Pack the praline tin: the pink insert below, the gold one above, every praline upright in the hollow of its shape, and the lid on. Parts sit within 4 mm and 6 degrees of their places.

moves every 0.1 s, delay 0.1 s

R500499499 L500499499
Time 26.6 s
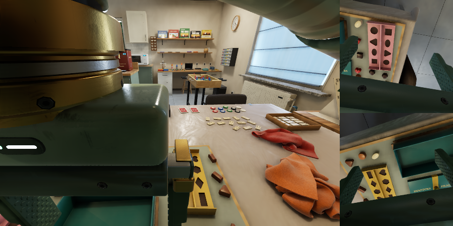C525 R486536264499600500400499500110e556495277 L388524256499600500400499501110e449499281 E500525

R500497499 L500497498
R500491498e501488493 L500491497e499493497
R500483497501500500500e503478488 L500483497501500500500e499487495
R500475496e503473486 L500476496e500481492
R500471497e502473485 L500472497e501477490
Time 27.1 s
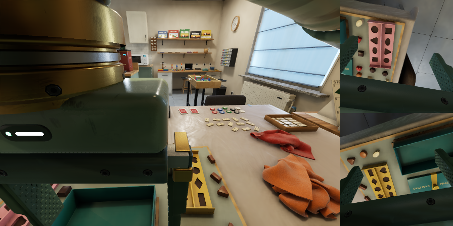C525 R486535267499600501400499500110e557493276 L388523259499600501400499501110e449499282 E500525

R500475499e502475487 L500475500e502479491
R500480500e502478490 L500479500e502482493
R500480500e502478491 L500480500e502482493
R500477500e502477490 L500477500e502480492
R500477500e501477490 L500477500e501481492
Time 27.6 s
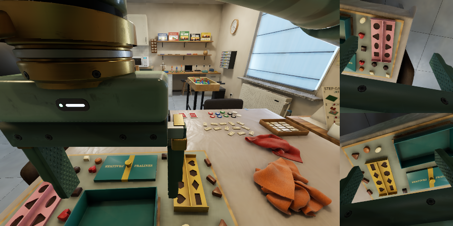C525 R486535273499600501400499500110e558494278 L388523265499600501400499501110e449502285 E500525

R501480501e501478491 L500480501e501482493
R500483501e502480492 L500483502e502485495
R500488501499500500500e501484495 L500488502e501490498
R500495501 L500495501499500500500e500496500
hold
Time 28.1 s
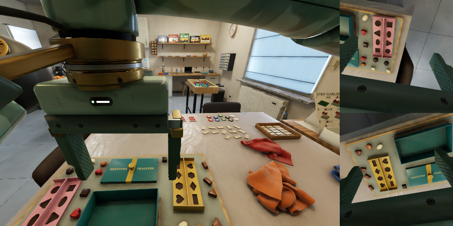C525 R486537280499600500400499500110e558494279 L388526272499600501400499502110e450505288 E500525

R500501501 L500500501500500500500
hold
hold
L500499498 B500501500
B500509502
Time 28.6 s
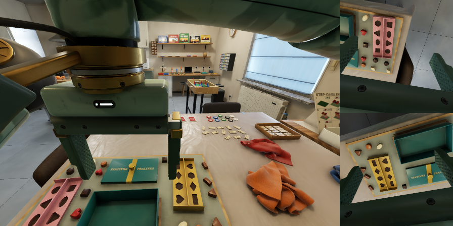C525 R486538280499600500400499500110e558494280 L388526272499600500400499501110e450505288 E500525

B501521505
R497499499 B502534508
B502543510
B502547510
B502546510
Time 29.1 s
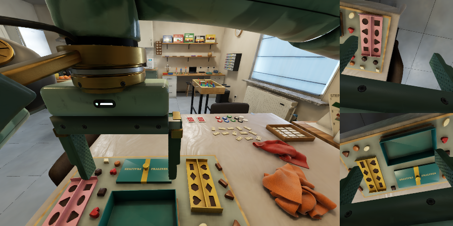C525 R486538280499600500400499500110e559494279 L388526272499600500400499501110e450505288 E500525

B501539508
B501528506
B501515503
hold
hold
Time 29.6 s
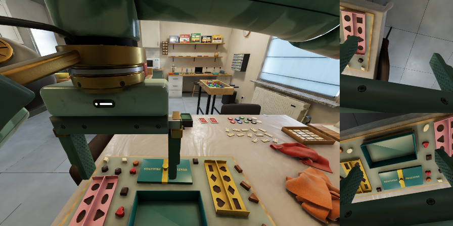C525 R486538280500600500400500500110e559493279 L388526272500600500400500501110e451505288 E500525

hold
hold
hold
hold
hold
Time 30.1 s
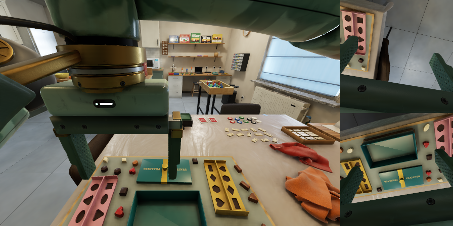C525 R486538280499600500400499500110e558493279 L388526272499600500400499501110e450505288 E500525

hold
hold
L500500499
L498500496499499501500
L496500492497497501500
L494500488496495502500
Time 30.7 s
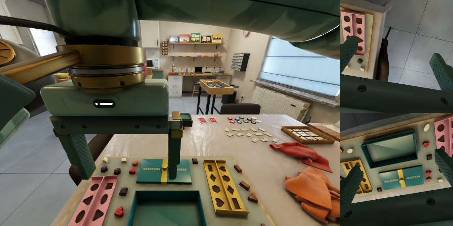C525 R486538280499600500400499500110e558493279 L387526271499600499400499500110e450505288 E500525

L491501483494494503500
L490500478492492504500
L489499474491490504500
L489498470489488505500
L490495465486486507500
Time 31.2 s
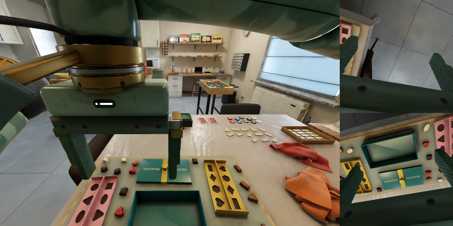C525 R486538280499600500400499500110e558493279 L382526261494599485401492486110e443510291 E500525

L493492462484485508500e471527510
L496488460482484509500e467531509
L501483459480482510500
L507477459477481512500
L514471462474480513500e465538501
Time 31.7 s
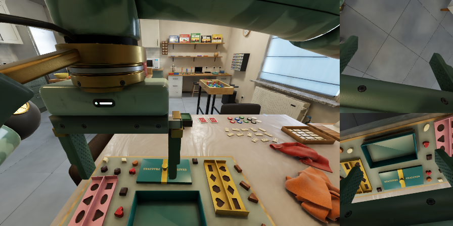C525 R486538280499600500400499500110e558493279 L380520240487587452413467464110e428523296 E500525

L522465468472479514500e459542496
L531461476470477516500e458543491
L539459487467477518500e459544486
L547459501465477519500e459543481
L556461516462476521500e457542474
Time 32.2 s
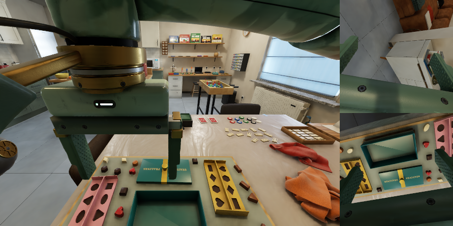C525 R486538280499600500400499500110e558494279 L398499228497540408450420467110e404549291 E500525

L562468532460475522500e457539467
L566480548458476524500e457536460
L567497562456476526500e458531454
L567518573454476528500e460524449
L562539578453477529500e462515446
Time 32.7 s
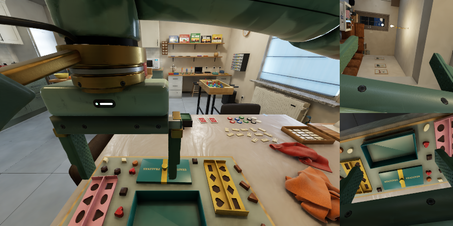C525 R486538280499600500400499500110e558494279 L429491251532478408493403521110e386564276 E500525

L556558577452477529500e465504446
L549569576449476528500e470494449
L538564571451476524500e477486459
L526547566456477517500e484483472
L516525562462478510500e491484486
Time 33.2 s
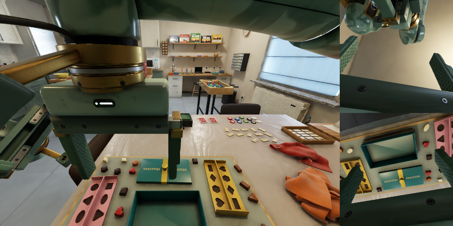C525 R486538280499600500400499500110e558494279 L456522295581445477503465594110e369564249 E500525

L510510561465479506500e495486494
L505502561466481503500e497488500
L502500557466483501500e499489504
L500504554464484500500e500490505
L499511548464486500500e500490505
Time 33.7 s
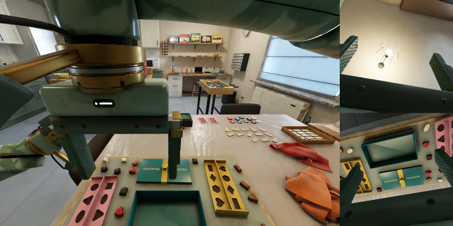C525 R486538280499600500400499500110e558493279 L459526326581455537473527592110e368558249 E500525

L499518541463488501500e501489506
L499526533462490502500
L500532523462492504500
L501537513462493505500e501489506
L500539503463494506500e501491505
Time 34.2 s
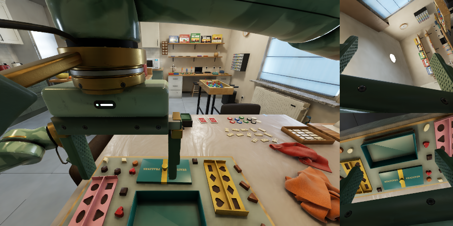C525 R486538280499600500400499500110e558494279 L459540341574493567458572555110e368553251 E500525

L501541492464496507500
L500540484465498509500
L499539476466499510500
L498536469468500511500e501488503
L496532465471501512500e501488503
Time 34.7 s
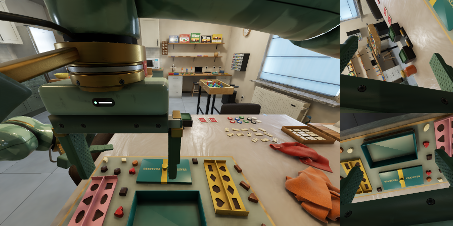C525 R486537280499600500400499500110e558493279 L458561334567546558444583499110e368548253 E500525

L493527463473503513500e502489504
L491524464476504514500e502489504
L489520467479505515500e503490506
L486517471482506516500
L484514476486507516500
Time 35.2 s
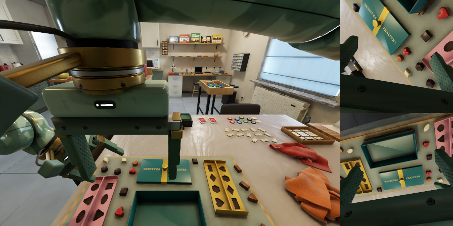C525 R486538280499600500400499500110e558494280 L452576315550583524422555470110e369543255 E500525

L483512482489508516500
L482510488492509516500
L481508493494510516500
L482506498496510516500
L483505501497509515500
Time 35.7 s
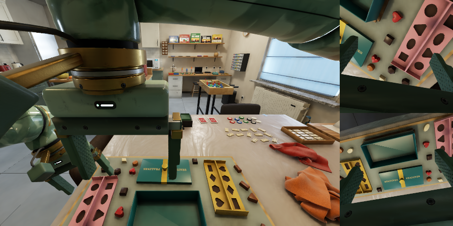C525 R486538280499600500400499500110e558494280 L444581309528596506407529477110e372540259 E500525

L484504503498509513500
L485503504499508511500
L487501504499507510500
L490500504499506509500
L492500503500504507500
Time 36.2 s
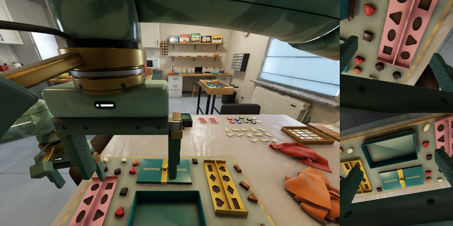C525 R486538280499600500400499500110e558494280 L436583311507600501401507490110e375538265 E500525

L494500502500503505500
L496500501500502503500
L498500501
hold
hold
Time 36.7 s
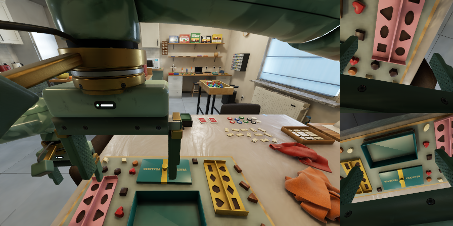C525 R486538280499600500400499500110e558494280 L433583312500600501400500494110e376537266 E500525

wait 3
L501498499
hold
L500499499
hold
hold
R506505500500504500500 L500504499500500500477
R514512502500508500500 L500510499500500500460
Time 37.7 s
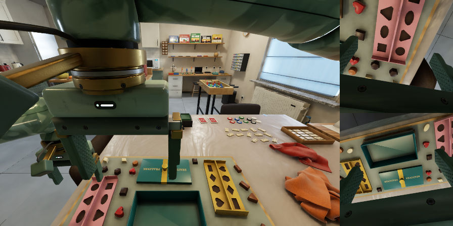C525 R486538280499600500400499500110e558494280 L433583312500600501400500494110e376536266 E500525

R527523505500515500500 L500519500500500500460
R538531507500522500476 L500527500500500501468
R546535508500526500500 L500532500501500500500
R549535508500528500470 L500533500501500500478
R550535508500529499500 L500532500501500500500
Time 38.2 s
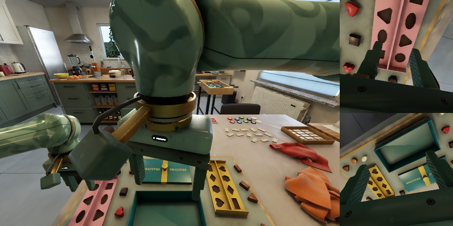C525 R502551283499600500405499531086e575501284 L433594313500600501400500494042e376542266 E500525

R550535508500529499477 L500530500
R550535508500529499500 L500522500
R550535508500529499500 L500513499
R550536508500529499500 L500506499
R550536508500529500500
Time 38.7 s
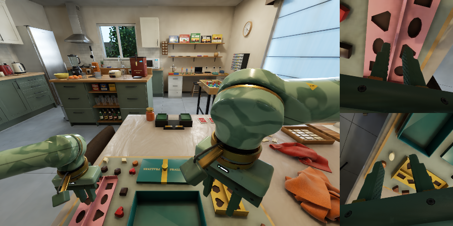C525 R528571288499600500435499576039e601515281 L433608313500600502400500494020e376548266 E500525

R549535508501528500500
R549534508500528499500
R549535508500529499500
R549535509500529499500
R546536509501527499500
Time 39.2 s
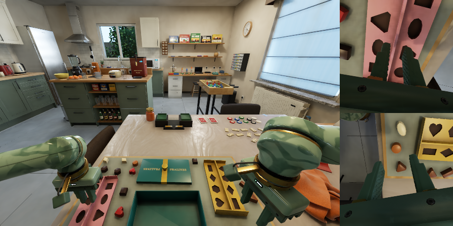C525 R558592292499600500488500599039e627533262 L433609313500600502400500494020e376549266 E500525

R541537508501524499500
R530537506501517499500
R518535504500510499500
R508526503500505499500
R503516501
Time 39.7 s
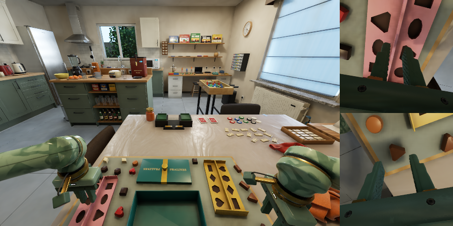C525 R574612295500600500520500598039e632543254 L433609313500600502400500494020e376549266 E500525

R501507500501500500500
hold
hold
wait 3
R499499500
hold
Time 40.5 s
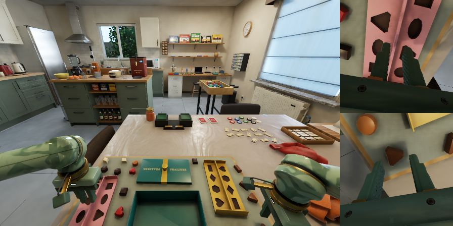C525 R574615295500600501521499598039e632543254 L433609313500600502400500494020e376549266 E500525

R500499500
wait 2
E500502
E500519
E500549
E500581
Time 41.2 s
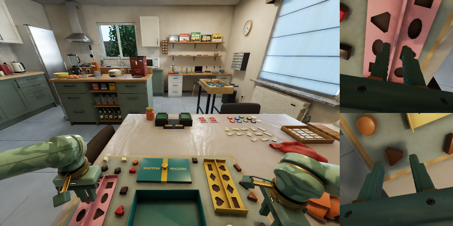C527 R574613296500600501521499598039e632542254 L433608313500600502400500494020e376548267 E500527

E500603
E500607
E500588
E500556
hold
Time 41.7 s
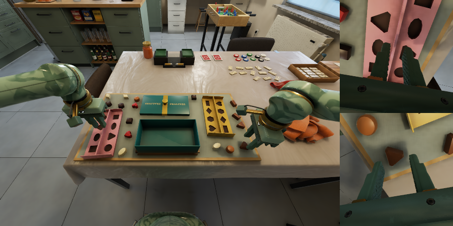C553 R574603301500600501521499598039e632532259 L433598318500600502400500494020e376538272 E500554

hold
hold
hold
hold
hold
L501506500
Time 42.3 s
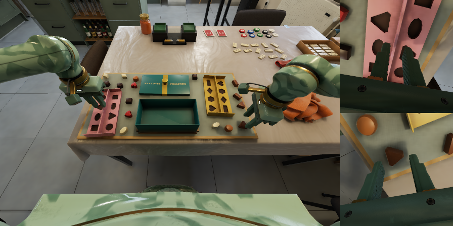C559 R574602303500600501521499598039e632531261 L433596320500600502400500494020e376536273 E500559

L502513500500499500500
L501518499
L500518499
L500514499501500500500
L500508499
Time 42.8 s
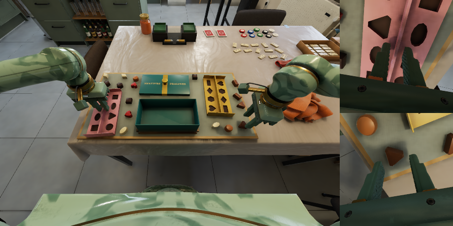C559 R574602303500600501521499598039e632531261 L434604320500600502400500493020e376539274 E500559

L500503500
L500501500500500500480
hold
hold
hold
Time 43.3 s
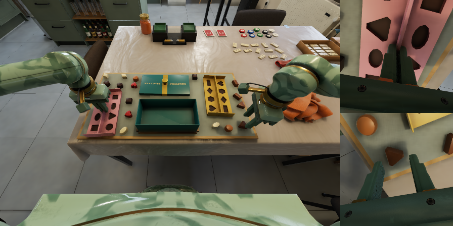C559 R574602303500600501521499598039e632531261 L434605320500600502400500493003e377540274 E500559

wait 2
L500498499
L500492500
L501483500500501500500
L508471501500505500500
L517461501501511500500
L532461502502521500500
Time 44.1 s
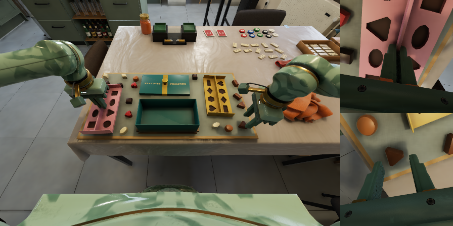C559 R574602303500600501521499598039e632531261 L437594320500600503400500501003e378536276 E500559

L544468503502529499500
L550481504502533500500
L551492504503534500500
L551498504503534500500
L553499503503535500500
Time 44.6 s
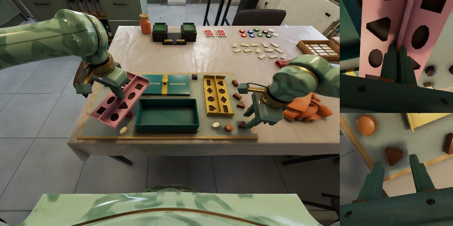C559 R574602303500600501521499598039e632531261 L460585322501600506414498552003e389533289 E500559

L553499503504535500500
L552500503504535500500
L552500504504534500500
L551499504504533501500e544513517
L549499503504532501500
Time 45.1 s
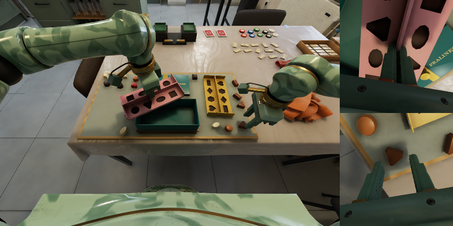C559 R574602303500600501521499598039e632531261 L488585323504599510462493592003e412536302 E500559

L543500503504529501500
L530500502504520501500
L516500501502511500500
L506500501501505500500
hold
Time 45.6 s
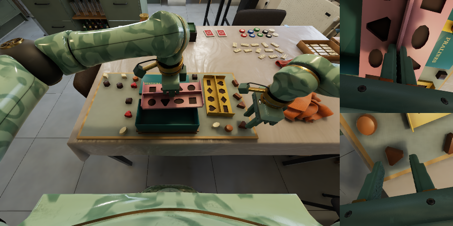C559 R574601303500600501521499598039e632531261 L505585324506599513500487599003e429540306 E500559

hold
hold
hold
hold
L499499500
hold
L499499500
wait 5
L497502488
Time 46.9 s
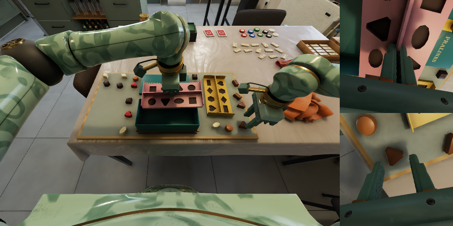C559 R574601303500600501521499598039e632531261 L505585324506599513500487599003e429541306 E500559

L493505476500499500500
L491507468
L491507468
L493504477
L494502488
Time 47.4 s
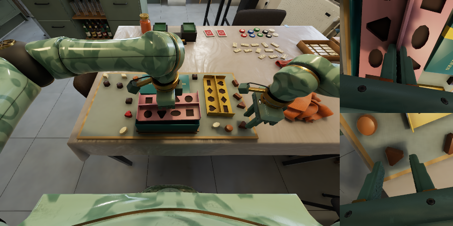C559 R574601303500600501521499598039e632531261 L501588312506599514500486599003e425541305 E500559

L496501495
L498502498499500500500
L499503499497500501500
R500500499 L500505500495500502500
R499504499 L501507501494500503500
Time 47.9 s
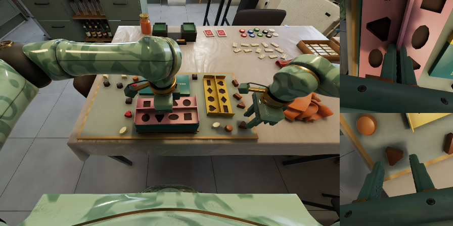C559 R574601303500600501521499598039e632531261 L499589310505599510500490599003e423541305 E500559

R499509498 L501510501493500503500e508508501
R500512499 L500515501495500503500e506513500
R500512499500500500497 L500520500
R499509499e499499503 L500522499
R499506499500500500497 L500522499
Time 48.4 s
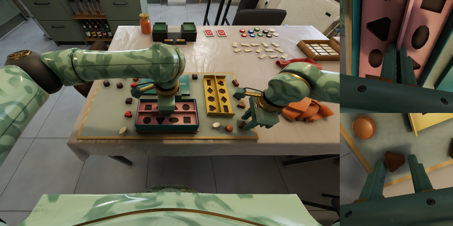C559 R574606302500600500521500598036e632532261 L500597310500600502500498600003e426546305 E500559

R500503500 L500517500
R500502500500500500497 L500510500
L500503499500500500500
R500499499500500500497 L500500499500500500513
hold
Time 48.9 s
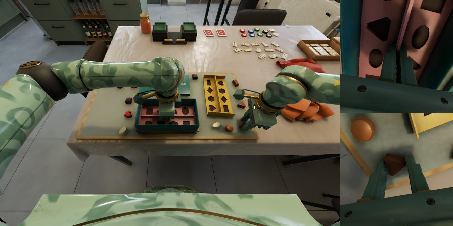C559 R574608302500600500521500598028e631532262 L500604310500600502500498600003e427551304 E500559

R500499500500500500497
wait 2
R500500499
R500499499 L500499500
R499492499 L500493500
R496482500500501500500 L500484500
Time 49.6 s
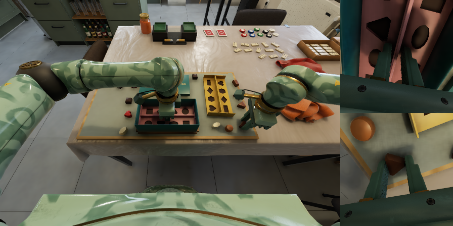C559 R574608302500600500521500598026e631532262 L500604310500600502500498600016e426551304 E500559

R486469500500504500500 L499472500
R474461499500508500500 L498466503
R459464499500512500500 L492472511499503500500
R447474500500515500500 L485484520499507500523
R440487501500518500500 L476493532500511500500e483505495
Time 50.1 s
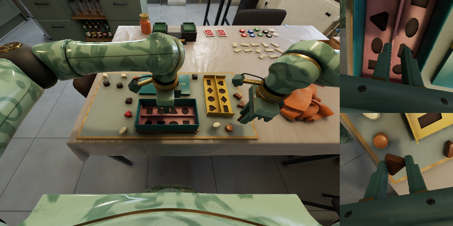C559 R563592302500600501532499595026e627526269 L498591313500600502502498600016e425541305 E500559

R437495500500519500500 L469498542501513500500e481511493
R436499500500519500500 L466500546500514500500e483512493
R436500500500519501500 L465500547500515500500
R436501500500519501500 L465500548501516500500
R436501500501519501500 L464500548501516500500
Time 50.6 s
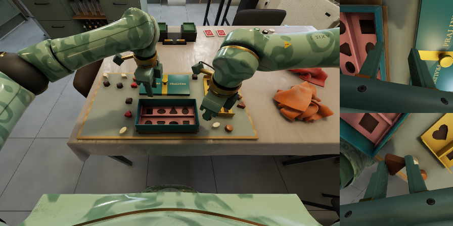C559 R530589302500600500561500579026e602526294 L483589334501600501525499597039e417546303 E500559

R437500500501519501500 L464500548501515500500
R439501500500518501500 L465501547502515500500
R449506500500515501500 L468502544502514501500
R462513500501511501500 L472505540501512501500
R479523500501506501500 L481514528501509501500
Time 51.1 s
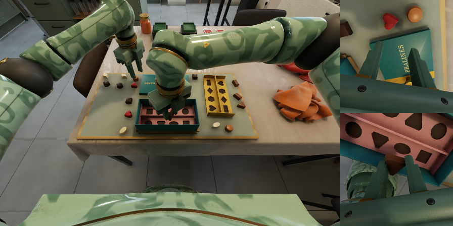C559 R497591302500600500585500553026e568531306 L464590361501600500553499585039e422548303 E500559

R492530500 L489522516502505500500
R498526501500501501500 L495521507502503500500
R500517501 L499514502
R500508500 L500507500501500501500
R500503499
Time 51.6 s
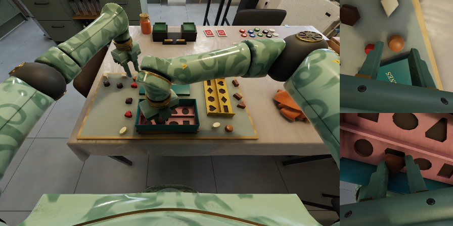C559 R493602303499600500587501550026e565538306 L459598368501600501559499580039e424552303 E500559

hold
L500499499
hold
hold
R500501500
R500503500500501500500 L500500499
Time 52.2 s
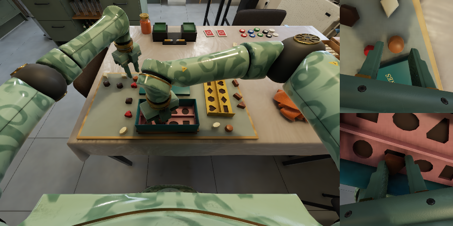C559 R493603303499600500587501550026e565539306 L459599368500600501559499581039e424552303 E500559

R499505500 L501504499
R500506500 L502509499
R500506500 L501511498
R500505500 L501511498500500500497
L500509499500500500496
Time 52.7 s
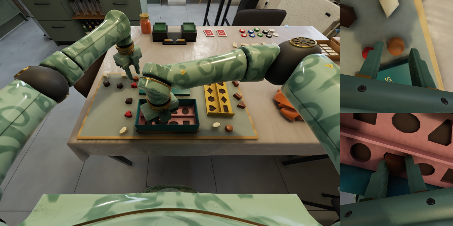C559 R493606303499600500587501549026e565541306 L460602367500600501559499581039e424554303 E500559

R500500499500500500507 L500506500
L501503500500500500497
L501501499
L500500499500500500497
R500498499
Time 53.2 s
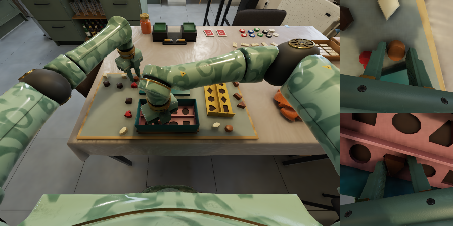C559 R493607303499600500587501549033e565541306 L460605367500600501559499581029e425555302 E500559

R500492499 L500500500500500500497
R500483499
R500471500 L500500499500500500497
R500465500 L500498499
R500472500 L500491499
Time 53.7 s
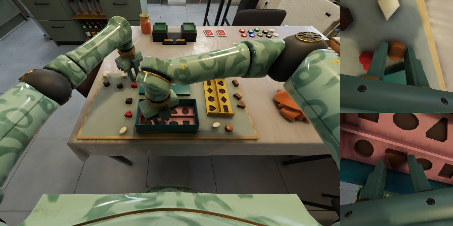C559 R493600303499600500587501549033e565537306 L460605367500600501559499581026e425555302 E500559

R503484500500501500500 L501481498
R512493502500506500500 L504468491500503500500
R524498505500512499506 L507460480500507500500
R540499509500519499500 L513464463500512500500
R553499513500525500500 L518474449499517500500
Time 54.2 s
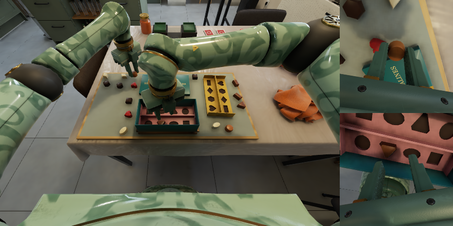C559 R500592305499600500592500538039e575532305 L462591362500600502564498577026e417550302 E500559

R560500515500528500500 L521487441499520500500
R562500515500529499500 L521495439499521500500
R562500515500530499500 L521500437498521500500
R562500515500530499500 L521500437498521500500
R563500515500530499500 L522500437499521500500
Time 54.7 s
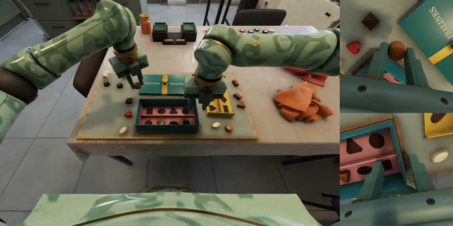C559 R528591312499600500600501492039e600533296 L471587334500600503585499552026e408550298 E500559

R562499515500530499500 L521501439499520500500e502503500
R561499516500530499500 L517505449499517500500e506507501
R561500516501529499500 L513511461498513500500e507511500
R559502515501528499500 L508522476498508500500e505520497
R554504514500526500500 L504529489499504500500e503527493
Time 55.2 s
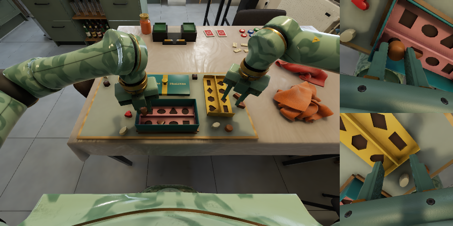C559 R562592320500600501581501441039e621534278 L480590307500600503598499522026e409552298 E500559

R539513510500519500500 L501526496
R524521507500512499500 L499518499
R511521503 L499509499
R503516500
R500508499
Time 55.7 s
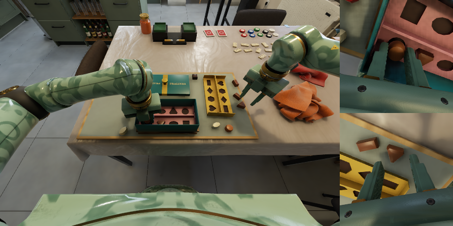C559 R580599325500600500559500419039e627537270 L481601304500600502598500519026e410562295 E500559

R500502500501500500500
hold
hold
R499504499 L500501499
R499509499 L500503499
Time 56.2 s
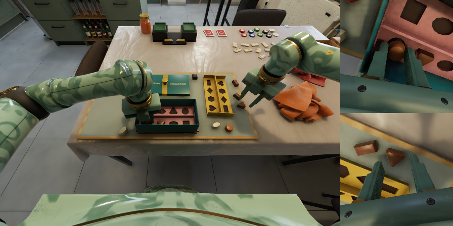C559 R580601325500600501559501419039e627538269 L481601304500600502598500519026e410562295 E500559

R499512500 L500505499
R499512500500501500497 L500507499
R500509499 L500507499
R500506499500500500497 L500505499
R500503500
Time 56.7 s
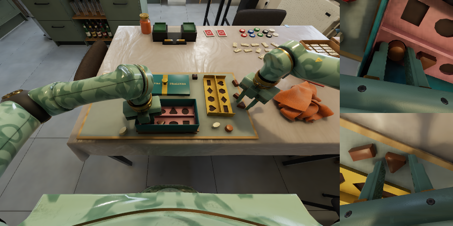C559 R580607325500600501559501419033e627541270 L481604304500600502598500519026e410565293 E500559

R500501500500500500497 L500500500500500500507
hold
R500500499500500500497
hold
R500500499500500500497
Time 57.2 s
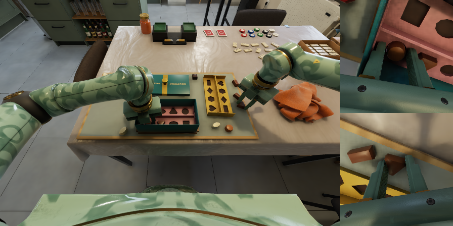C559 R580608325500600501559501419028e627541270 L481604304500600502598500519033e410565293 E500559

hold
L500498500
L500492500
R500499500 L500483500
R499492500 L499472499
R497483499500499500500 L499465500
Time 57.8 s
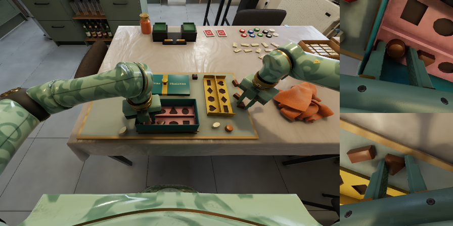C559 R580608325500600501559500419026e627541270 L481601304500600502598500519033e410562295 E500559

R488470498500498500500 L500472500
R476462497500496500500 L499483499500498500500
R461465495500494500500 L492493497500492500500e492494498
R450473493500492500500 L483498494500485500500e483497492
R443485493500491500500 L472500491500476500500e472495486
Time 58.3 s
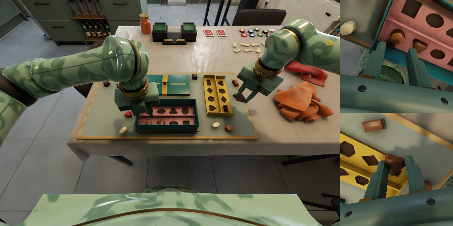C559 R570593324500600501563501422026e624536275 L479589304500600502597499524033e408551298 E500559

R440494493500490500500 L465500489500469500513
R440499492500490500500 L462502488500466500500
R440499492500490501500 L464505488500468500500
R440500492500491501500 L473513491499476500500
R441500493500491500500 L483521494499485500500
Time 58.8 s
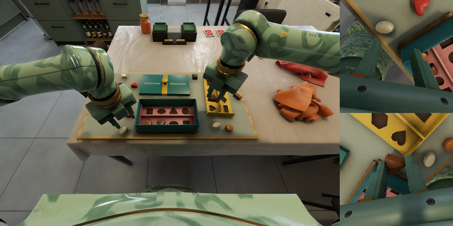C559 R538589320500600501576501435026e606535292 L462591299500600503571498570046e390547287 E500559

R441500493500490500500 L492521497500492500500
R445499493500491501500 L497515498
R457500494500493501500 L500508499
R470501497500495501500
R485506499
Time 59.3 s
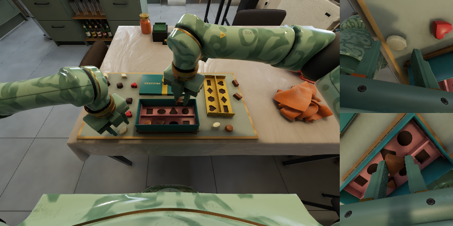C559 R509590317500600501585500448026e581536304 L457600297501600502560498580046e386552281 E500559

R495513499
R500523500
R500528500
R500524500
R500516499
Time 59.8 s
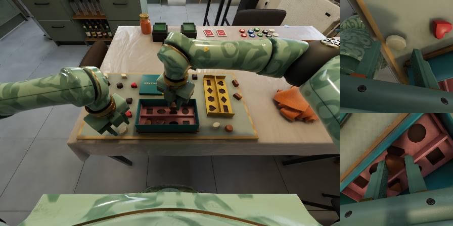C559 R505600317500600500587500450026e577543304 L457600297501600502560498580046e386553281 E500559

R501507499
hold
R500500500
hold
hold
hold
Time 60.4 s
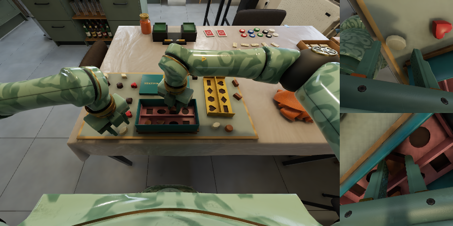C559 R505603317499600501587501450026e577544304 L457600297501600502560498580046e386553281 E500559

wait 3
R500500499
R500502499 L501500500
R500505499 L501505500
R500507500 L500510499500500501500
R500507500 L500512499
R500505499 L500511499500500500497
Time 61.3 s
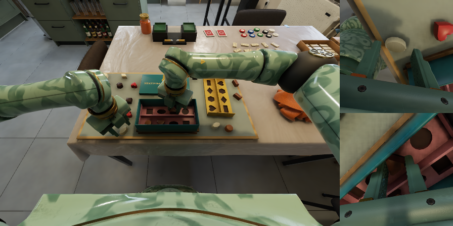C559 R505606317499600501587501450026e577545304 L458603297500600502560498580046e386554281 E500559

R500502499 L500508499500501500496
R500500499500500500507 L500506499500500500497
L500504500
R500500500 L500502500500500500497
hold
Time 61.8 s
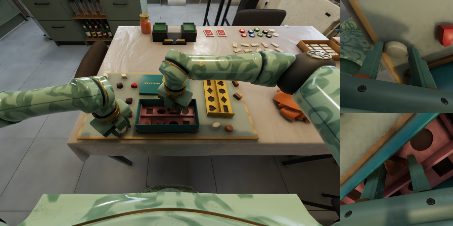C559 R505607316500600500586501450033e577546304 L458606297500600502560498580037e386557280 E500559

R500498500 L500500499500500500497
R500491499
R500483499 L500499499500500500497
R500472499
R500465500 L500499500
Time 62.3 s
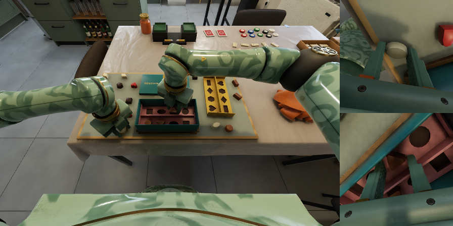C559 R505602316500600500586501450033e577544304 L458606297500600502560499580033e386557280 E500559

R501471500 L500493500e500500500
R502484501500499500500 L500485500e500494503
R505493509500497500500 L502473501500501500500
R510498520500495500500 L505464503500503500500
R518499534500491500500 L514465508500510500500
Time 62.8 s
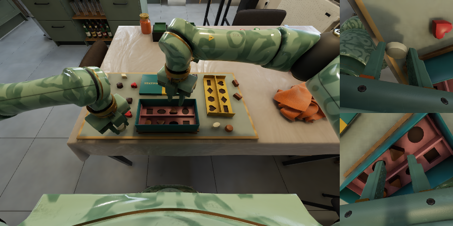C559 R506591319499600501588501452033e578536304 L458598298500600502561498579033e386553282 E500559

R524499546500487500503 L525471514500518500500
R528500553500485500500 L535482521500526500500
R529500555500485500500 L541493525500530500500
R529500555501485500500 L544498526500532500500
R528499555501485500500 L544501525500533500500e548516520
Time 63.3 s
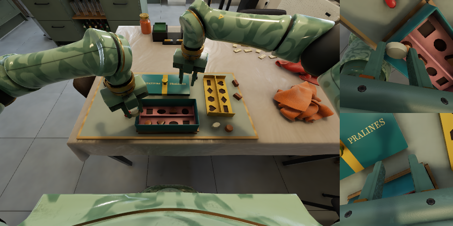C559 R520592345500600500597500475036e580532304 L474587307500600502588500547033e401547295 E500559

R527501552501486500500 L541508523500531499500
R524504547501487500500 L537517521501527499500
R518514534501490499500 L526525515501519499500
R510521521501494499500 L515528508501511499500
R504521510 L506524503501505500500
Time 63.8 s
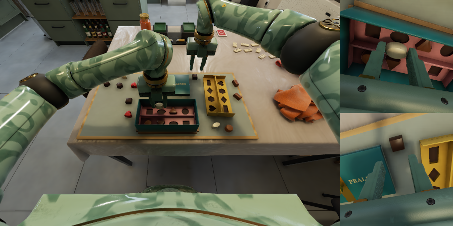C559 R533596368501600500600499497036e570533306 L493595317500600501600500502033e423558301 E500559

R501516503501499500500 L501516500
R500509500
L500502499
hold
hold
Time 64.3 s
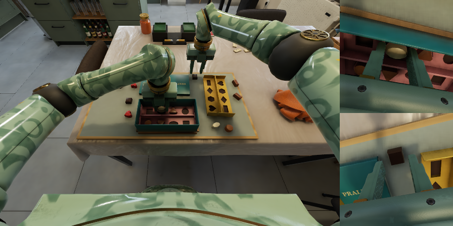C559 R534601370501600501600499499036e567537306 L494601318500600502600500500033e425564299 E500559

R500504499 L499502499500500499500
R499509499 L499504499e499509496
R499512499 L499505499
R500512499501499500497 L500507499
R500509499 L500506500501500500500
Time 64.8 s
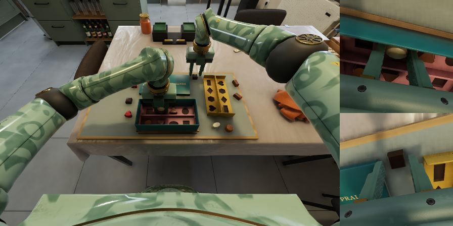C559 R533605370501600501600499499034e567539306 L494602318501600501600499500033e425567298 E500559

R500506500500500500497 L501505499
L500502499
R500501499500500500497 L500501499500500500507
L500500500
R500500499500500500497
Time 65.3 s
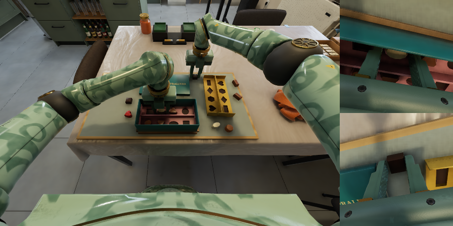C559 R533608370501600501600499500027e566541306 L494605318501600502600499500040e425569297 E500559

hold
R500500500500500500497 L500498499
L500491499
R500498499 L500481500
R500492499 L498470501
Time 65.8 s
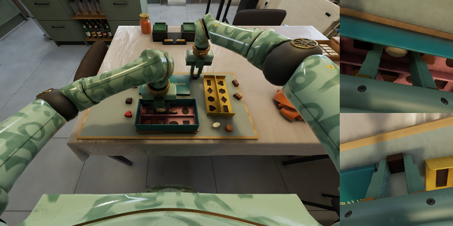C559 R533608370501600501600499500023e566541306 L494601318501600502600499500040e425565298 E500559

R500484497 L494465502
R497471488 L482472507
R495462477 L468484512499501500497e476492496
R492463464 L454494518
R489472452 L446499521500501500500
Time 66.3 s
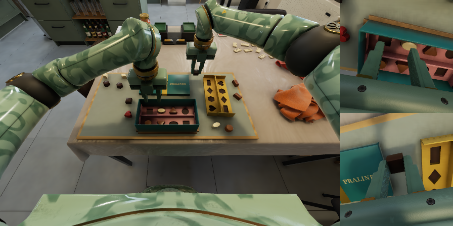C559 R532595363501600502600499500023e574534305 L484589322501600502600499499037e418556300 E500559

R487483444 L444501523
R487493441 L448504520500502501500
R486498440e520504493 L461513515e483515483
R486500440 L475522510
R487500440 L489522504
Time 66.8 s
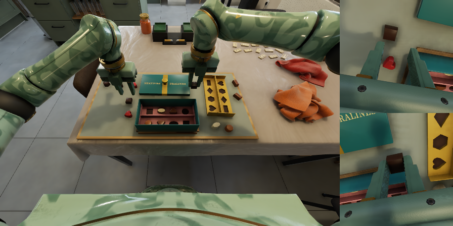C559 R524589334500600502600500500023e589530301 L459593332501600501600499497037e402560291 E500559

R487502441 L497516501
R487507444 L501508499
R489514451 L501502499501500500500
R492523465
R495529478499499500500
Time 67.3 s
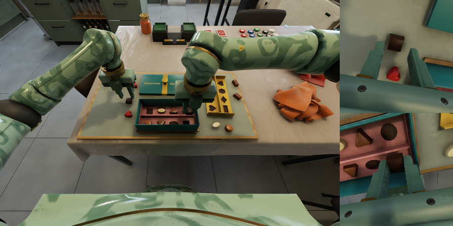C559 R518594306500600501600500500023e591534301 L457599333500600502600500497037e402566288 E500559

R497525490
R499516497
R500507499
hold
hold
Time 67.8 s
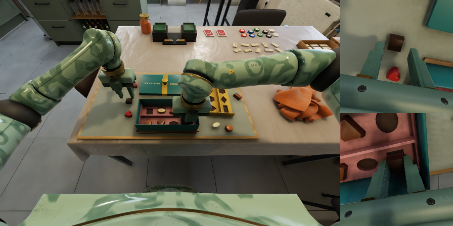C559 R517603303500600501600500500023e589541301 L457599333500600502600500497037e402566288 E500559

hold
R500501500 L500505499
R500503499 L500510499
R500505499 L500512499
R500506499 L500512499500500500497
R500506500 L500510499
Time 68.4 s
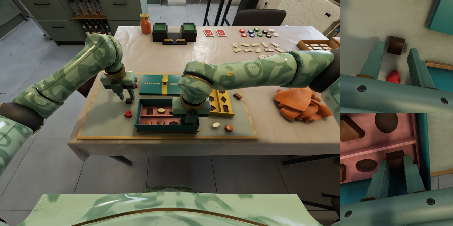C559 R517605302500600501600500500023e589542301 L457603333500600502600500497037e402569287 E500559

R500505500 L500506500500500500497
L499503500
R501501499500500500507 L500502499500500500497
hold
L500499500500500500497
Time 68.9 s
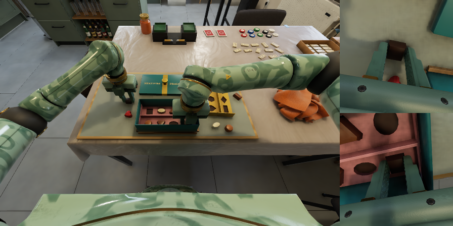C559 R517607303500600501600500500030e589543300 L457606333500600502600500497028e403571286 E500559

R500499500 L500499500
L500499499500500500497
L500500499
R500498499
R500493499
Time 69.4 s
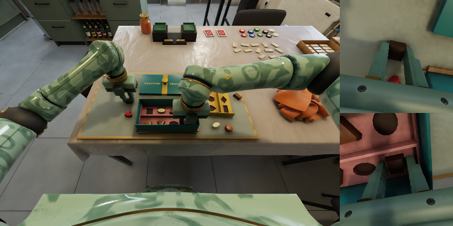C559 R517607303500600501600500500030e589543300 L457606333501600501600500497023e403571286 E500559

R500485500 L500498500
R500474500 L500492500
R500466499 L501483499
R500471499 L505469496
R502481499500501500500 L511461493500499500500
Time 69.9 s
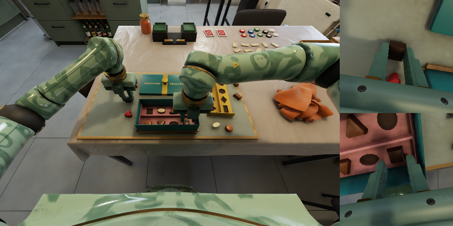C559 R517597302499600501600501500030e590537301 L457603333501600501600500497023e402569287 E500559

R510491498500502500500 L525464485
R521497497500504500500 L538473477500499500500
R536500496500508500500 L545485473500498500500e522487518
R548500495500510500508 L543495473e525495515
R555500494500512500500 L533505479e521503509
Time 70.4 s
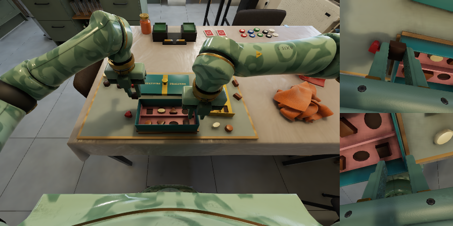C559 R526592302499600501600501494030e598534297 L471587324500600503600500499023e407555296 E500559

R556499494500512500500 L520512487
R552502494500511499500 L508522493
R546506495500510499500 L502529498
R533515497500507499500 L500526499
R519521498500504500500 L500517499
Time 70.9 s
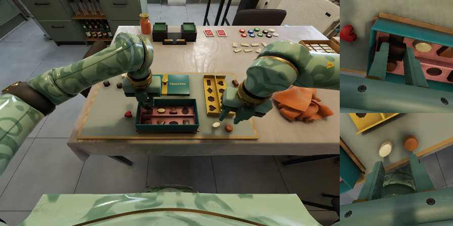C559 R555594299499600501596501472038e625535273 L481598318500600502600500500023e413564296 E500559

R508520499 L500508500
R503514499
R500507500
hold
hold
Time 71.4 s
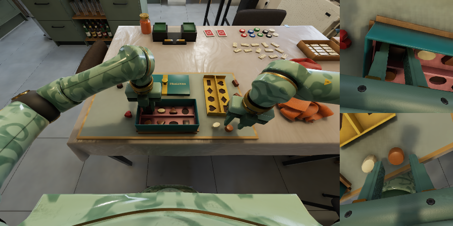C559 R559601298499600501595501470038e626538271 L481601318500600502600500500023e413566295 E500559

hold
R500504499 L499501499500499500500
R499509499 L499503499
R499512499 L500505499
R500512499499500500497 L500506500
R500509499499500500496 L500506500e502508496
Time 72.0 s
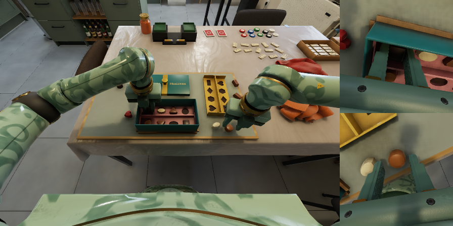C559 R558605298499600501595501470038e626540271 L481602318501600502600499500023e413567294 E500559

R500506500500500500497 L500505499e502508497
R500503500 Le501504498
R500502500501500500497 L500500500500500500507
hold
R500500499500500500497
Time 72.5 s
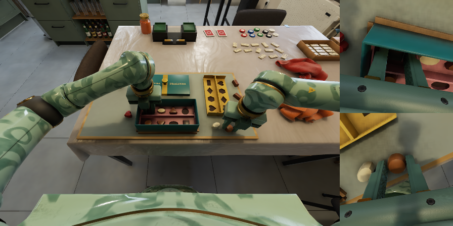C559 R558608298499600501595501470029e625541272 L481604318501600502600499501031e414569293 E500559

hold
R500499500500501500497
hold
hold
L500493500
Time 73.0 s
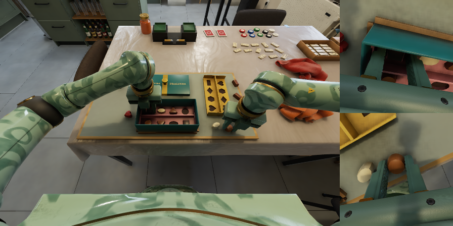C559 R558608298499600501595501469026e625542272 L481604318501600502600499501030e414569293 E500559

R500498499 L500484500
R500492499 L500472500
R498484500 L500466500
R490472505500499500500 L499471500
R479463509500498499500 L497481501
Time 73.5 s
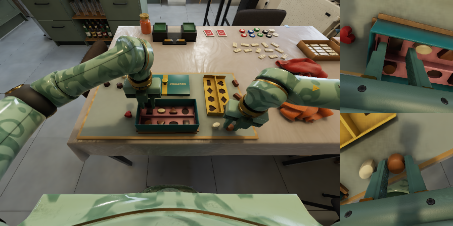C559 R558604299499600501595501469026e625539273 L481592318501600502600499500030e413558298 E500559

R465464515500497499500 L490491507500502500500
R455472519500496500500 L481498514500505500507
R448484523500496500500 L469500522500508500500e484509490
R447494524500496500500e451495538 L459500528500510500500e480506488
R448499523500497500500e451497531 L454500533500511500500e479501488
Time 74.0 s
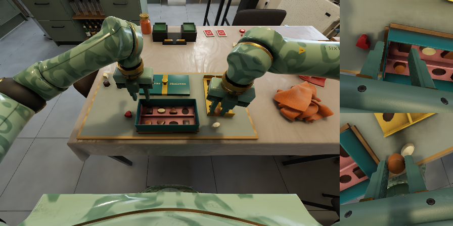C559 R539590307500600501597500475026e610534289 L473589324501600502600500494037e408557296 E500559

R453502520500497501500e455500524 L453500534500512500500
R465508515500497501500 L453500534500512500500
R477515510 L451500535501512500500e489498494
R490523505 L452499535501512500500
R497528501 L452499535501512501500
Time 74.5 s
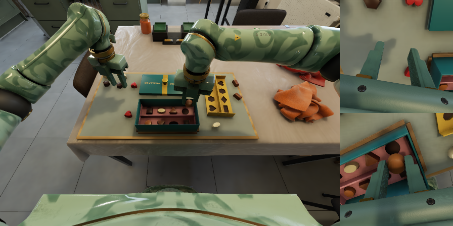C559 R518592316500600500598500480026e589534301 L448589342501600501596499472037e400558291 E500559

R500525500 L456503532501511501500e502499502
R501516500 L461505529501510500500e504499503
R501507499 L471512521501507500500
L484521512501505501500
L494521505
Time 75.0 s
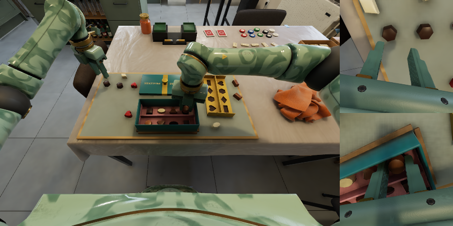C559 R517603317500600500598500480026e588541301 L427592358502600500589499455037e401558292 E500559

L499515502
L501507500
hold
R500500500
hold
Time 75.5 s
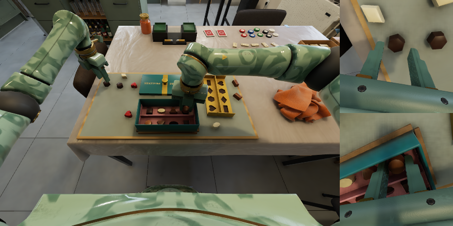C559 R517603317500600500598501480026e588541301 L425599360500600501588500453037e403562291 E500559

R500500499
R500501499
R500503500
R500505500
R500506499
R500506499
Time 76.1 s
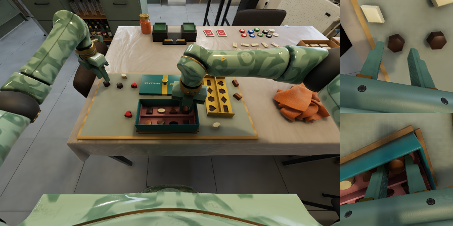C559 R517605317500600500598501480026e588542301 L425599360500600501588500453037e403562291 E500559

R500505500
hold
R501501500501500500507
hold
R500499499500500500500
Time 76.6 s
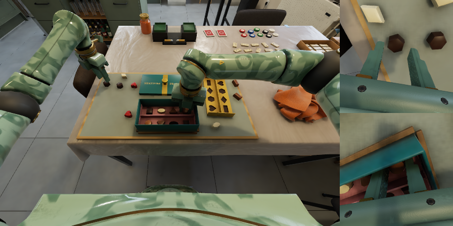C559 R517607317500600501598501480033e588543301 L425599360500600501588500453037e403562291 E500559

hold
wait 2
R500498500
R500492500
R500483499
R500472499
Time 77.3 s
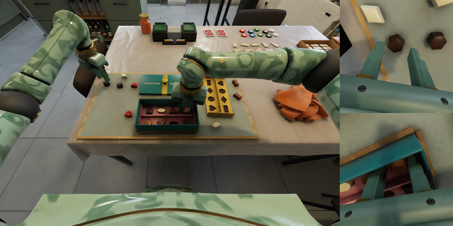C559 R517605317500600501598501480033e588542301 L425599360500600501588500453037e403562291 E500559

R500465499
R501471499
R502483498500499500500
R510493494500494500500
R520498489500488500513
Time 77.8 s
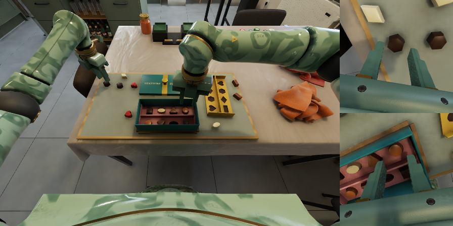C559 R518592317499600501598501481033e589534301 L425599360500600501588500453037e403562291 E500559

R534499482500479500500
R545500475500472500500
R550502472500470500500
R546505474499472499500
R534513481499479499500
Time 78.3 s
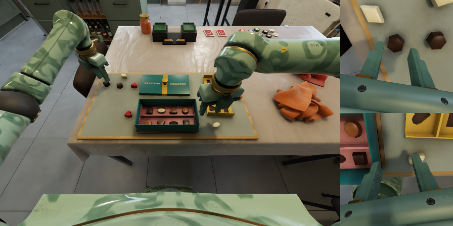C559 R540593304499600501596500529046e611531288 L425599360500600501588500453037e403562291 E500559

R521521488499487499500
R510521494500494500500
R503515498500498500500
R500507499
R500503499
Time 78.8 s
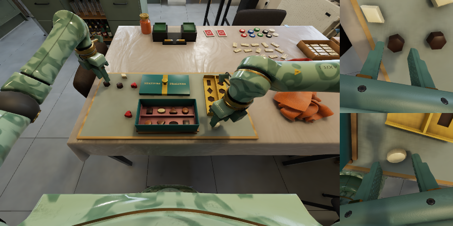C559 R546601301499600501591500541046e616534284 L425599360500600501588500453037e403562291 E500559

hold
hold
R500504500
R500509500
R500512500
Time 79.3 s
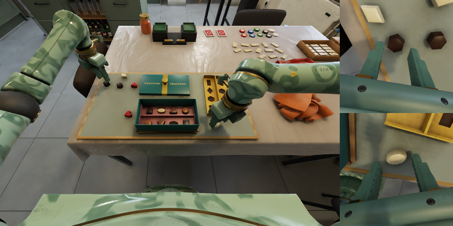C559 R546604301499600501591500541046e616536284 L425599360500600501588500453037e403562291 E500559

R500511500500500500497
R500509499500500500496
R500506500500500500497
R500503500
R500502499500500500497
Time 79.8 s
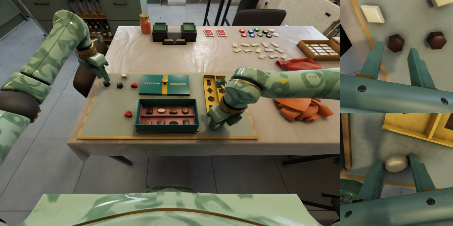C559 R546608301500600500591500541040e615538284 L425599360500600501588500453037e403562291 E500559

hold
R500500499500500500497
hold
R500499500500500500497
hold
R500498500
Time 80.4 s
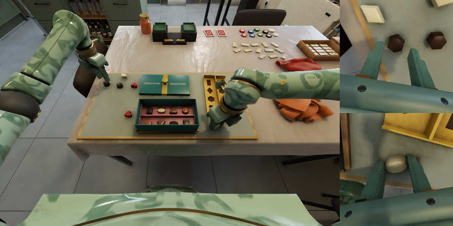C559 R546608301500600500591500541033e615539284 L425599360500600501588500453037e403562291 E500559

R500492499
R499483499
R494470499501502500500
R487461500500504500500
R472464500500508500500
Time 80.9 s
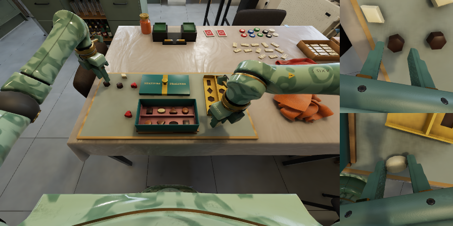C559 R545601301499600501592500540033e615535284 L425599360500600501588500453037e403562291 E500559

R457474501500512500500
R445486502500515500500
R440496502500517500500
R442505501500517500500
R447513501500516501500
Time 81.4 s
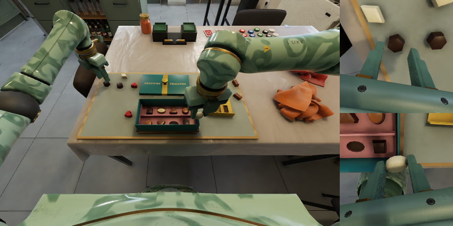C559 R522590302500600501598500518033e595532299 L425599360500600501588500453037e403562291 E500559

R462523501500511501500
R477530500500507501500
R490526500
R497517500
R501509500
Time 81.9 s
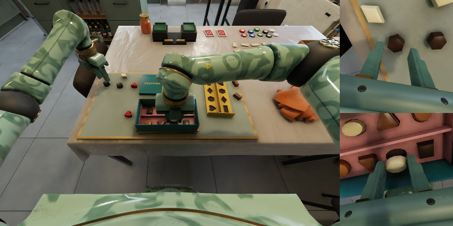C559 R504601303499600500600501500033e577541304 L425599360500600501588500453037e403562291 E500559

R501503500
hold
R500499499
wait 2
R500501500
R500503500
R500506499
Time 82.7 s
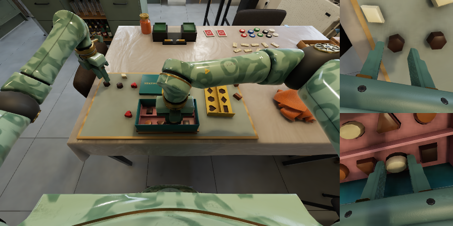C559 R504603303499600500600501500033e577543304 L425599360500600501588500453037e403562291 E500559

R500507499
R500506499
R500505500
hold
R500501499501500500507
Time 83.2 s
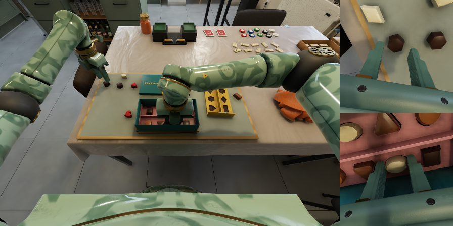C559 R504607303499600500600501500033e577545304 L425599360500600501588500453037e403562291 E500559

R500500499
hold
hold
R500498500
R501492500
R501483500
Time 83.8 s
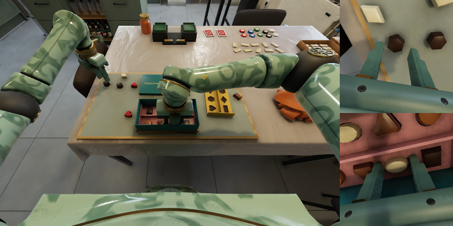C559 R504607303499600501600501500040e577545304 L425599360500600501588500453037e403562291 E500559

R502472500
R506466503
R516471512499501499500
R527482520499502499497
R538492528
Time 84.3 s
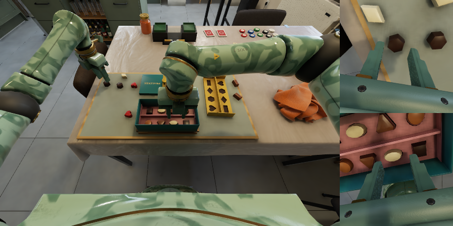C559 R507594305499600501600501500040e581536304 L425599360500600501588500453037e403562291 E500559

R546497533500501500497
R549499535500502500500
R549500536501502500497
R549500536501502500500
R548499535501502499497
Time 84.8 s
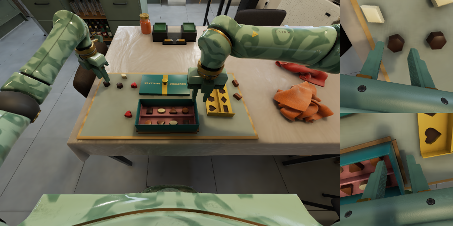C559 R531592323499600500600501496031e599532296 L425599360500600501588500453037e403562291 E500559

R545499533
R540500530500501500497
R529505521500501500500
R517510512501501499497
R507513505
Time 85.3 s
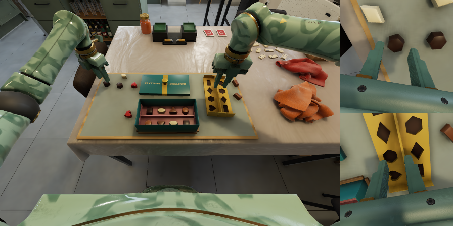C559 R553592339499600501600501494025e608531291 L425599360500600501588500453037e403562291 E500559

R502512501500500500500
R500507500
hold
hold
R500499499500500500497
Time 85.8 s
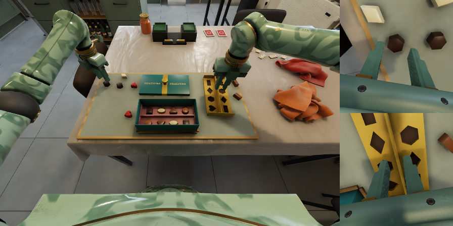C559 R555597340500600501600500494022e608534291 L425599360500600501588500453037e403562291 E500559

R500501499500500500497
R500507499
R499513499
R500518499
R500518499
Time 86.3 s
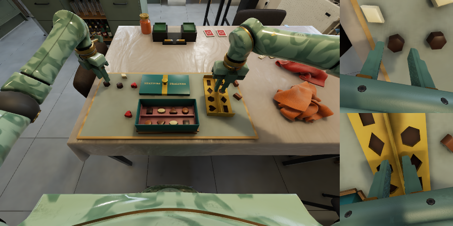C559 R555602340500600501600500494019e608536291 L425599360500600501588500453037e403562291 E500559

R500514499
R500509500501500500500
hold
R500501499500500500481
hold
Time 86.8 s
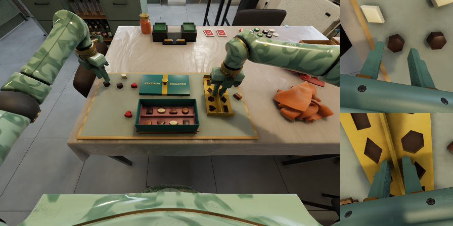C559 R555607340500600501600500493019e608539291 L425599360500600501588500453037e403562291 E500559

hold
R500499500
hold
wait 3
R500498499
R500491499
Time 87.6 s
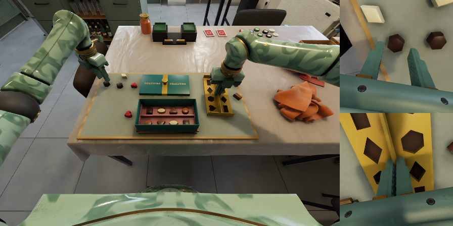C559 R555607340500600501600500493003e608539291 L425599360500600501588500453037e403562291 E500559

R499483499501499500500
R493471496501495500500
R486462492500489499500
R476461486501479499500
R467468481501471498500
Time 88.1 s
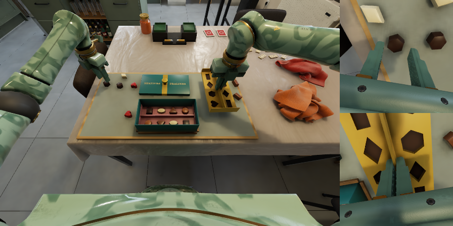C559 R551594338501600502600499506003e607533291 L425599360500600501588500453037e403562291 E500559

R462481479501467498500
R460492479501466498500
R460498479501466498500
R461499479502466498500
R461499479501466497500
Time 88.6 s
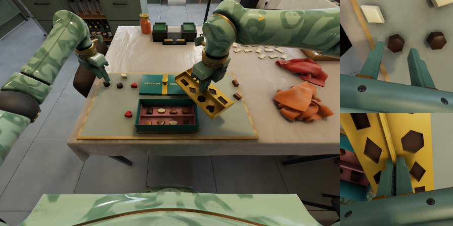C559 R530587327503600506578494562003e598525297 L425599360500600501588500453037e403562291 E500559

R461499479501467497500
R460499479501466497500
R461500479501467497500
R463499480501469496500
R467499482500472496500
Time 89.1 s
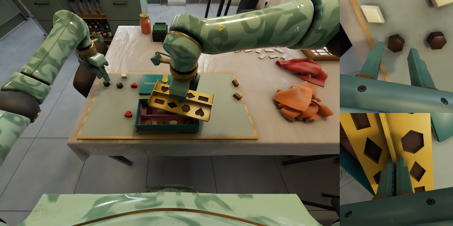C559 R509587316505599510526489596003e580521303 L425599360500600501588500453037e403562291 E500559

R477499487500480498500
R488500493500489499500
R495499497
R499499499500499500500
hold
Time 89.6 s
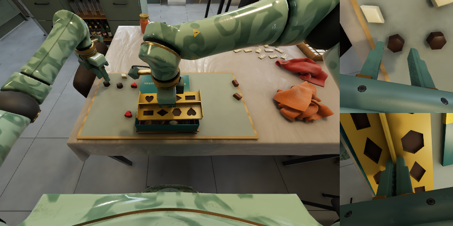C559 R500587312505599512500488599003e569519305 L425599360500600501588500453037e403562291 E500559

hold
hold
hold
R497506497
R494511494
R493509493
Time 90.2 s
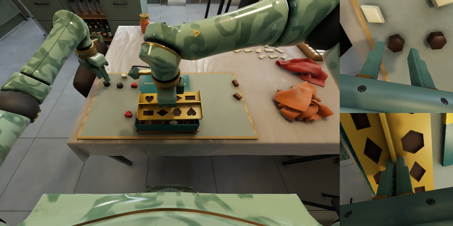C559 R500588312505599512500488599003e568519305 L425599360500600501588500453037e403562291 E500559

R494504494
R497501495
R499501497500500501500
R499503499498500502500
R500505500495500503500 L500500499
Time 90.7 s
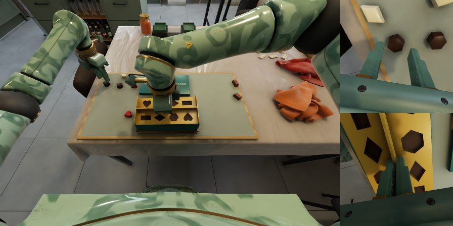C559 R497591309505599512500488599003e566521305 L425599360500600501588500453037e403562291 E500559

R500507500493500503500 L500504499
R501509501493500503500 L500509499
R501511501495500502500 L500512499
R501513500 L500512499501500500497
R500510499499500501500 L500509500
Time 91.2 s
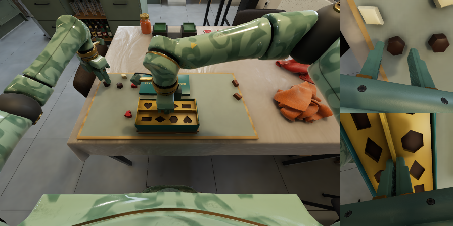C559 R498596310500600501500499600003e569528306 L425603359500600501588500453037e403565290 E500559

R500507499 L499506499500500500497
L500503499
R500504500500500502513 L500501500500500500497
hold
L500500500500500500497
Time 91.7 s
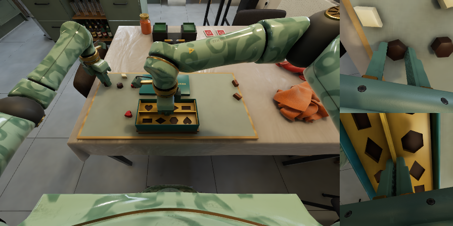C559 R498598310501600501500499600004e569529306 L425606360501600501588500453028e404566290 E500559

hold
L500499499500500500497
hold
R500498499
R500491499
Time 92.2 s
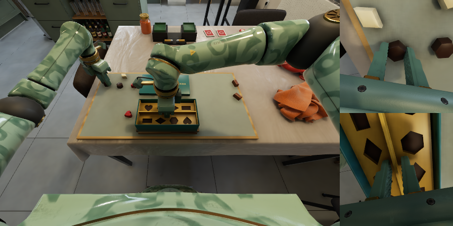C559 R498599310499600501500499600016e570530306 L425606359501600501588500453025e404566290 E500559

R500484499 L500498499
R501482500 L501491499
R502484501500501500500 L503482498500499500500
R510490503500504500500 L512469493500495500500
R521496506500507500500 L523461487500490500500
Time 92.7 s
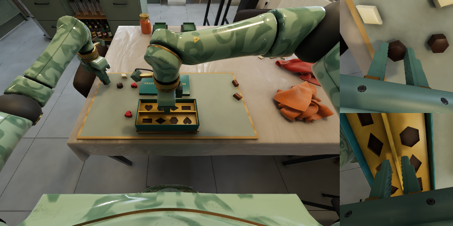C559 R499592310499600501501499600016e570525305 L426601359501600501589500455025e403564290 E500559

R537499512500512500500 L536464479500485500500
R549500517500516499511 L546474472499481500500
R556500519500519499500 L552486468499478500500
R557499519500520500500 L554495467499477499500
R558499519500520500500 L556499466499477499500
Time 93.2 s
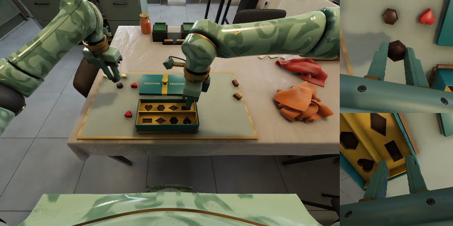C559 R525591319499600501532500595027e594525298 L451587344500600502599500489025e400553293 E500559

R558499520500519499500 L556500466499477499500
R558499520500520499500 L555500466499477500500
R557499520500520499500 L554499467499477500500
R557500520501519499500 L555499467500477499500
R557500520501519500500 L553499468500478499500e533492515
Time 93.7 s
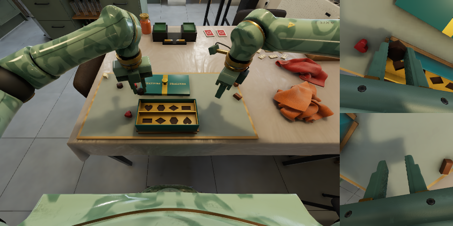C559 R553591329500600501561500579027e610525288 L476587328500600502596500527025e408548299 E500559

R554501519500519500500 L543499474500482499500
R548505517500517499500 L532500481500487500500
R534513512500512499500 L518506489499492500500
R521521507501507499500 L507511495
R509520503 L501514498
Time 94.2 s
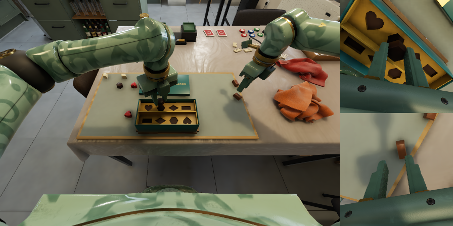C559 R577595337500600501581500559027e620528279 L494589318499600502587499550025e422545304 E500559

R502515501 L500513499
R499507500500500500500 L500508499
hold
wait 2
R500500499
hold
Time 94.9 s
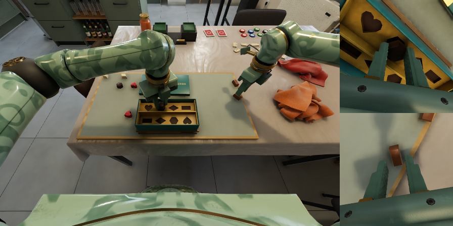C559 R579601338500600501582499558027e620531279 L494593318500600502587499550025e422549303 E500559

R500500499
hold
R500500499
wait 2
R499504499 L499501499
R499510499 L499503499
R500512499 L499506499
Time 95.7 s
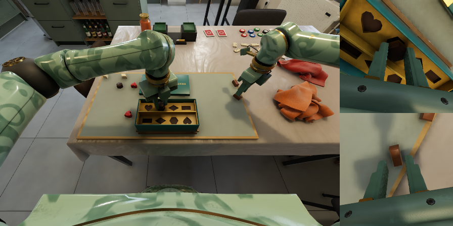C559 R579602337500600501582499558027e620531279 L494594318500600502587499550025e422549303 E500559

R500512500500500500497 L500507499
R500509500500500500496 L500506499
R500506500 L500505499
R500503500
R500501499 L500500499501500500507
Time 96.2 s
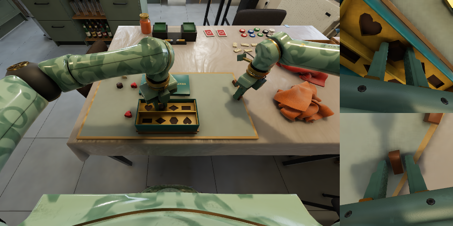C559 R579608337500600501582499558027e620534280 L494597317500600502587499550025e422551303 E500559

R500500499500500500497
hold
R500500500500500500497
hold
R500499499500500500497
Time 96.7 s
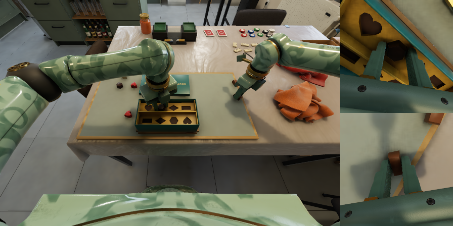C559 R579608338500600501582499558017e620534280 L494597317500600502587499550032e422551303 E500559

L500498500
R500499499500500500497 L500492500
R500498500 L500485500
R500492499 L499481500
R498484499501499500500 L498482501
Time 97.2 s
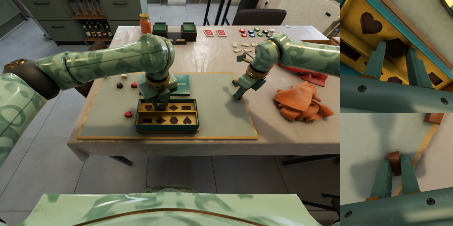C559 R579608337500600501582499558014e620534280 L494594317500600503587499550032e422549303 E500559

R489472496501495500500 L492489508
R479464492500491500500 L484496517499501500500
R465464488499485500500 L473500529499502499500e484508493
R455471484499480500500 L464500538500503499500e481510492
R448483481500477500500 L459500543501503500500e483508493
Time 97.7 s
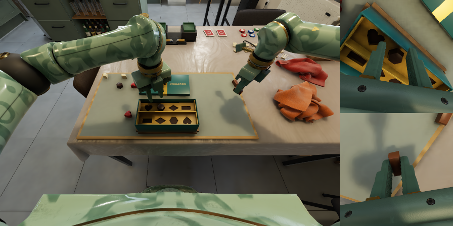C559 R570594335500600501573499568014e618528281 L487589325500600501587499548032e417547303 E500559

R446493481500476500500 L458500545501503500500
R444498481500475500500 L458499546501503500500
R444500480499475500500 L458500545500503500500
R444500480499475500500 L458500545501503501500
R446500481500476501500 L459499545501503501500
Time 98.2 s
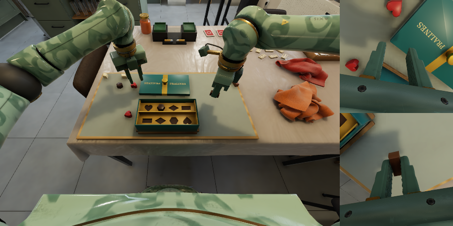C559 R541589325500600501537499593014e605524292 L465589349501600501590499543032e411549300 E500559

R452500483500479501500 L460500544501503501500
R461501486500482501500 L464504540502503500500
R474507491500488501500 L474513529502502500500
R487513495500494501500 L484521517
R496514497 L493521508501501501500
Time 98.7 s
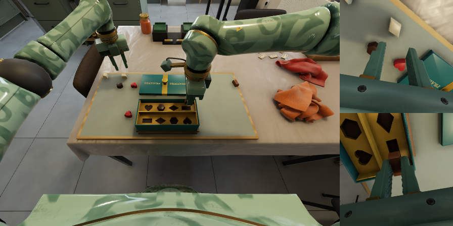C559 R518591317500600501502499600014e588524301 L446592370501600500592499539032e418548302 E500559

R499511499500500500500 L499515503
R500506499 L501507500
hold
hold
hold
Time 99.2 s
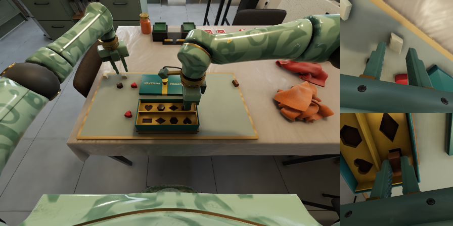C559 R517596316500600501500499600014e587527302 L444599372501600501592499538032e420551302 E500559

hold
hold
R500499500
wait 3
R500501500 L500504499500499500500
R500503501 L500510499500498500500
R500505500 L500513499
R500507500 L500511499500499500497
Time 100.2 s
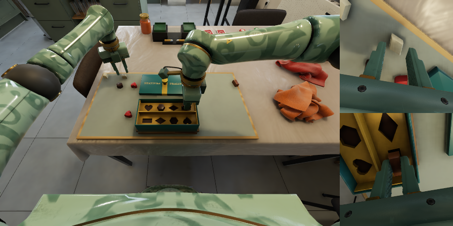C559 R517596317500600501500499600014e587527302 L445601372501600501592499540032e421552302 E500559

R500507499 L500509499500500500496
R500505499 L500506499500500500497
L500503500
R501500500500500500507 L500501500501500500497
hold
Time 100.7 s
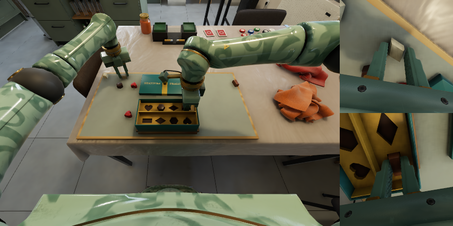C559 R517599317500600501500499600014e587529302 L445605372501600500592499540026e421554302 E500559

L500500499500500500497
hold
L500499499500500500497
hold
R500498499
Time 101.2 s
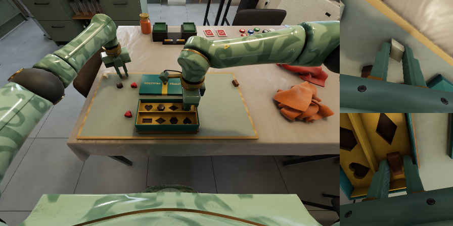C559 R517599317500600501500499600021e587529302 L445605372501600501592499540020e421554302 E500559

R500491499
R500483499 L501498500
R500481499 L501491499
R501484500500501500500 L503482497500499500500
R508490505500505500500 L510469491500497500500
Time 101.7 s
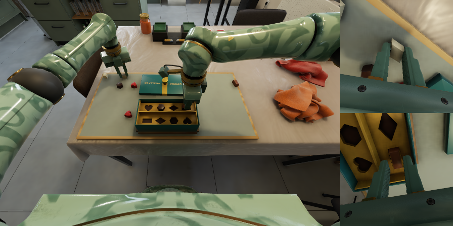C559 R517593317500600501500499600021e587525301 L445603371501600501592499540019e420553302 E500559

R518496511500511500500 L521460482500495500500
R533499520500520500500 L533464471500492500500
R546499528500528500505 L542474464499489500500
R553500533500532500500 L547487459499487500500
R555500535500534500500 L549495457499487500500
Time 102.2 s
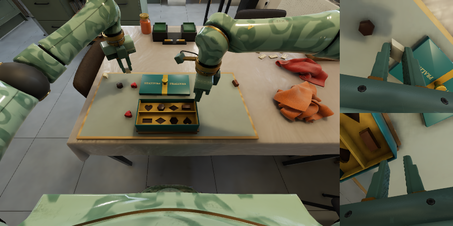C559 R530591325500600501528499596026e597525297 L457588361500600502586498551019e415549301 E500559

R554499534500534500500 L548499456498487499500
R554499534501534499500 L549500456498487499500
R554499535501534499500 L550500457499487500500
R554500535500534499500 L549500457499487500500
R552501534500532500500 L549499457499487500500
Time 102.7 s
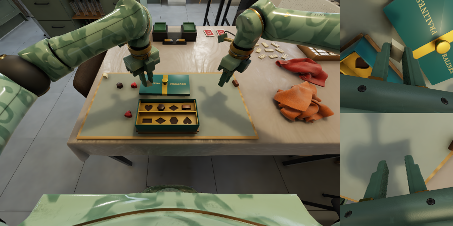C559 R563591346500600501583500556026e609527290 L485587336500600502570498571019e421545304 E500559

R548503531501529500500 L547499459500488499500
R536512523501523499500 L540499465500490499500
R522521515501514499500 L530500474499492500500
R510521508501506499500 L517505485
R503516502501502499500 L507511493
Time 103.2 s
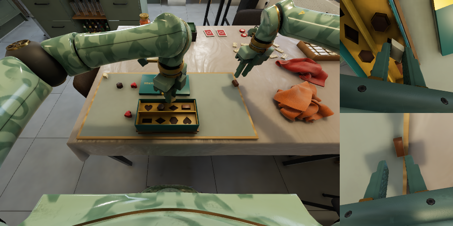C559 R582596358500600500598500519026e608531290 L504587319500600502556498583019e432541306 E500559

R499509500 L502514497500500499500
L500514499
L500508499
hold
hold
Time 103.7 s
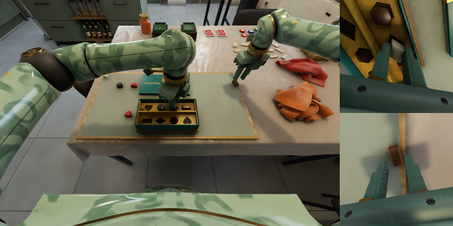C559 R583601358501600501599499517026e608534291 L506593317500600502555498583019e434545306 E500559

L499499500
R500500499 L499500500
R500504499500499500500 L499501499
R499509499500498500500 L500503499
R499512499500498500500 L500505499
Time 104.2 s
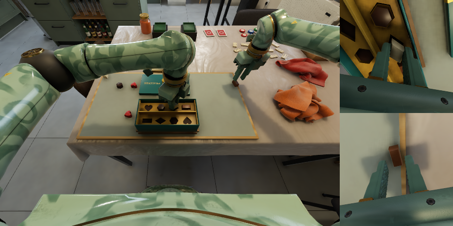C559 R583602358501600501598499518026e608535291 L506594317501600502555498583019e433546306 E500559

R500512499500499500497 L500507499
R500509500500499500496 L500507499
R499506499500500500497 L500505499
R500503499500500500500 L500502499
R501501500500500500497 L500500499500500500505
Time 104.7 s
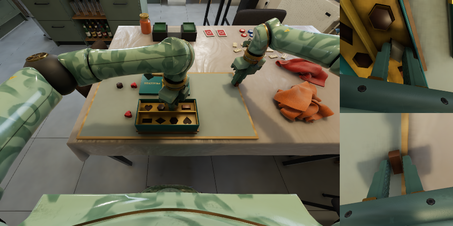C559 R582608358501600501598499520020e607537291 L506597317500600502555498583019e433548305 E500559

R500500500
R499499500500500500497
R500499499
R500499499500500500497
hold
L500498500
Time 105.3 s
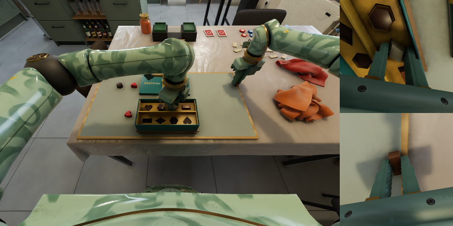C559 R582608358501600501598499520015e607537291 L506597317500600502555498583024e433548305 E500559

L500491500
R500498500 L500484500
R500491499 L499481500
R497482498501499500500 L497483501
R488469493500495500500 L489489505500503500500
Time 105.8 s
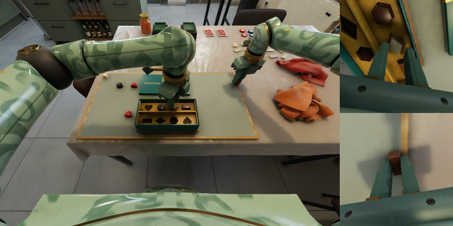C559 R582606358501600501598499520014e607537291 L506591317500600502555498583024e433544306 E500559

R476460486500491500500 L478496512500506500513e483504497
R463464479500486500500 L464500520500510500500e472510494
R453474473500482500500 L453500526500513500500e465510491
R447486470499480500500 L448500530500515500500e464509489
R445495469499479500500 L447499531500515500500e467508488
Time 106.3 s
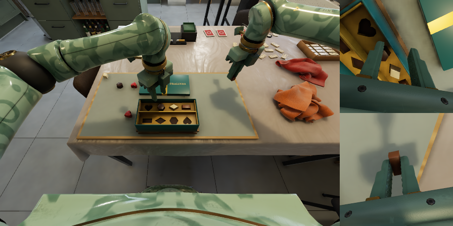C559 R565590349500600502591499542014e609528290 L489589327501600502568498573037e422545304 E500559

R444499468499478500500 L446500532500515501500e470508488
R444500468499478500500 L445500532501515501500e474508488
R443500468499478500500 L445499532501516500500
R444500468500479501500 L447499531501516500500
R444500468500479501500 L450501529501515501500
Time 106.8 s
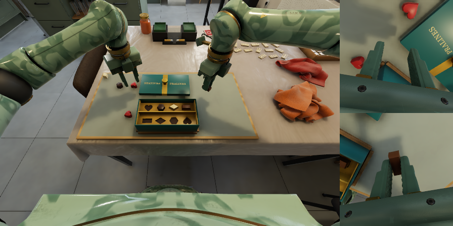C559 R535589332501600501567499574014e599526296 L460589345501600501586499550037e406549297 E500559

R444500469499478501500 L454505527501513501500
R444500469499478500500 L466513520500509500500
R444500469500479500500 L479521512500506500500
R445499469500479501500 L491520505501503501500
R445499469500479501500 L498515501
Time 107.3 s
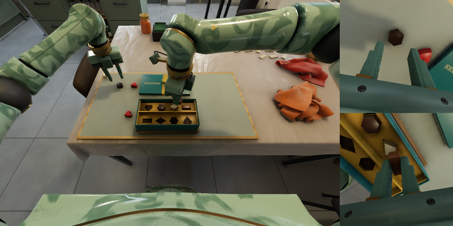C559 R505589316500600501533499594014e578525304 L442595356501600500594499534037e403554294 E500559

R448499471500480501500 L501508500
R452500473500482501500
R465506480499486501500
R479512488499491501500
R491514495
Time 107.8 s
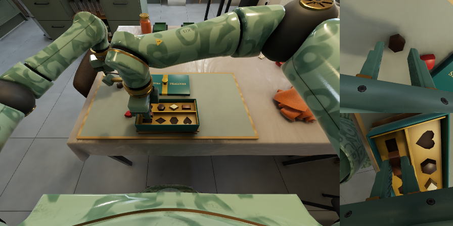C559 R481591303500600500502500600014e554525306 L442599356500600501594500534037e404557294 E500559

R497513498
R500508499
R501502500501500500500
hold
hold
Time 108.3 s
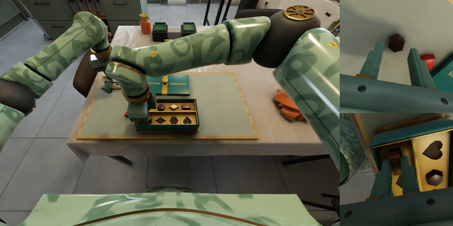C559 R479596302499600501500499600014e551528305 L442599356500600501594500534037e404557294 E500559

R500501500
R501503501
R501505501
R501506500
R500506499
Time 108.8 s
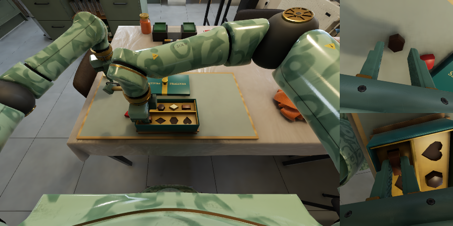C559 R479597303499600501500499600014e551529306 L442599356500600501594500534037e404557294 E500559

R500505499
hold
R500500500500499500507 L500500499
L500504499
R500500499500500500500 L500509499
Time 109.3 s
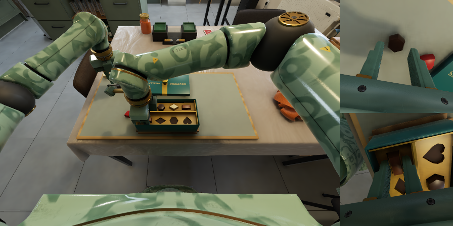C559 R479599303499600501499499600021e551530306 L442599356500600501594500534037e403557294 E500559

L501512500
R500498499 L501512500500500499497
R500491500 L500509499501500499496
R500484499 L500506499501500500497
R500478499 L500503500
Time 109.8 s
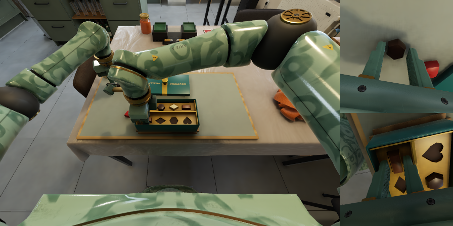C559 R479597303499600501499499600021e551529306 L442605356501600502594499534031e404560293 E500559

R502476501 L501501500500500500497
R507483507500499500500 L500500499
R514493516500497500500 L500500499500500500497
R524499528500494500500
R532500538500492500519 L500500500500500500497
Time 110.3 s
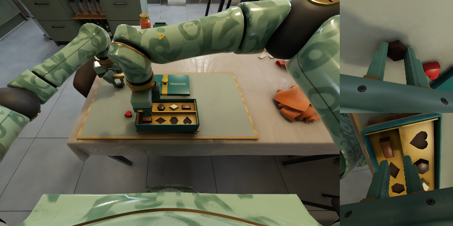C559 R484589308499600501496499600021e555524306 L442605356501600502594499534026e404560293 E500559

R536499543500492500500
R538499545500492499500 L500498499
R538499545500491499500 L501491499
R539500546500491500500 L503482498500501500500
R539499546500491500500 L511468491500504500500
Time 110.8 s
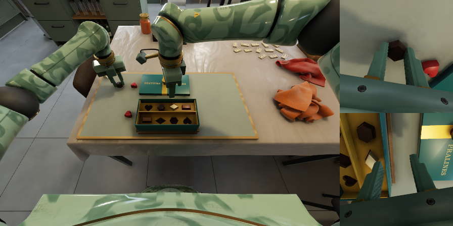C559 R504589331500600500481500598040e570522305 L442603356501600502594499534025e404560293 E500559

R539499546501491500500 L521460482500508500500
R538499546501491500500 L533464472500513500500
R538500545501491500500 L544474465499517500500
R536500543501491499500 L549487461499519500500
R532499539501492499500 L550495459499519500500
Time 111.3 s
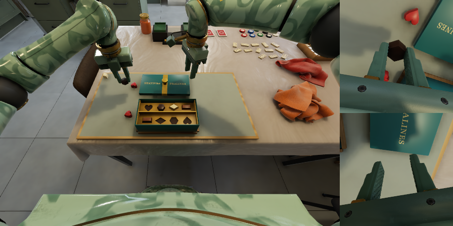C559 R525589356500600501465499594040e575522304 L458587343500600503599499513025e403551295 E500559

R523499529501494500500 L550499458499519500500e520504509
R514500518 L551499458499520500500
R506500508500499500500 L551500458499520500500
L551499459500519499500
R499499499 L550499458500519499500
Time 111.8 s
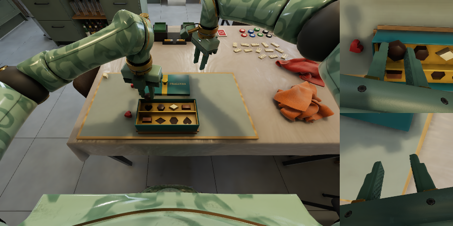C559 R534589367500600501458499591040e572525305 L484587321500600502597501477025e414551300 E500559

L548499460500519500500
L541499467500516500500e538503506
L531500475499512499500
L517506485499507499500
L507511493
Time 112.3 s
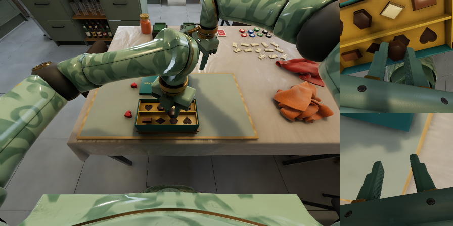C559 R534589367500600501458499591040e571525305 L505588304501600502587501451025e433552304 E500559

L501514498
L500513499
L500508499
hold
hold
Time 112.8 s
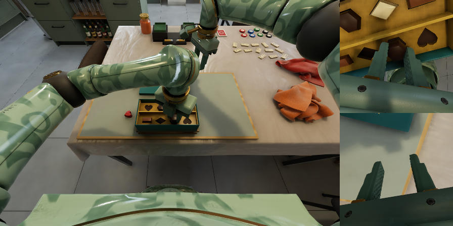C559 R534589367500600501458499591040e572525305 L506594303501600502587500450025e435558303 E500559

hold
L499501499
L499503499
L499506499
L500507500
L500506500
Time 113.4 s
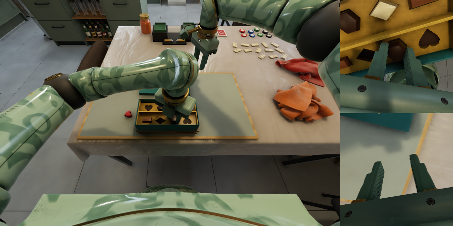C559 R534589367500600501458499591040e572525305 L506596303501600502587500450025e434559302 E500559

L500505499
hold
L500500499500501500507
hold
hold
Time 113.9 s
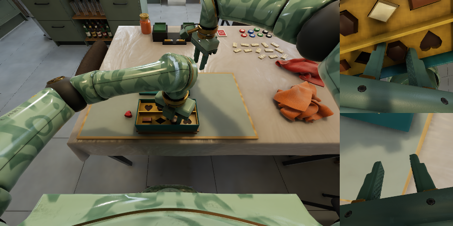C559 R534589367500600501458499591040e572525305 L506597303501600502586500449032e434561302 E500559

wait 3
L500498500
L500492500
L500485500
L500482500
L499482501500499500500
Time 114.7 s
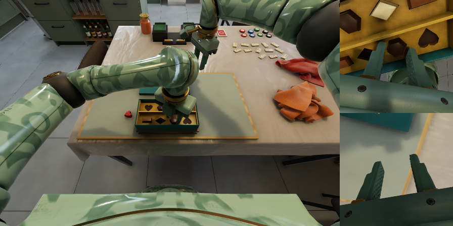C559 R534589367500600501458499591040e572525305 L506593303501600502586500449032e434558303 E500559

L493488507500498500500e495492502
L485496515500496500500e487500499
L475500526500494500500e478503496
L467500536500492500505e473502494
L462500541500491500500e472502493
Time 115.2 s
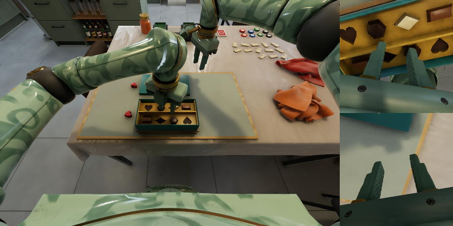C559 R534589367500600501458499591040e572525305 L498589312501600502590500456032e429555303 E500559

L460500543500491500500e475503493
L459499544501490501500e478502494
L459499544501490501500
L460499544501490500500
L460500544500490500500
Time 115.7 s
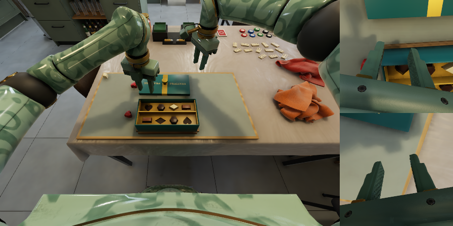C559 R534589367500600501458499591040e572524305 L477589336501600501596500472037e416555300 E500559

L462502541500491500500
L466505537501492501500
L476514526501494501500
L487521515
L495520506501499500500
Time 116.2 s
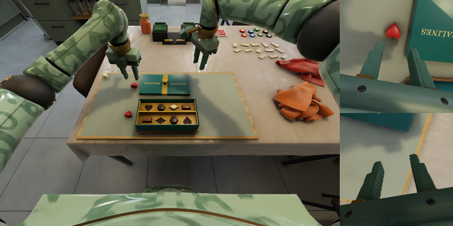C559 R534589367500600501458499591040e572524305 L460593354501600500599499486037e414556299 E500559

L499514502
L501507500e503509497
hold
hold
hold
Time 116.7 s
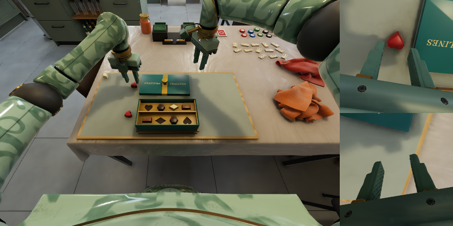C559 R534589367500600501458499591040e572524305 L459599355501600501599499487037e416562297 E500559

L500504499
L500509499
L501512500501499500500
L501512500501499500497
L500509499
L500506499
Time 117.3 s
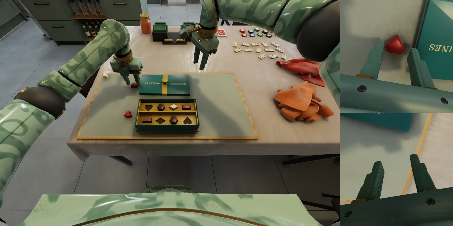C559 R534589367500600501458499591040e572524305 L460604355501600502599500487034e417565296 E500559

L500504499500500500497
hold
L500500500500500500497
hold
L500499499500500500497
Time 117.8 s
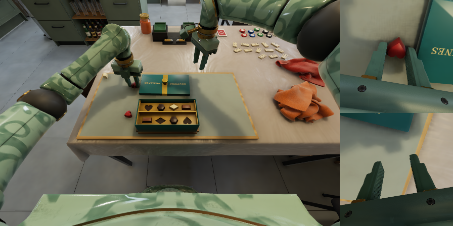C559 R534589367500600501458499591040e572524305 L460605355501600502599500487029e417566296 E500559

L500499499
hold
L500498500
L500492500
L501483498
L506470494
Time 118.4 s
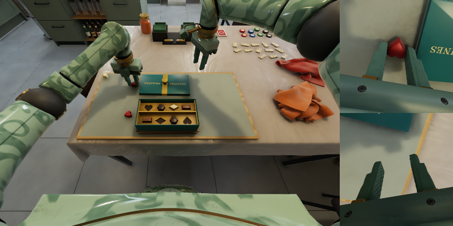C559 R534589367500600501458499591040e572524305 L460603355501600502599500487028e417565296 E500559

L514462488500499500500
L525464477500498500500
L536472467499498500500
L542484462499498500500
L545494459499497500500
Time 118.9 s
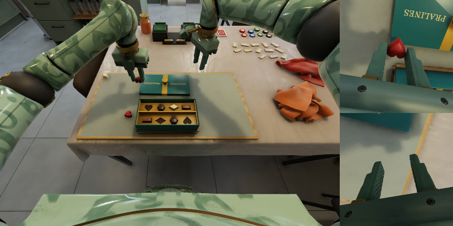C559 R534589367500600501458499591040e572525305 L474587342500600502600500490028e416553300 E500559

L547499458499497500500
L547500458499497500500
L547500458500497499500
L547499457500497499500e531497506
L546499458e535497506
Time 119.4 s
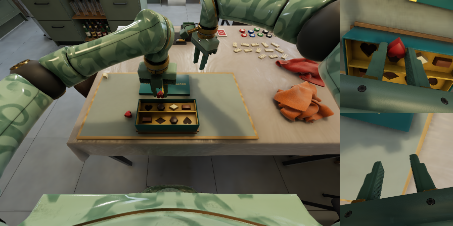C559 R534589367500600501458499591040e572525305 L496587322500600503600500495028e425550304 E500559

L546500459499498500500e538495505
L541500463499497500500e536494503
L535500469e532496501
L523506479500499499500
L512512489
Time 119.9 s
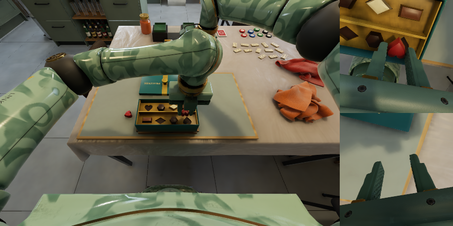C559 R534589367500600501458499591040e571525305 L517588303500600502600500499028e443548306 E500559

L504513495
L501512498
L500507499
hold
hold
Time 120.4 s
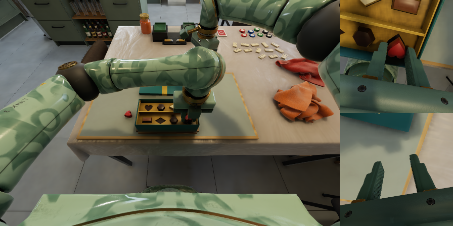C559 R534589367500600501458499591040e572525305 L519593302501600502600499499028e446552304 E500559

L499502499
L499504499500501500500
L499506499
L500506499
L500506499
L500505500
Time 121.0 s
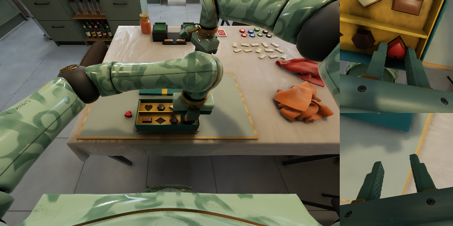C559 R534589367500600501458499591040e572525305 L518596301501600502600499499028e446554304 E500559

hold
L500500500500501500507
hold
hold
hold
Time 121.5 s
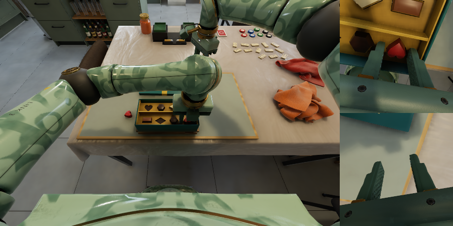C559 R534589367500600501458499591040e572525305 L518597302501600502600499498035e446556304 E500559

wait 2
L500498499
L500491499
L500483499
L500477500
L498476502e500482504
L489484507500499500500e491490502
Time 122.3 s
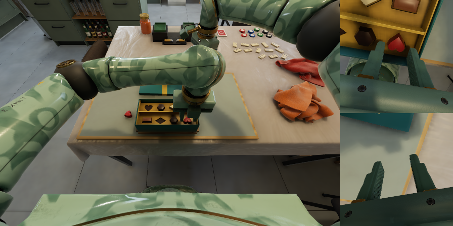C559 R534589367500600501458499591040e572525305 L518591302501600502600499498035e446550305 E500559

L478493514500499500497e479498501
L465499523500499500500e467503500
L455500529500498500500e458504497
L449500533e455504494
L448500534500498501500e457505491
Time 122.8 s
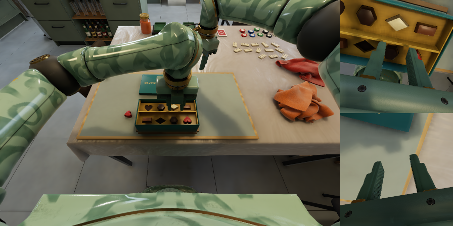C559 R534589367500600501458499591040e572524305 L505587311501600502600499500032e432549305 E500559

L448500534e461505489
R500499499 L448499535500498501500e464504488
R494500495 L447499535500498500500
R487500490 L447500535500498500500
R475499482 L448500535
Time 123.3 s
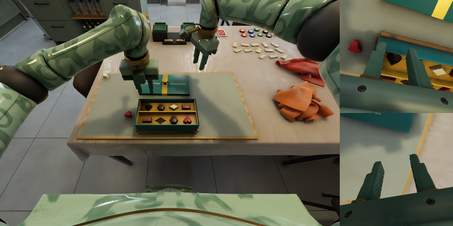C559 R533589366500600501458499591040e572524305 L477587331501600501600499503032e412551299 E500559

R464499474 L448499535501498501500
R456499468 L448499534501498501500
R453499465 L447499535501498501500e492504494
R452499465 L448499535
R452500465500500500500 L448499536501498500500
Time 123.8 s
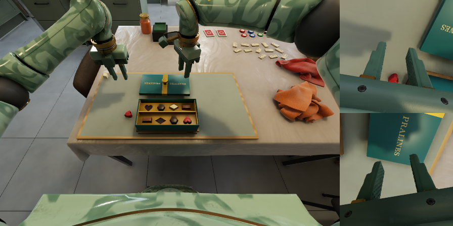C559 R511589351500600501458499591040e566522305 L446587352500600501600499506032e403553295 E500559

R452500465 L451499535501498500500
R452500465 L455499531501498501500
R451499465 L467499523
R452500465 L479499515
R452500465 L491499507
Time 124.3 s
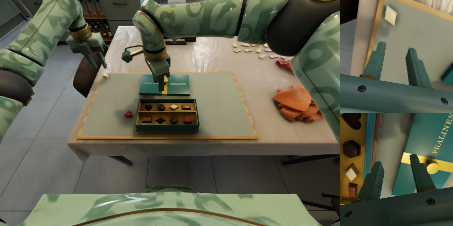C559 R487589335500600501458499591040e553522305 L424587366501600500600499509032e406551297 E500559

R453500466e462506492 L498499502
R455504468e462511491
R460511471e465513490
R473520480e474515492
R484525488
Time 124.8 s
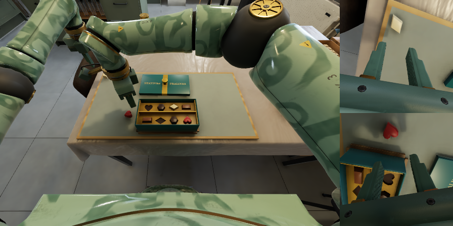C559 R463592317500600501458499591040e533526301 L422587368500600501600500509032e407550298 E500559

R493522495
R498515499
R500507500
R501502499
hold
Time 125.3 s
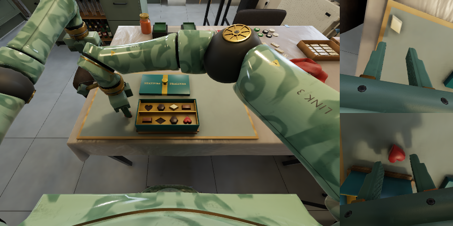C559 R458601314500600501458499591040e528532299 L422587368500600501600500509032e407550298 E500559

hold
R500504500
R500509500
R500512500
R500511500500499500497
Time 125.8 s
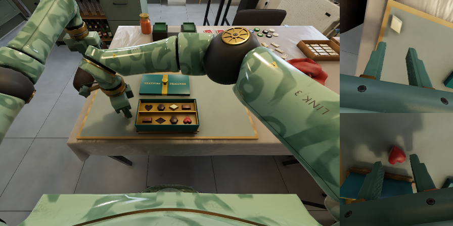C559 R458604314499600501458499591040e528533299 L422587368500600501600500509032e407550298 E500559

R501508499500499500496
R501506499500500500497
R500504500
R500502500500500500497
hold
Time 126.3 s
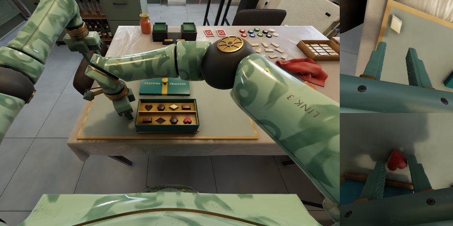C559 R458608314499600501457499590034e528536299 L422587368500600501600500509032e407550298 E500559

R500499500501500500497
hold
R500499499500500500497
hold
R500498499
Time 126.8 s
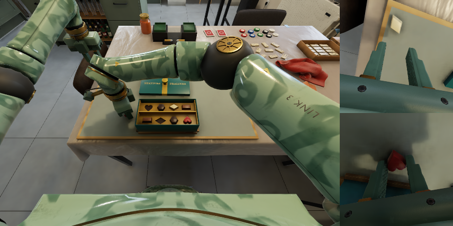C559 R458608314500600501457499590028e528536299 L422587368500600501600500509032e407550298 E500559

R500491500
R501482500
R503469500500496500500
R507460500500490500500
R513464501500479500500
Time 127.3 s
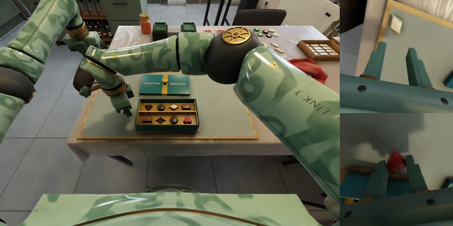C559 R459601315499600501455499589028e529531299 L422587368500600501600500509032e407550298 E500559

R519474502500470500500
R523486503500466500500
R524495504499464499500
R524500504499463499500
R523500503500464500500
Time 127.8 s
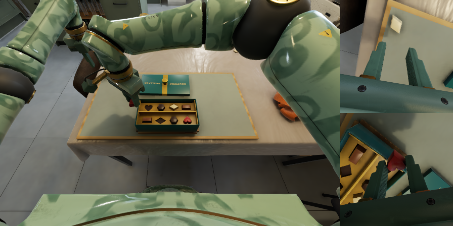C559 R470589317499600501413499549028e542520303 L422587368500600501600500509032e407550298 E500559

R522500503500467500500
R519500503500471500500
R512505502500481499500
R506511500500491499500
R502514499
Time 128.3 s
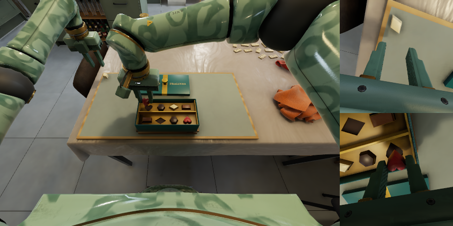C559 R479590318499600501400499503028e549519304 L422587368500600501600500509032e407550298 E500559

R501513500500499500500
R500508499
R500503499
hold
hold
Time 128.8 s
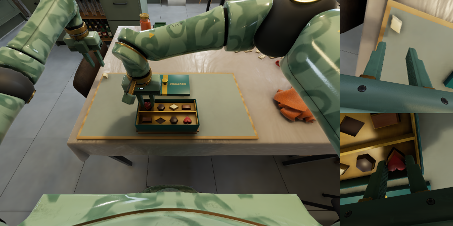C559 R479596318500600501400500500028e549522304 L422587368500600501600500509032e407550298 E500559

R500501500500496500500 L500504501
R499503500500491500500 L499511504
R499505500 L498520507
R500506500 L497526509
R500506500 L497522508
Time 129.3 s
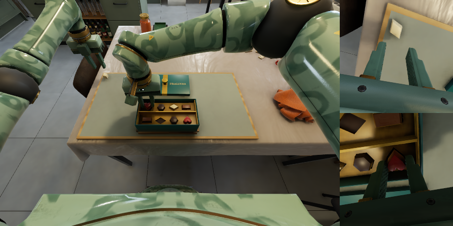C559 R479597318500600501400500492028e548522304 L422592370500600501600499509032e410551299 E500559

R500505499 L498514505
L499506502
R500500499500499500507
L500500500
hold
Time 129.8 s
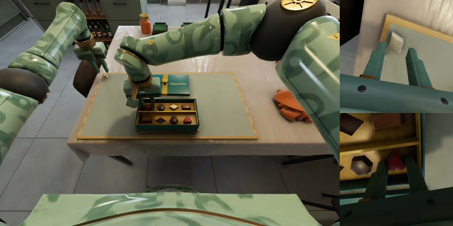C559 R479599318500600501400500491035e548524305 L421599373501600501600499509032e413552300 E500559

hold
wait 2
R500498499
R500493499
R501486500
R501478500
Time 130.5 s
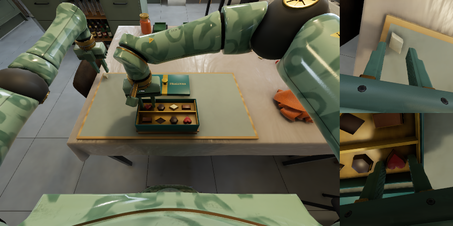C559 R479597318500600501400500491035e548523305 L421599373500600501600499509032e413552300 E500559

R502475502500501500500
R506482510500504500500
R512492520500508500509
R520498532500513500500e513506503
R526499542500516500500
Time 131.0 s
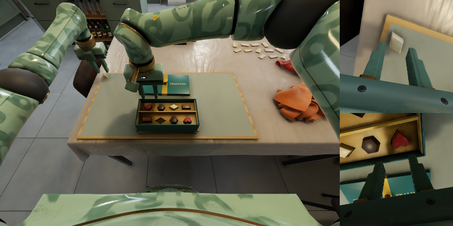C559 R483589324500600501400500499044e551518304 L421599373501600501600499509032e413552300 E500559

R529499548500518500500
R529499549500518500500
R530500549501519500500
R530500549501519500500
R528499547501517500500
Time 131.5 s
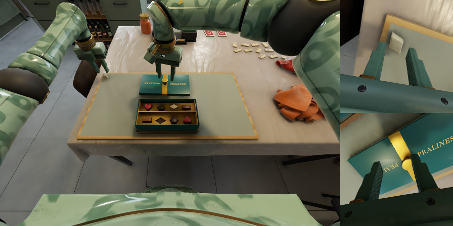C559 R499589350500600501406499533044e556522305 L421599373500600501600499509032e413552300 E500559

R524499542501515499500 L500499499
R517500530501511499500
R511499519501507500500
R505499508501503500500
R501499502
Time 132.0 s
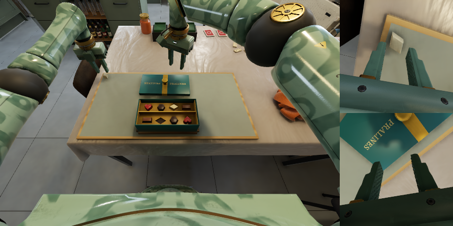C559 R509589367500600501415500552044e548527305 L421599373500600501600499509032e413552300 E500559

hold
hold
hold
hold
L500504500
L500509500
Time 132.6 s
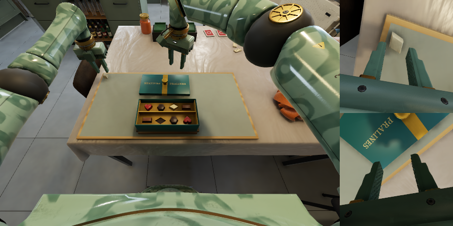C559 R509589367500600502415500552044e547527305 L421599373500600501600499509032e413552300 E500559

L500512499
L501512499500499500497
L500509499
L500506500500500500497
L500503500
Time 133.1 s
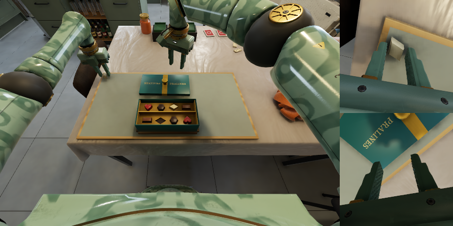C559 R509589367500600502415500552044e547527305 L421605373501600500600499510026e414555299 E500559

L501501499500500500497
hold
L500500499500500500497
hold
L500500500500500500497
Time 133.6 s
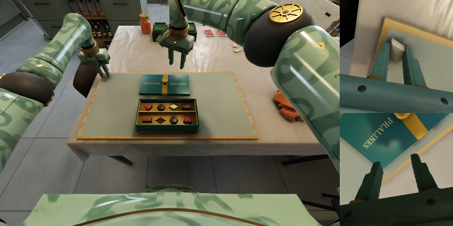C559 R509589367500600502415500552044e547527305 L421606373501600500600499510021e414555299 E500559

hold
L500498500
L500492499
R500499500 L502483498
L509471491500497500500
L518462484500494500500
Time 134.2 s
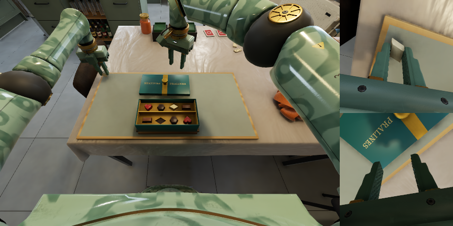C559 R509589367500600502415500552044e547527305 L422599371501600501599499511019e412554299 E500559

L528463474500490499500
L537471465500487499500
L542485459499486500500
L545495457498485500500
L545500457498484499500
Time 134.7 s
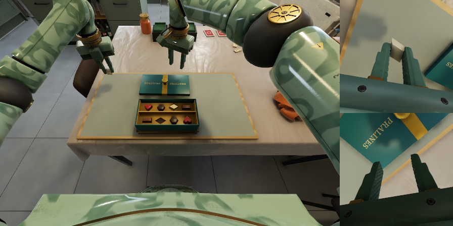C559 R509589367500600501415500552044e547528305 L441587354500600503594499533019e402554294 E500559

L545500457498484499500
L545500457499484499500
L545499457499484500500
L545500457499485500500
L545499458499485499500
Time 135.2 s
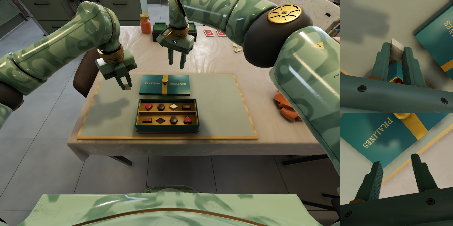C559 R509589367500600502415500552044e547528305 L462587334500600503583499556019e401551294 E500559

L545499457499484499500
L545499457499484499500
L545499458499485500500
L542499461499486500500
L534499468499488500500
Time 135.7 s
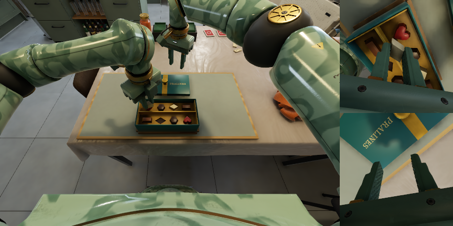C559 R509589367501600502415500552044e547527305 L485587312500600503564498577019e411545301 E500559

L524501477499491499500
L513506487
L505512494
L501514498500500500500e501515498
L500513499
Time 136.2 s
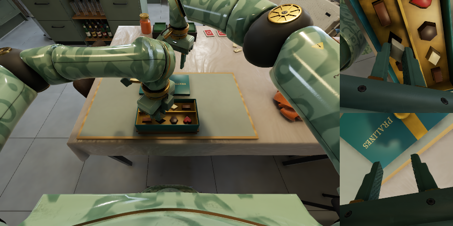C559 R509589367500600502415500552044e547527305 L494591304500600502555498583019e420544304 E500559

L500507499
L500502499
hold
hold
R494500495 L500501499
R486500489 L501503498
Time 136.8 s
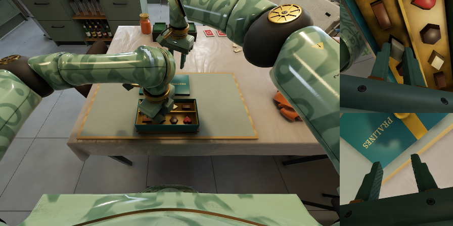C559 R509589367500600502415500552044e547527305 L494594304500600502555498583019e421547303 E500559

R476499480 L500505498
R470499475500501500500 L500507498
R474504478 L500507499
R484510486 L500505499
R493513493
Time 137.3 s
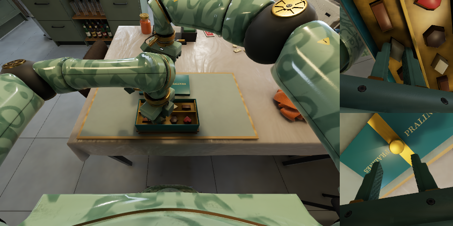C559 R497590358500600502415499553044e546525305 L494597303500600502555498583019e421550303 E500559

R498512498 L500500500500500500505
R500507499
hold
hold
L500498499
L500492499
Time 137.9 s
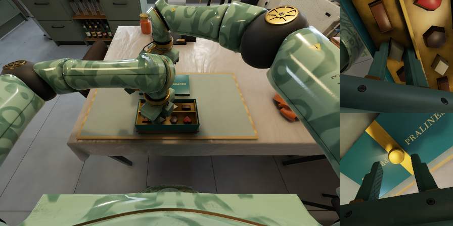C559 R495595356500600502415499553044e546528305 L494597303500600502555498583024e421550303 E500559

L500484500
L500477500
L498476499
L489483499
L476493498e477498493
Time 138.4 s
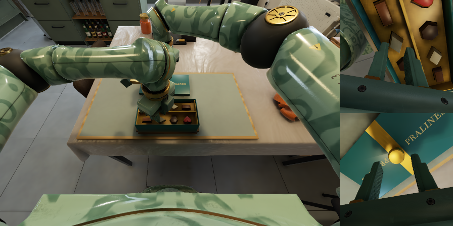C559 R495595356500600502415499553044e546528305 L493588303500600502555498583024e419542304 E500559

L460499497e461504485
L447500496e449504477
L440500496e442502468
L439500496e444502462
L442500496
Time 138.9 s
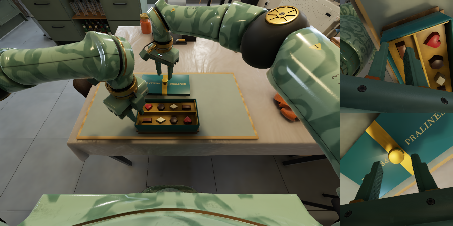C559 R495595356500600502415499553044e546528305 L468587302501600503555497583024e392543290 E500559

L446500496
L459500497
L474500498
L488500500
hold
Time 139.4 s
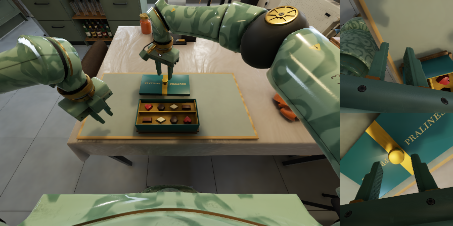C559 R495595357500600502415499553044e546528305 L446588301501600502555498583024e378543275 E500559

hold
hold
R500507500
R500515500
R500520499
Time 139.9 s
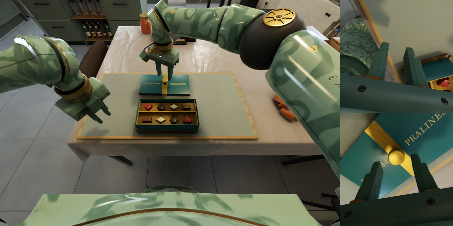C559 R495597357500600501415499553044e546529305 L446588302500600502555498583024e378543275 E500559

R500520499
R500516499
R500510500
R500504500
R500500500500500500474
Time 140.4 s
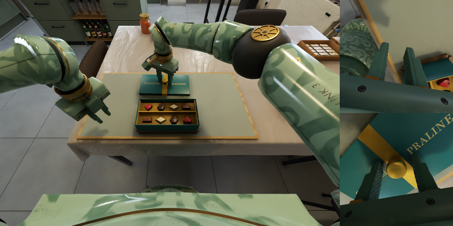C559 R495605357500600501415499553044e544535304 L446588302500600502555498583024e378543275 E500559

hold
hold
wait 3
R500498499
R500491499
R500481498
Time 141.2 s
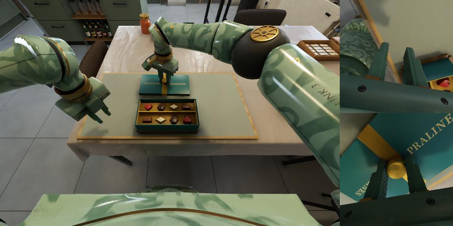C559 R495605356500600501415500553026e544535304 L446588302500600502555498583024e378543275 E500559

R501467493
R501458483499499500500
R501460467498499499500
R501470451497499499500
R501483440496499499500
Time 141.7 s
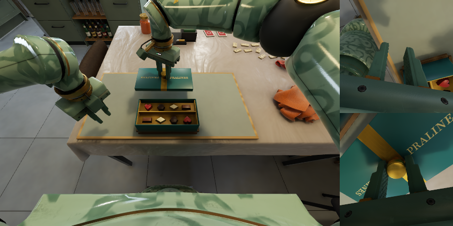C559 R495586344501600500414501552026e555519305 L446588302500600502555498583024e378543275 E500559

R501493435496499498500
R501499437496499498500
R501500445496499498500
R501500461e508501500
R501499477
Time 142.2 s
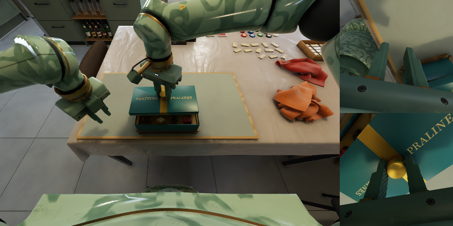C559 R495585316503600495413505550026e563515304 L446588302500600502555498583024e378543275 E500559

R501500490
R500500497499500500500
hold
R500499499
R501500499
R503505496
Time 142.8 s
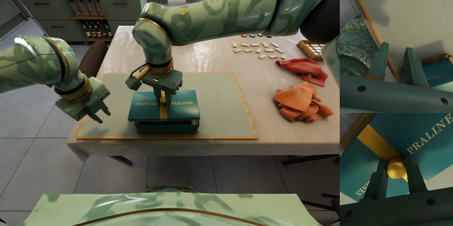C559 R496585313503600493414506550026e564515304 L446587302500600502555498583024e378543275 E500559

R506511494500501500500
R507509493
R506503494
R504500496
R502501498
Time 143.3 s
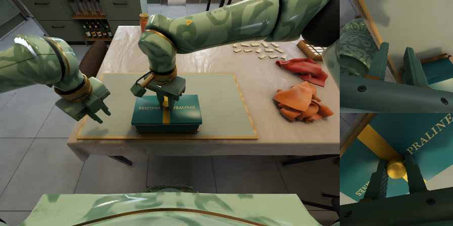C559 R498589310503600493414506551026e567517304 L446587302500600502555498583024e378543275 E500559

R501503498502500501500
R501505498504500502500
R500506499504500502500
R500506499504500502500
R499505500
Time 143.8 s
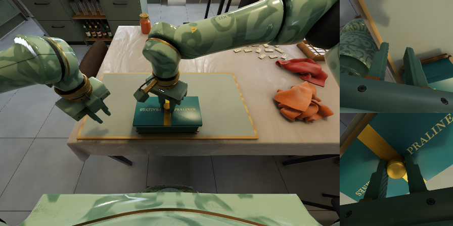C559 R499591310500600498414501551026e569518305 L446587302500600502555498583024e378543275 E500559

R500503500
R500501500
R500501500501500500513
hold
hold
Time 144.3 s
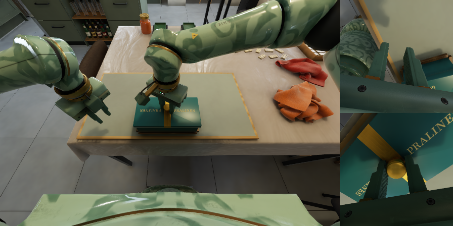C559 R498593310499600501414499551038e569519305 L446587302500600502555498583024e378543275 E500559

R500499499
hold
hold
R500498500
R500491500
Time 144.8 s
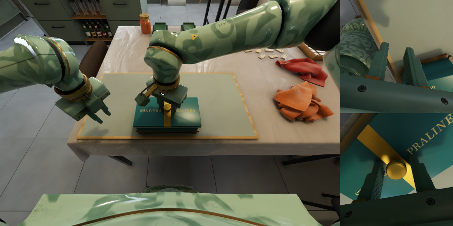C559 R498593310499600501414499551039e569519305 L446587302500600502555498583024e378543275 E500559

R500482499
R499469497
R498458496
R495453490
R492454485499500500540
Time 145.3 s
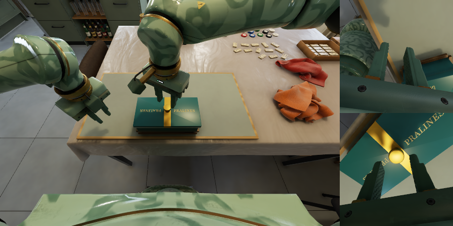C559 R498578309499600501414499551039e570512303 L446587302500600502555498583024e378543275 E500559

R491464485
R493476489
R497488494
hold
hold
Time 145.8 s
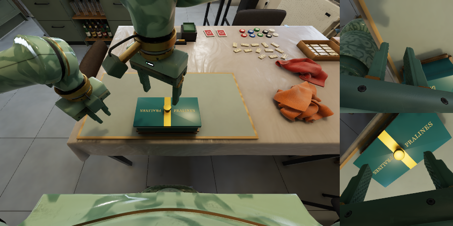C559 R494564303499600501414499551079e567502300 L446588302500600502555498583024e378543275 E500559

hold
hold
hold
hold
hold
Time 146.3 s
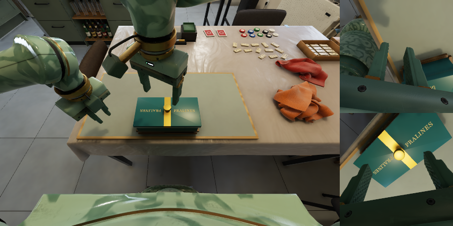C559 R494564303499600500414499551079e567502300 L446587302500600502555498583024e378543275 E500559

R500499499
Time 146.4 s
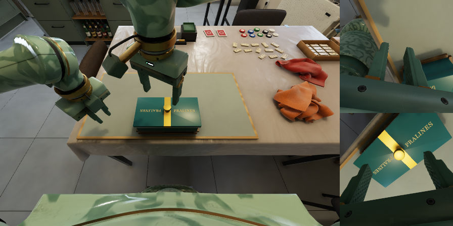C559 R494564303499600500414499551079e567502300 L446587302500600502555498583024e378543275 E500559

done
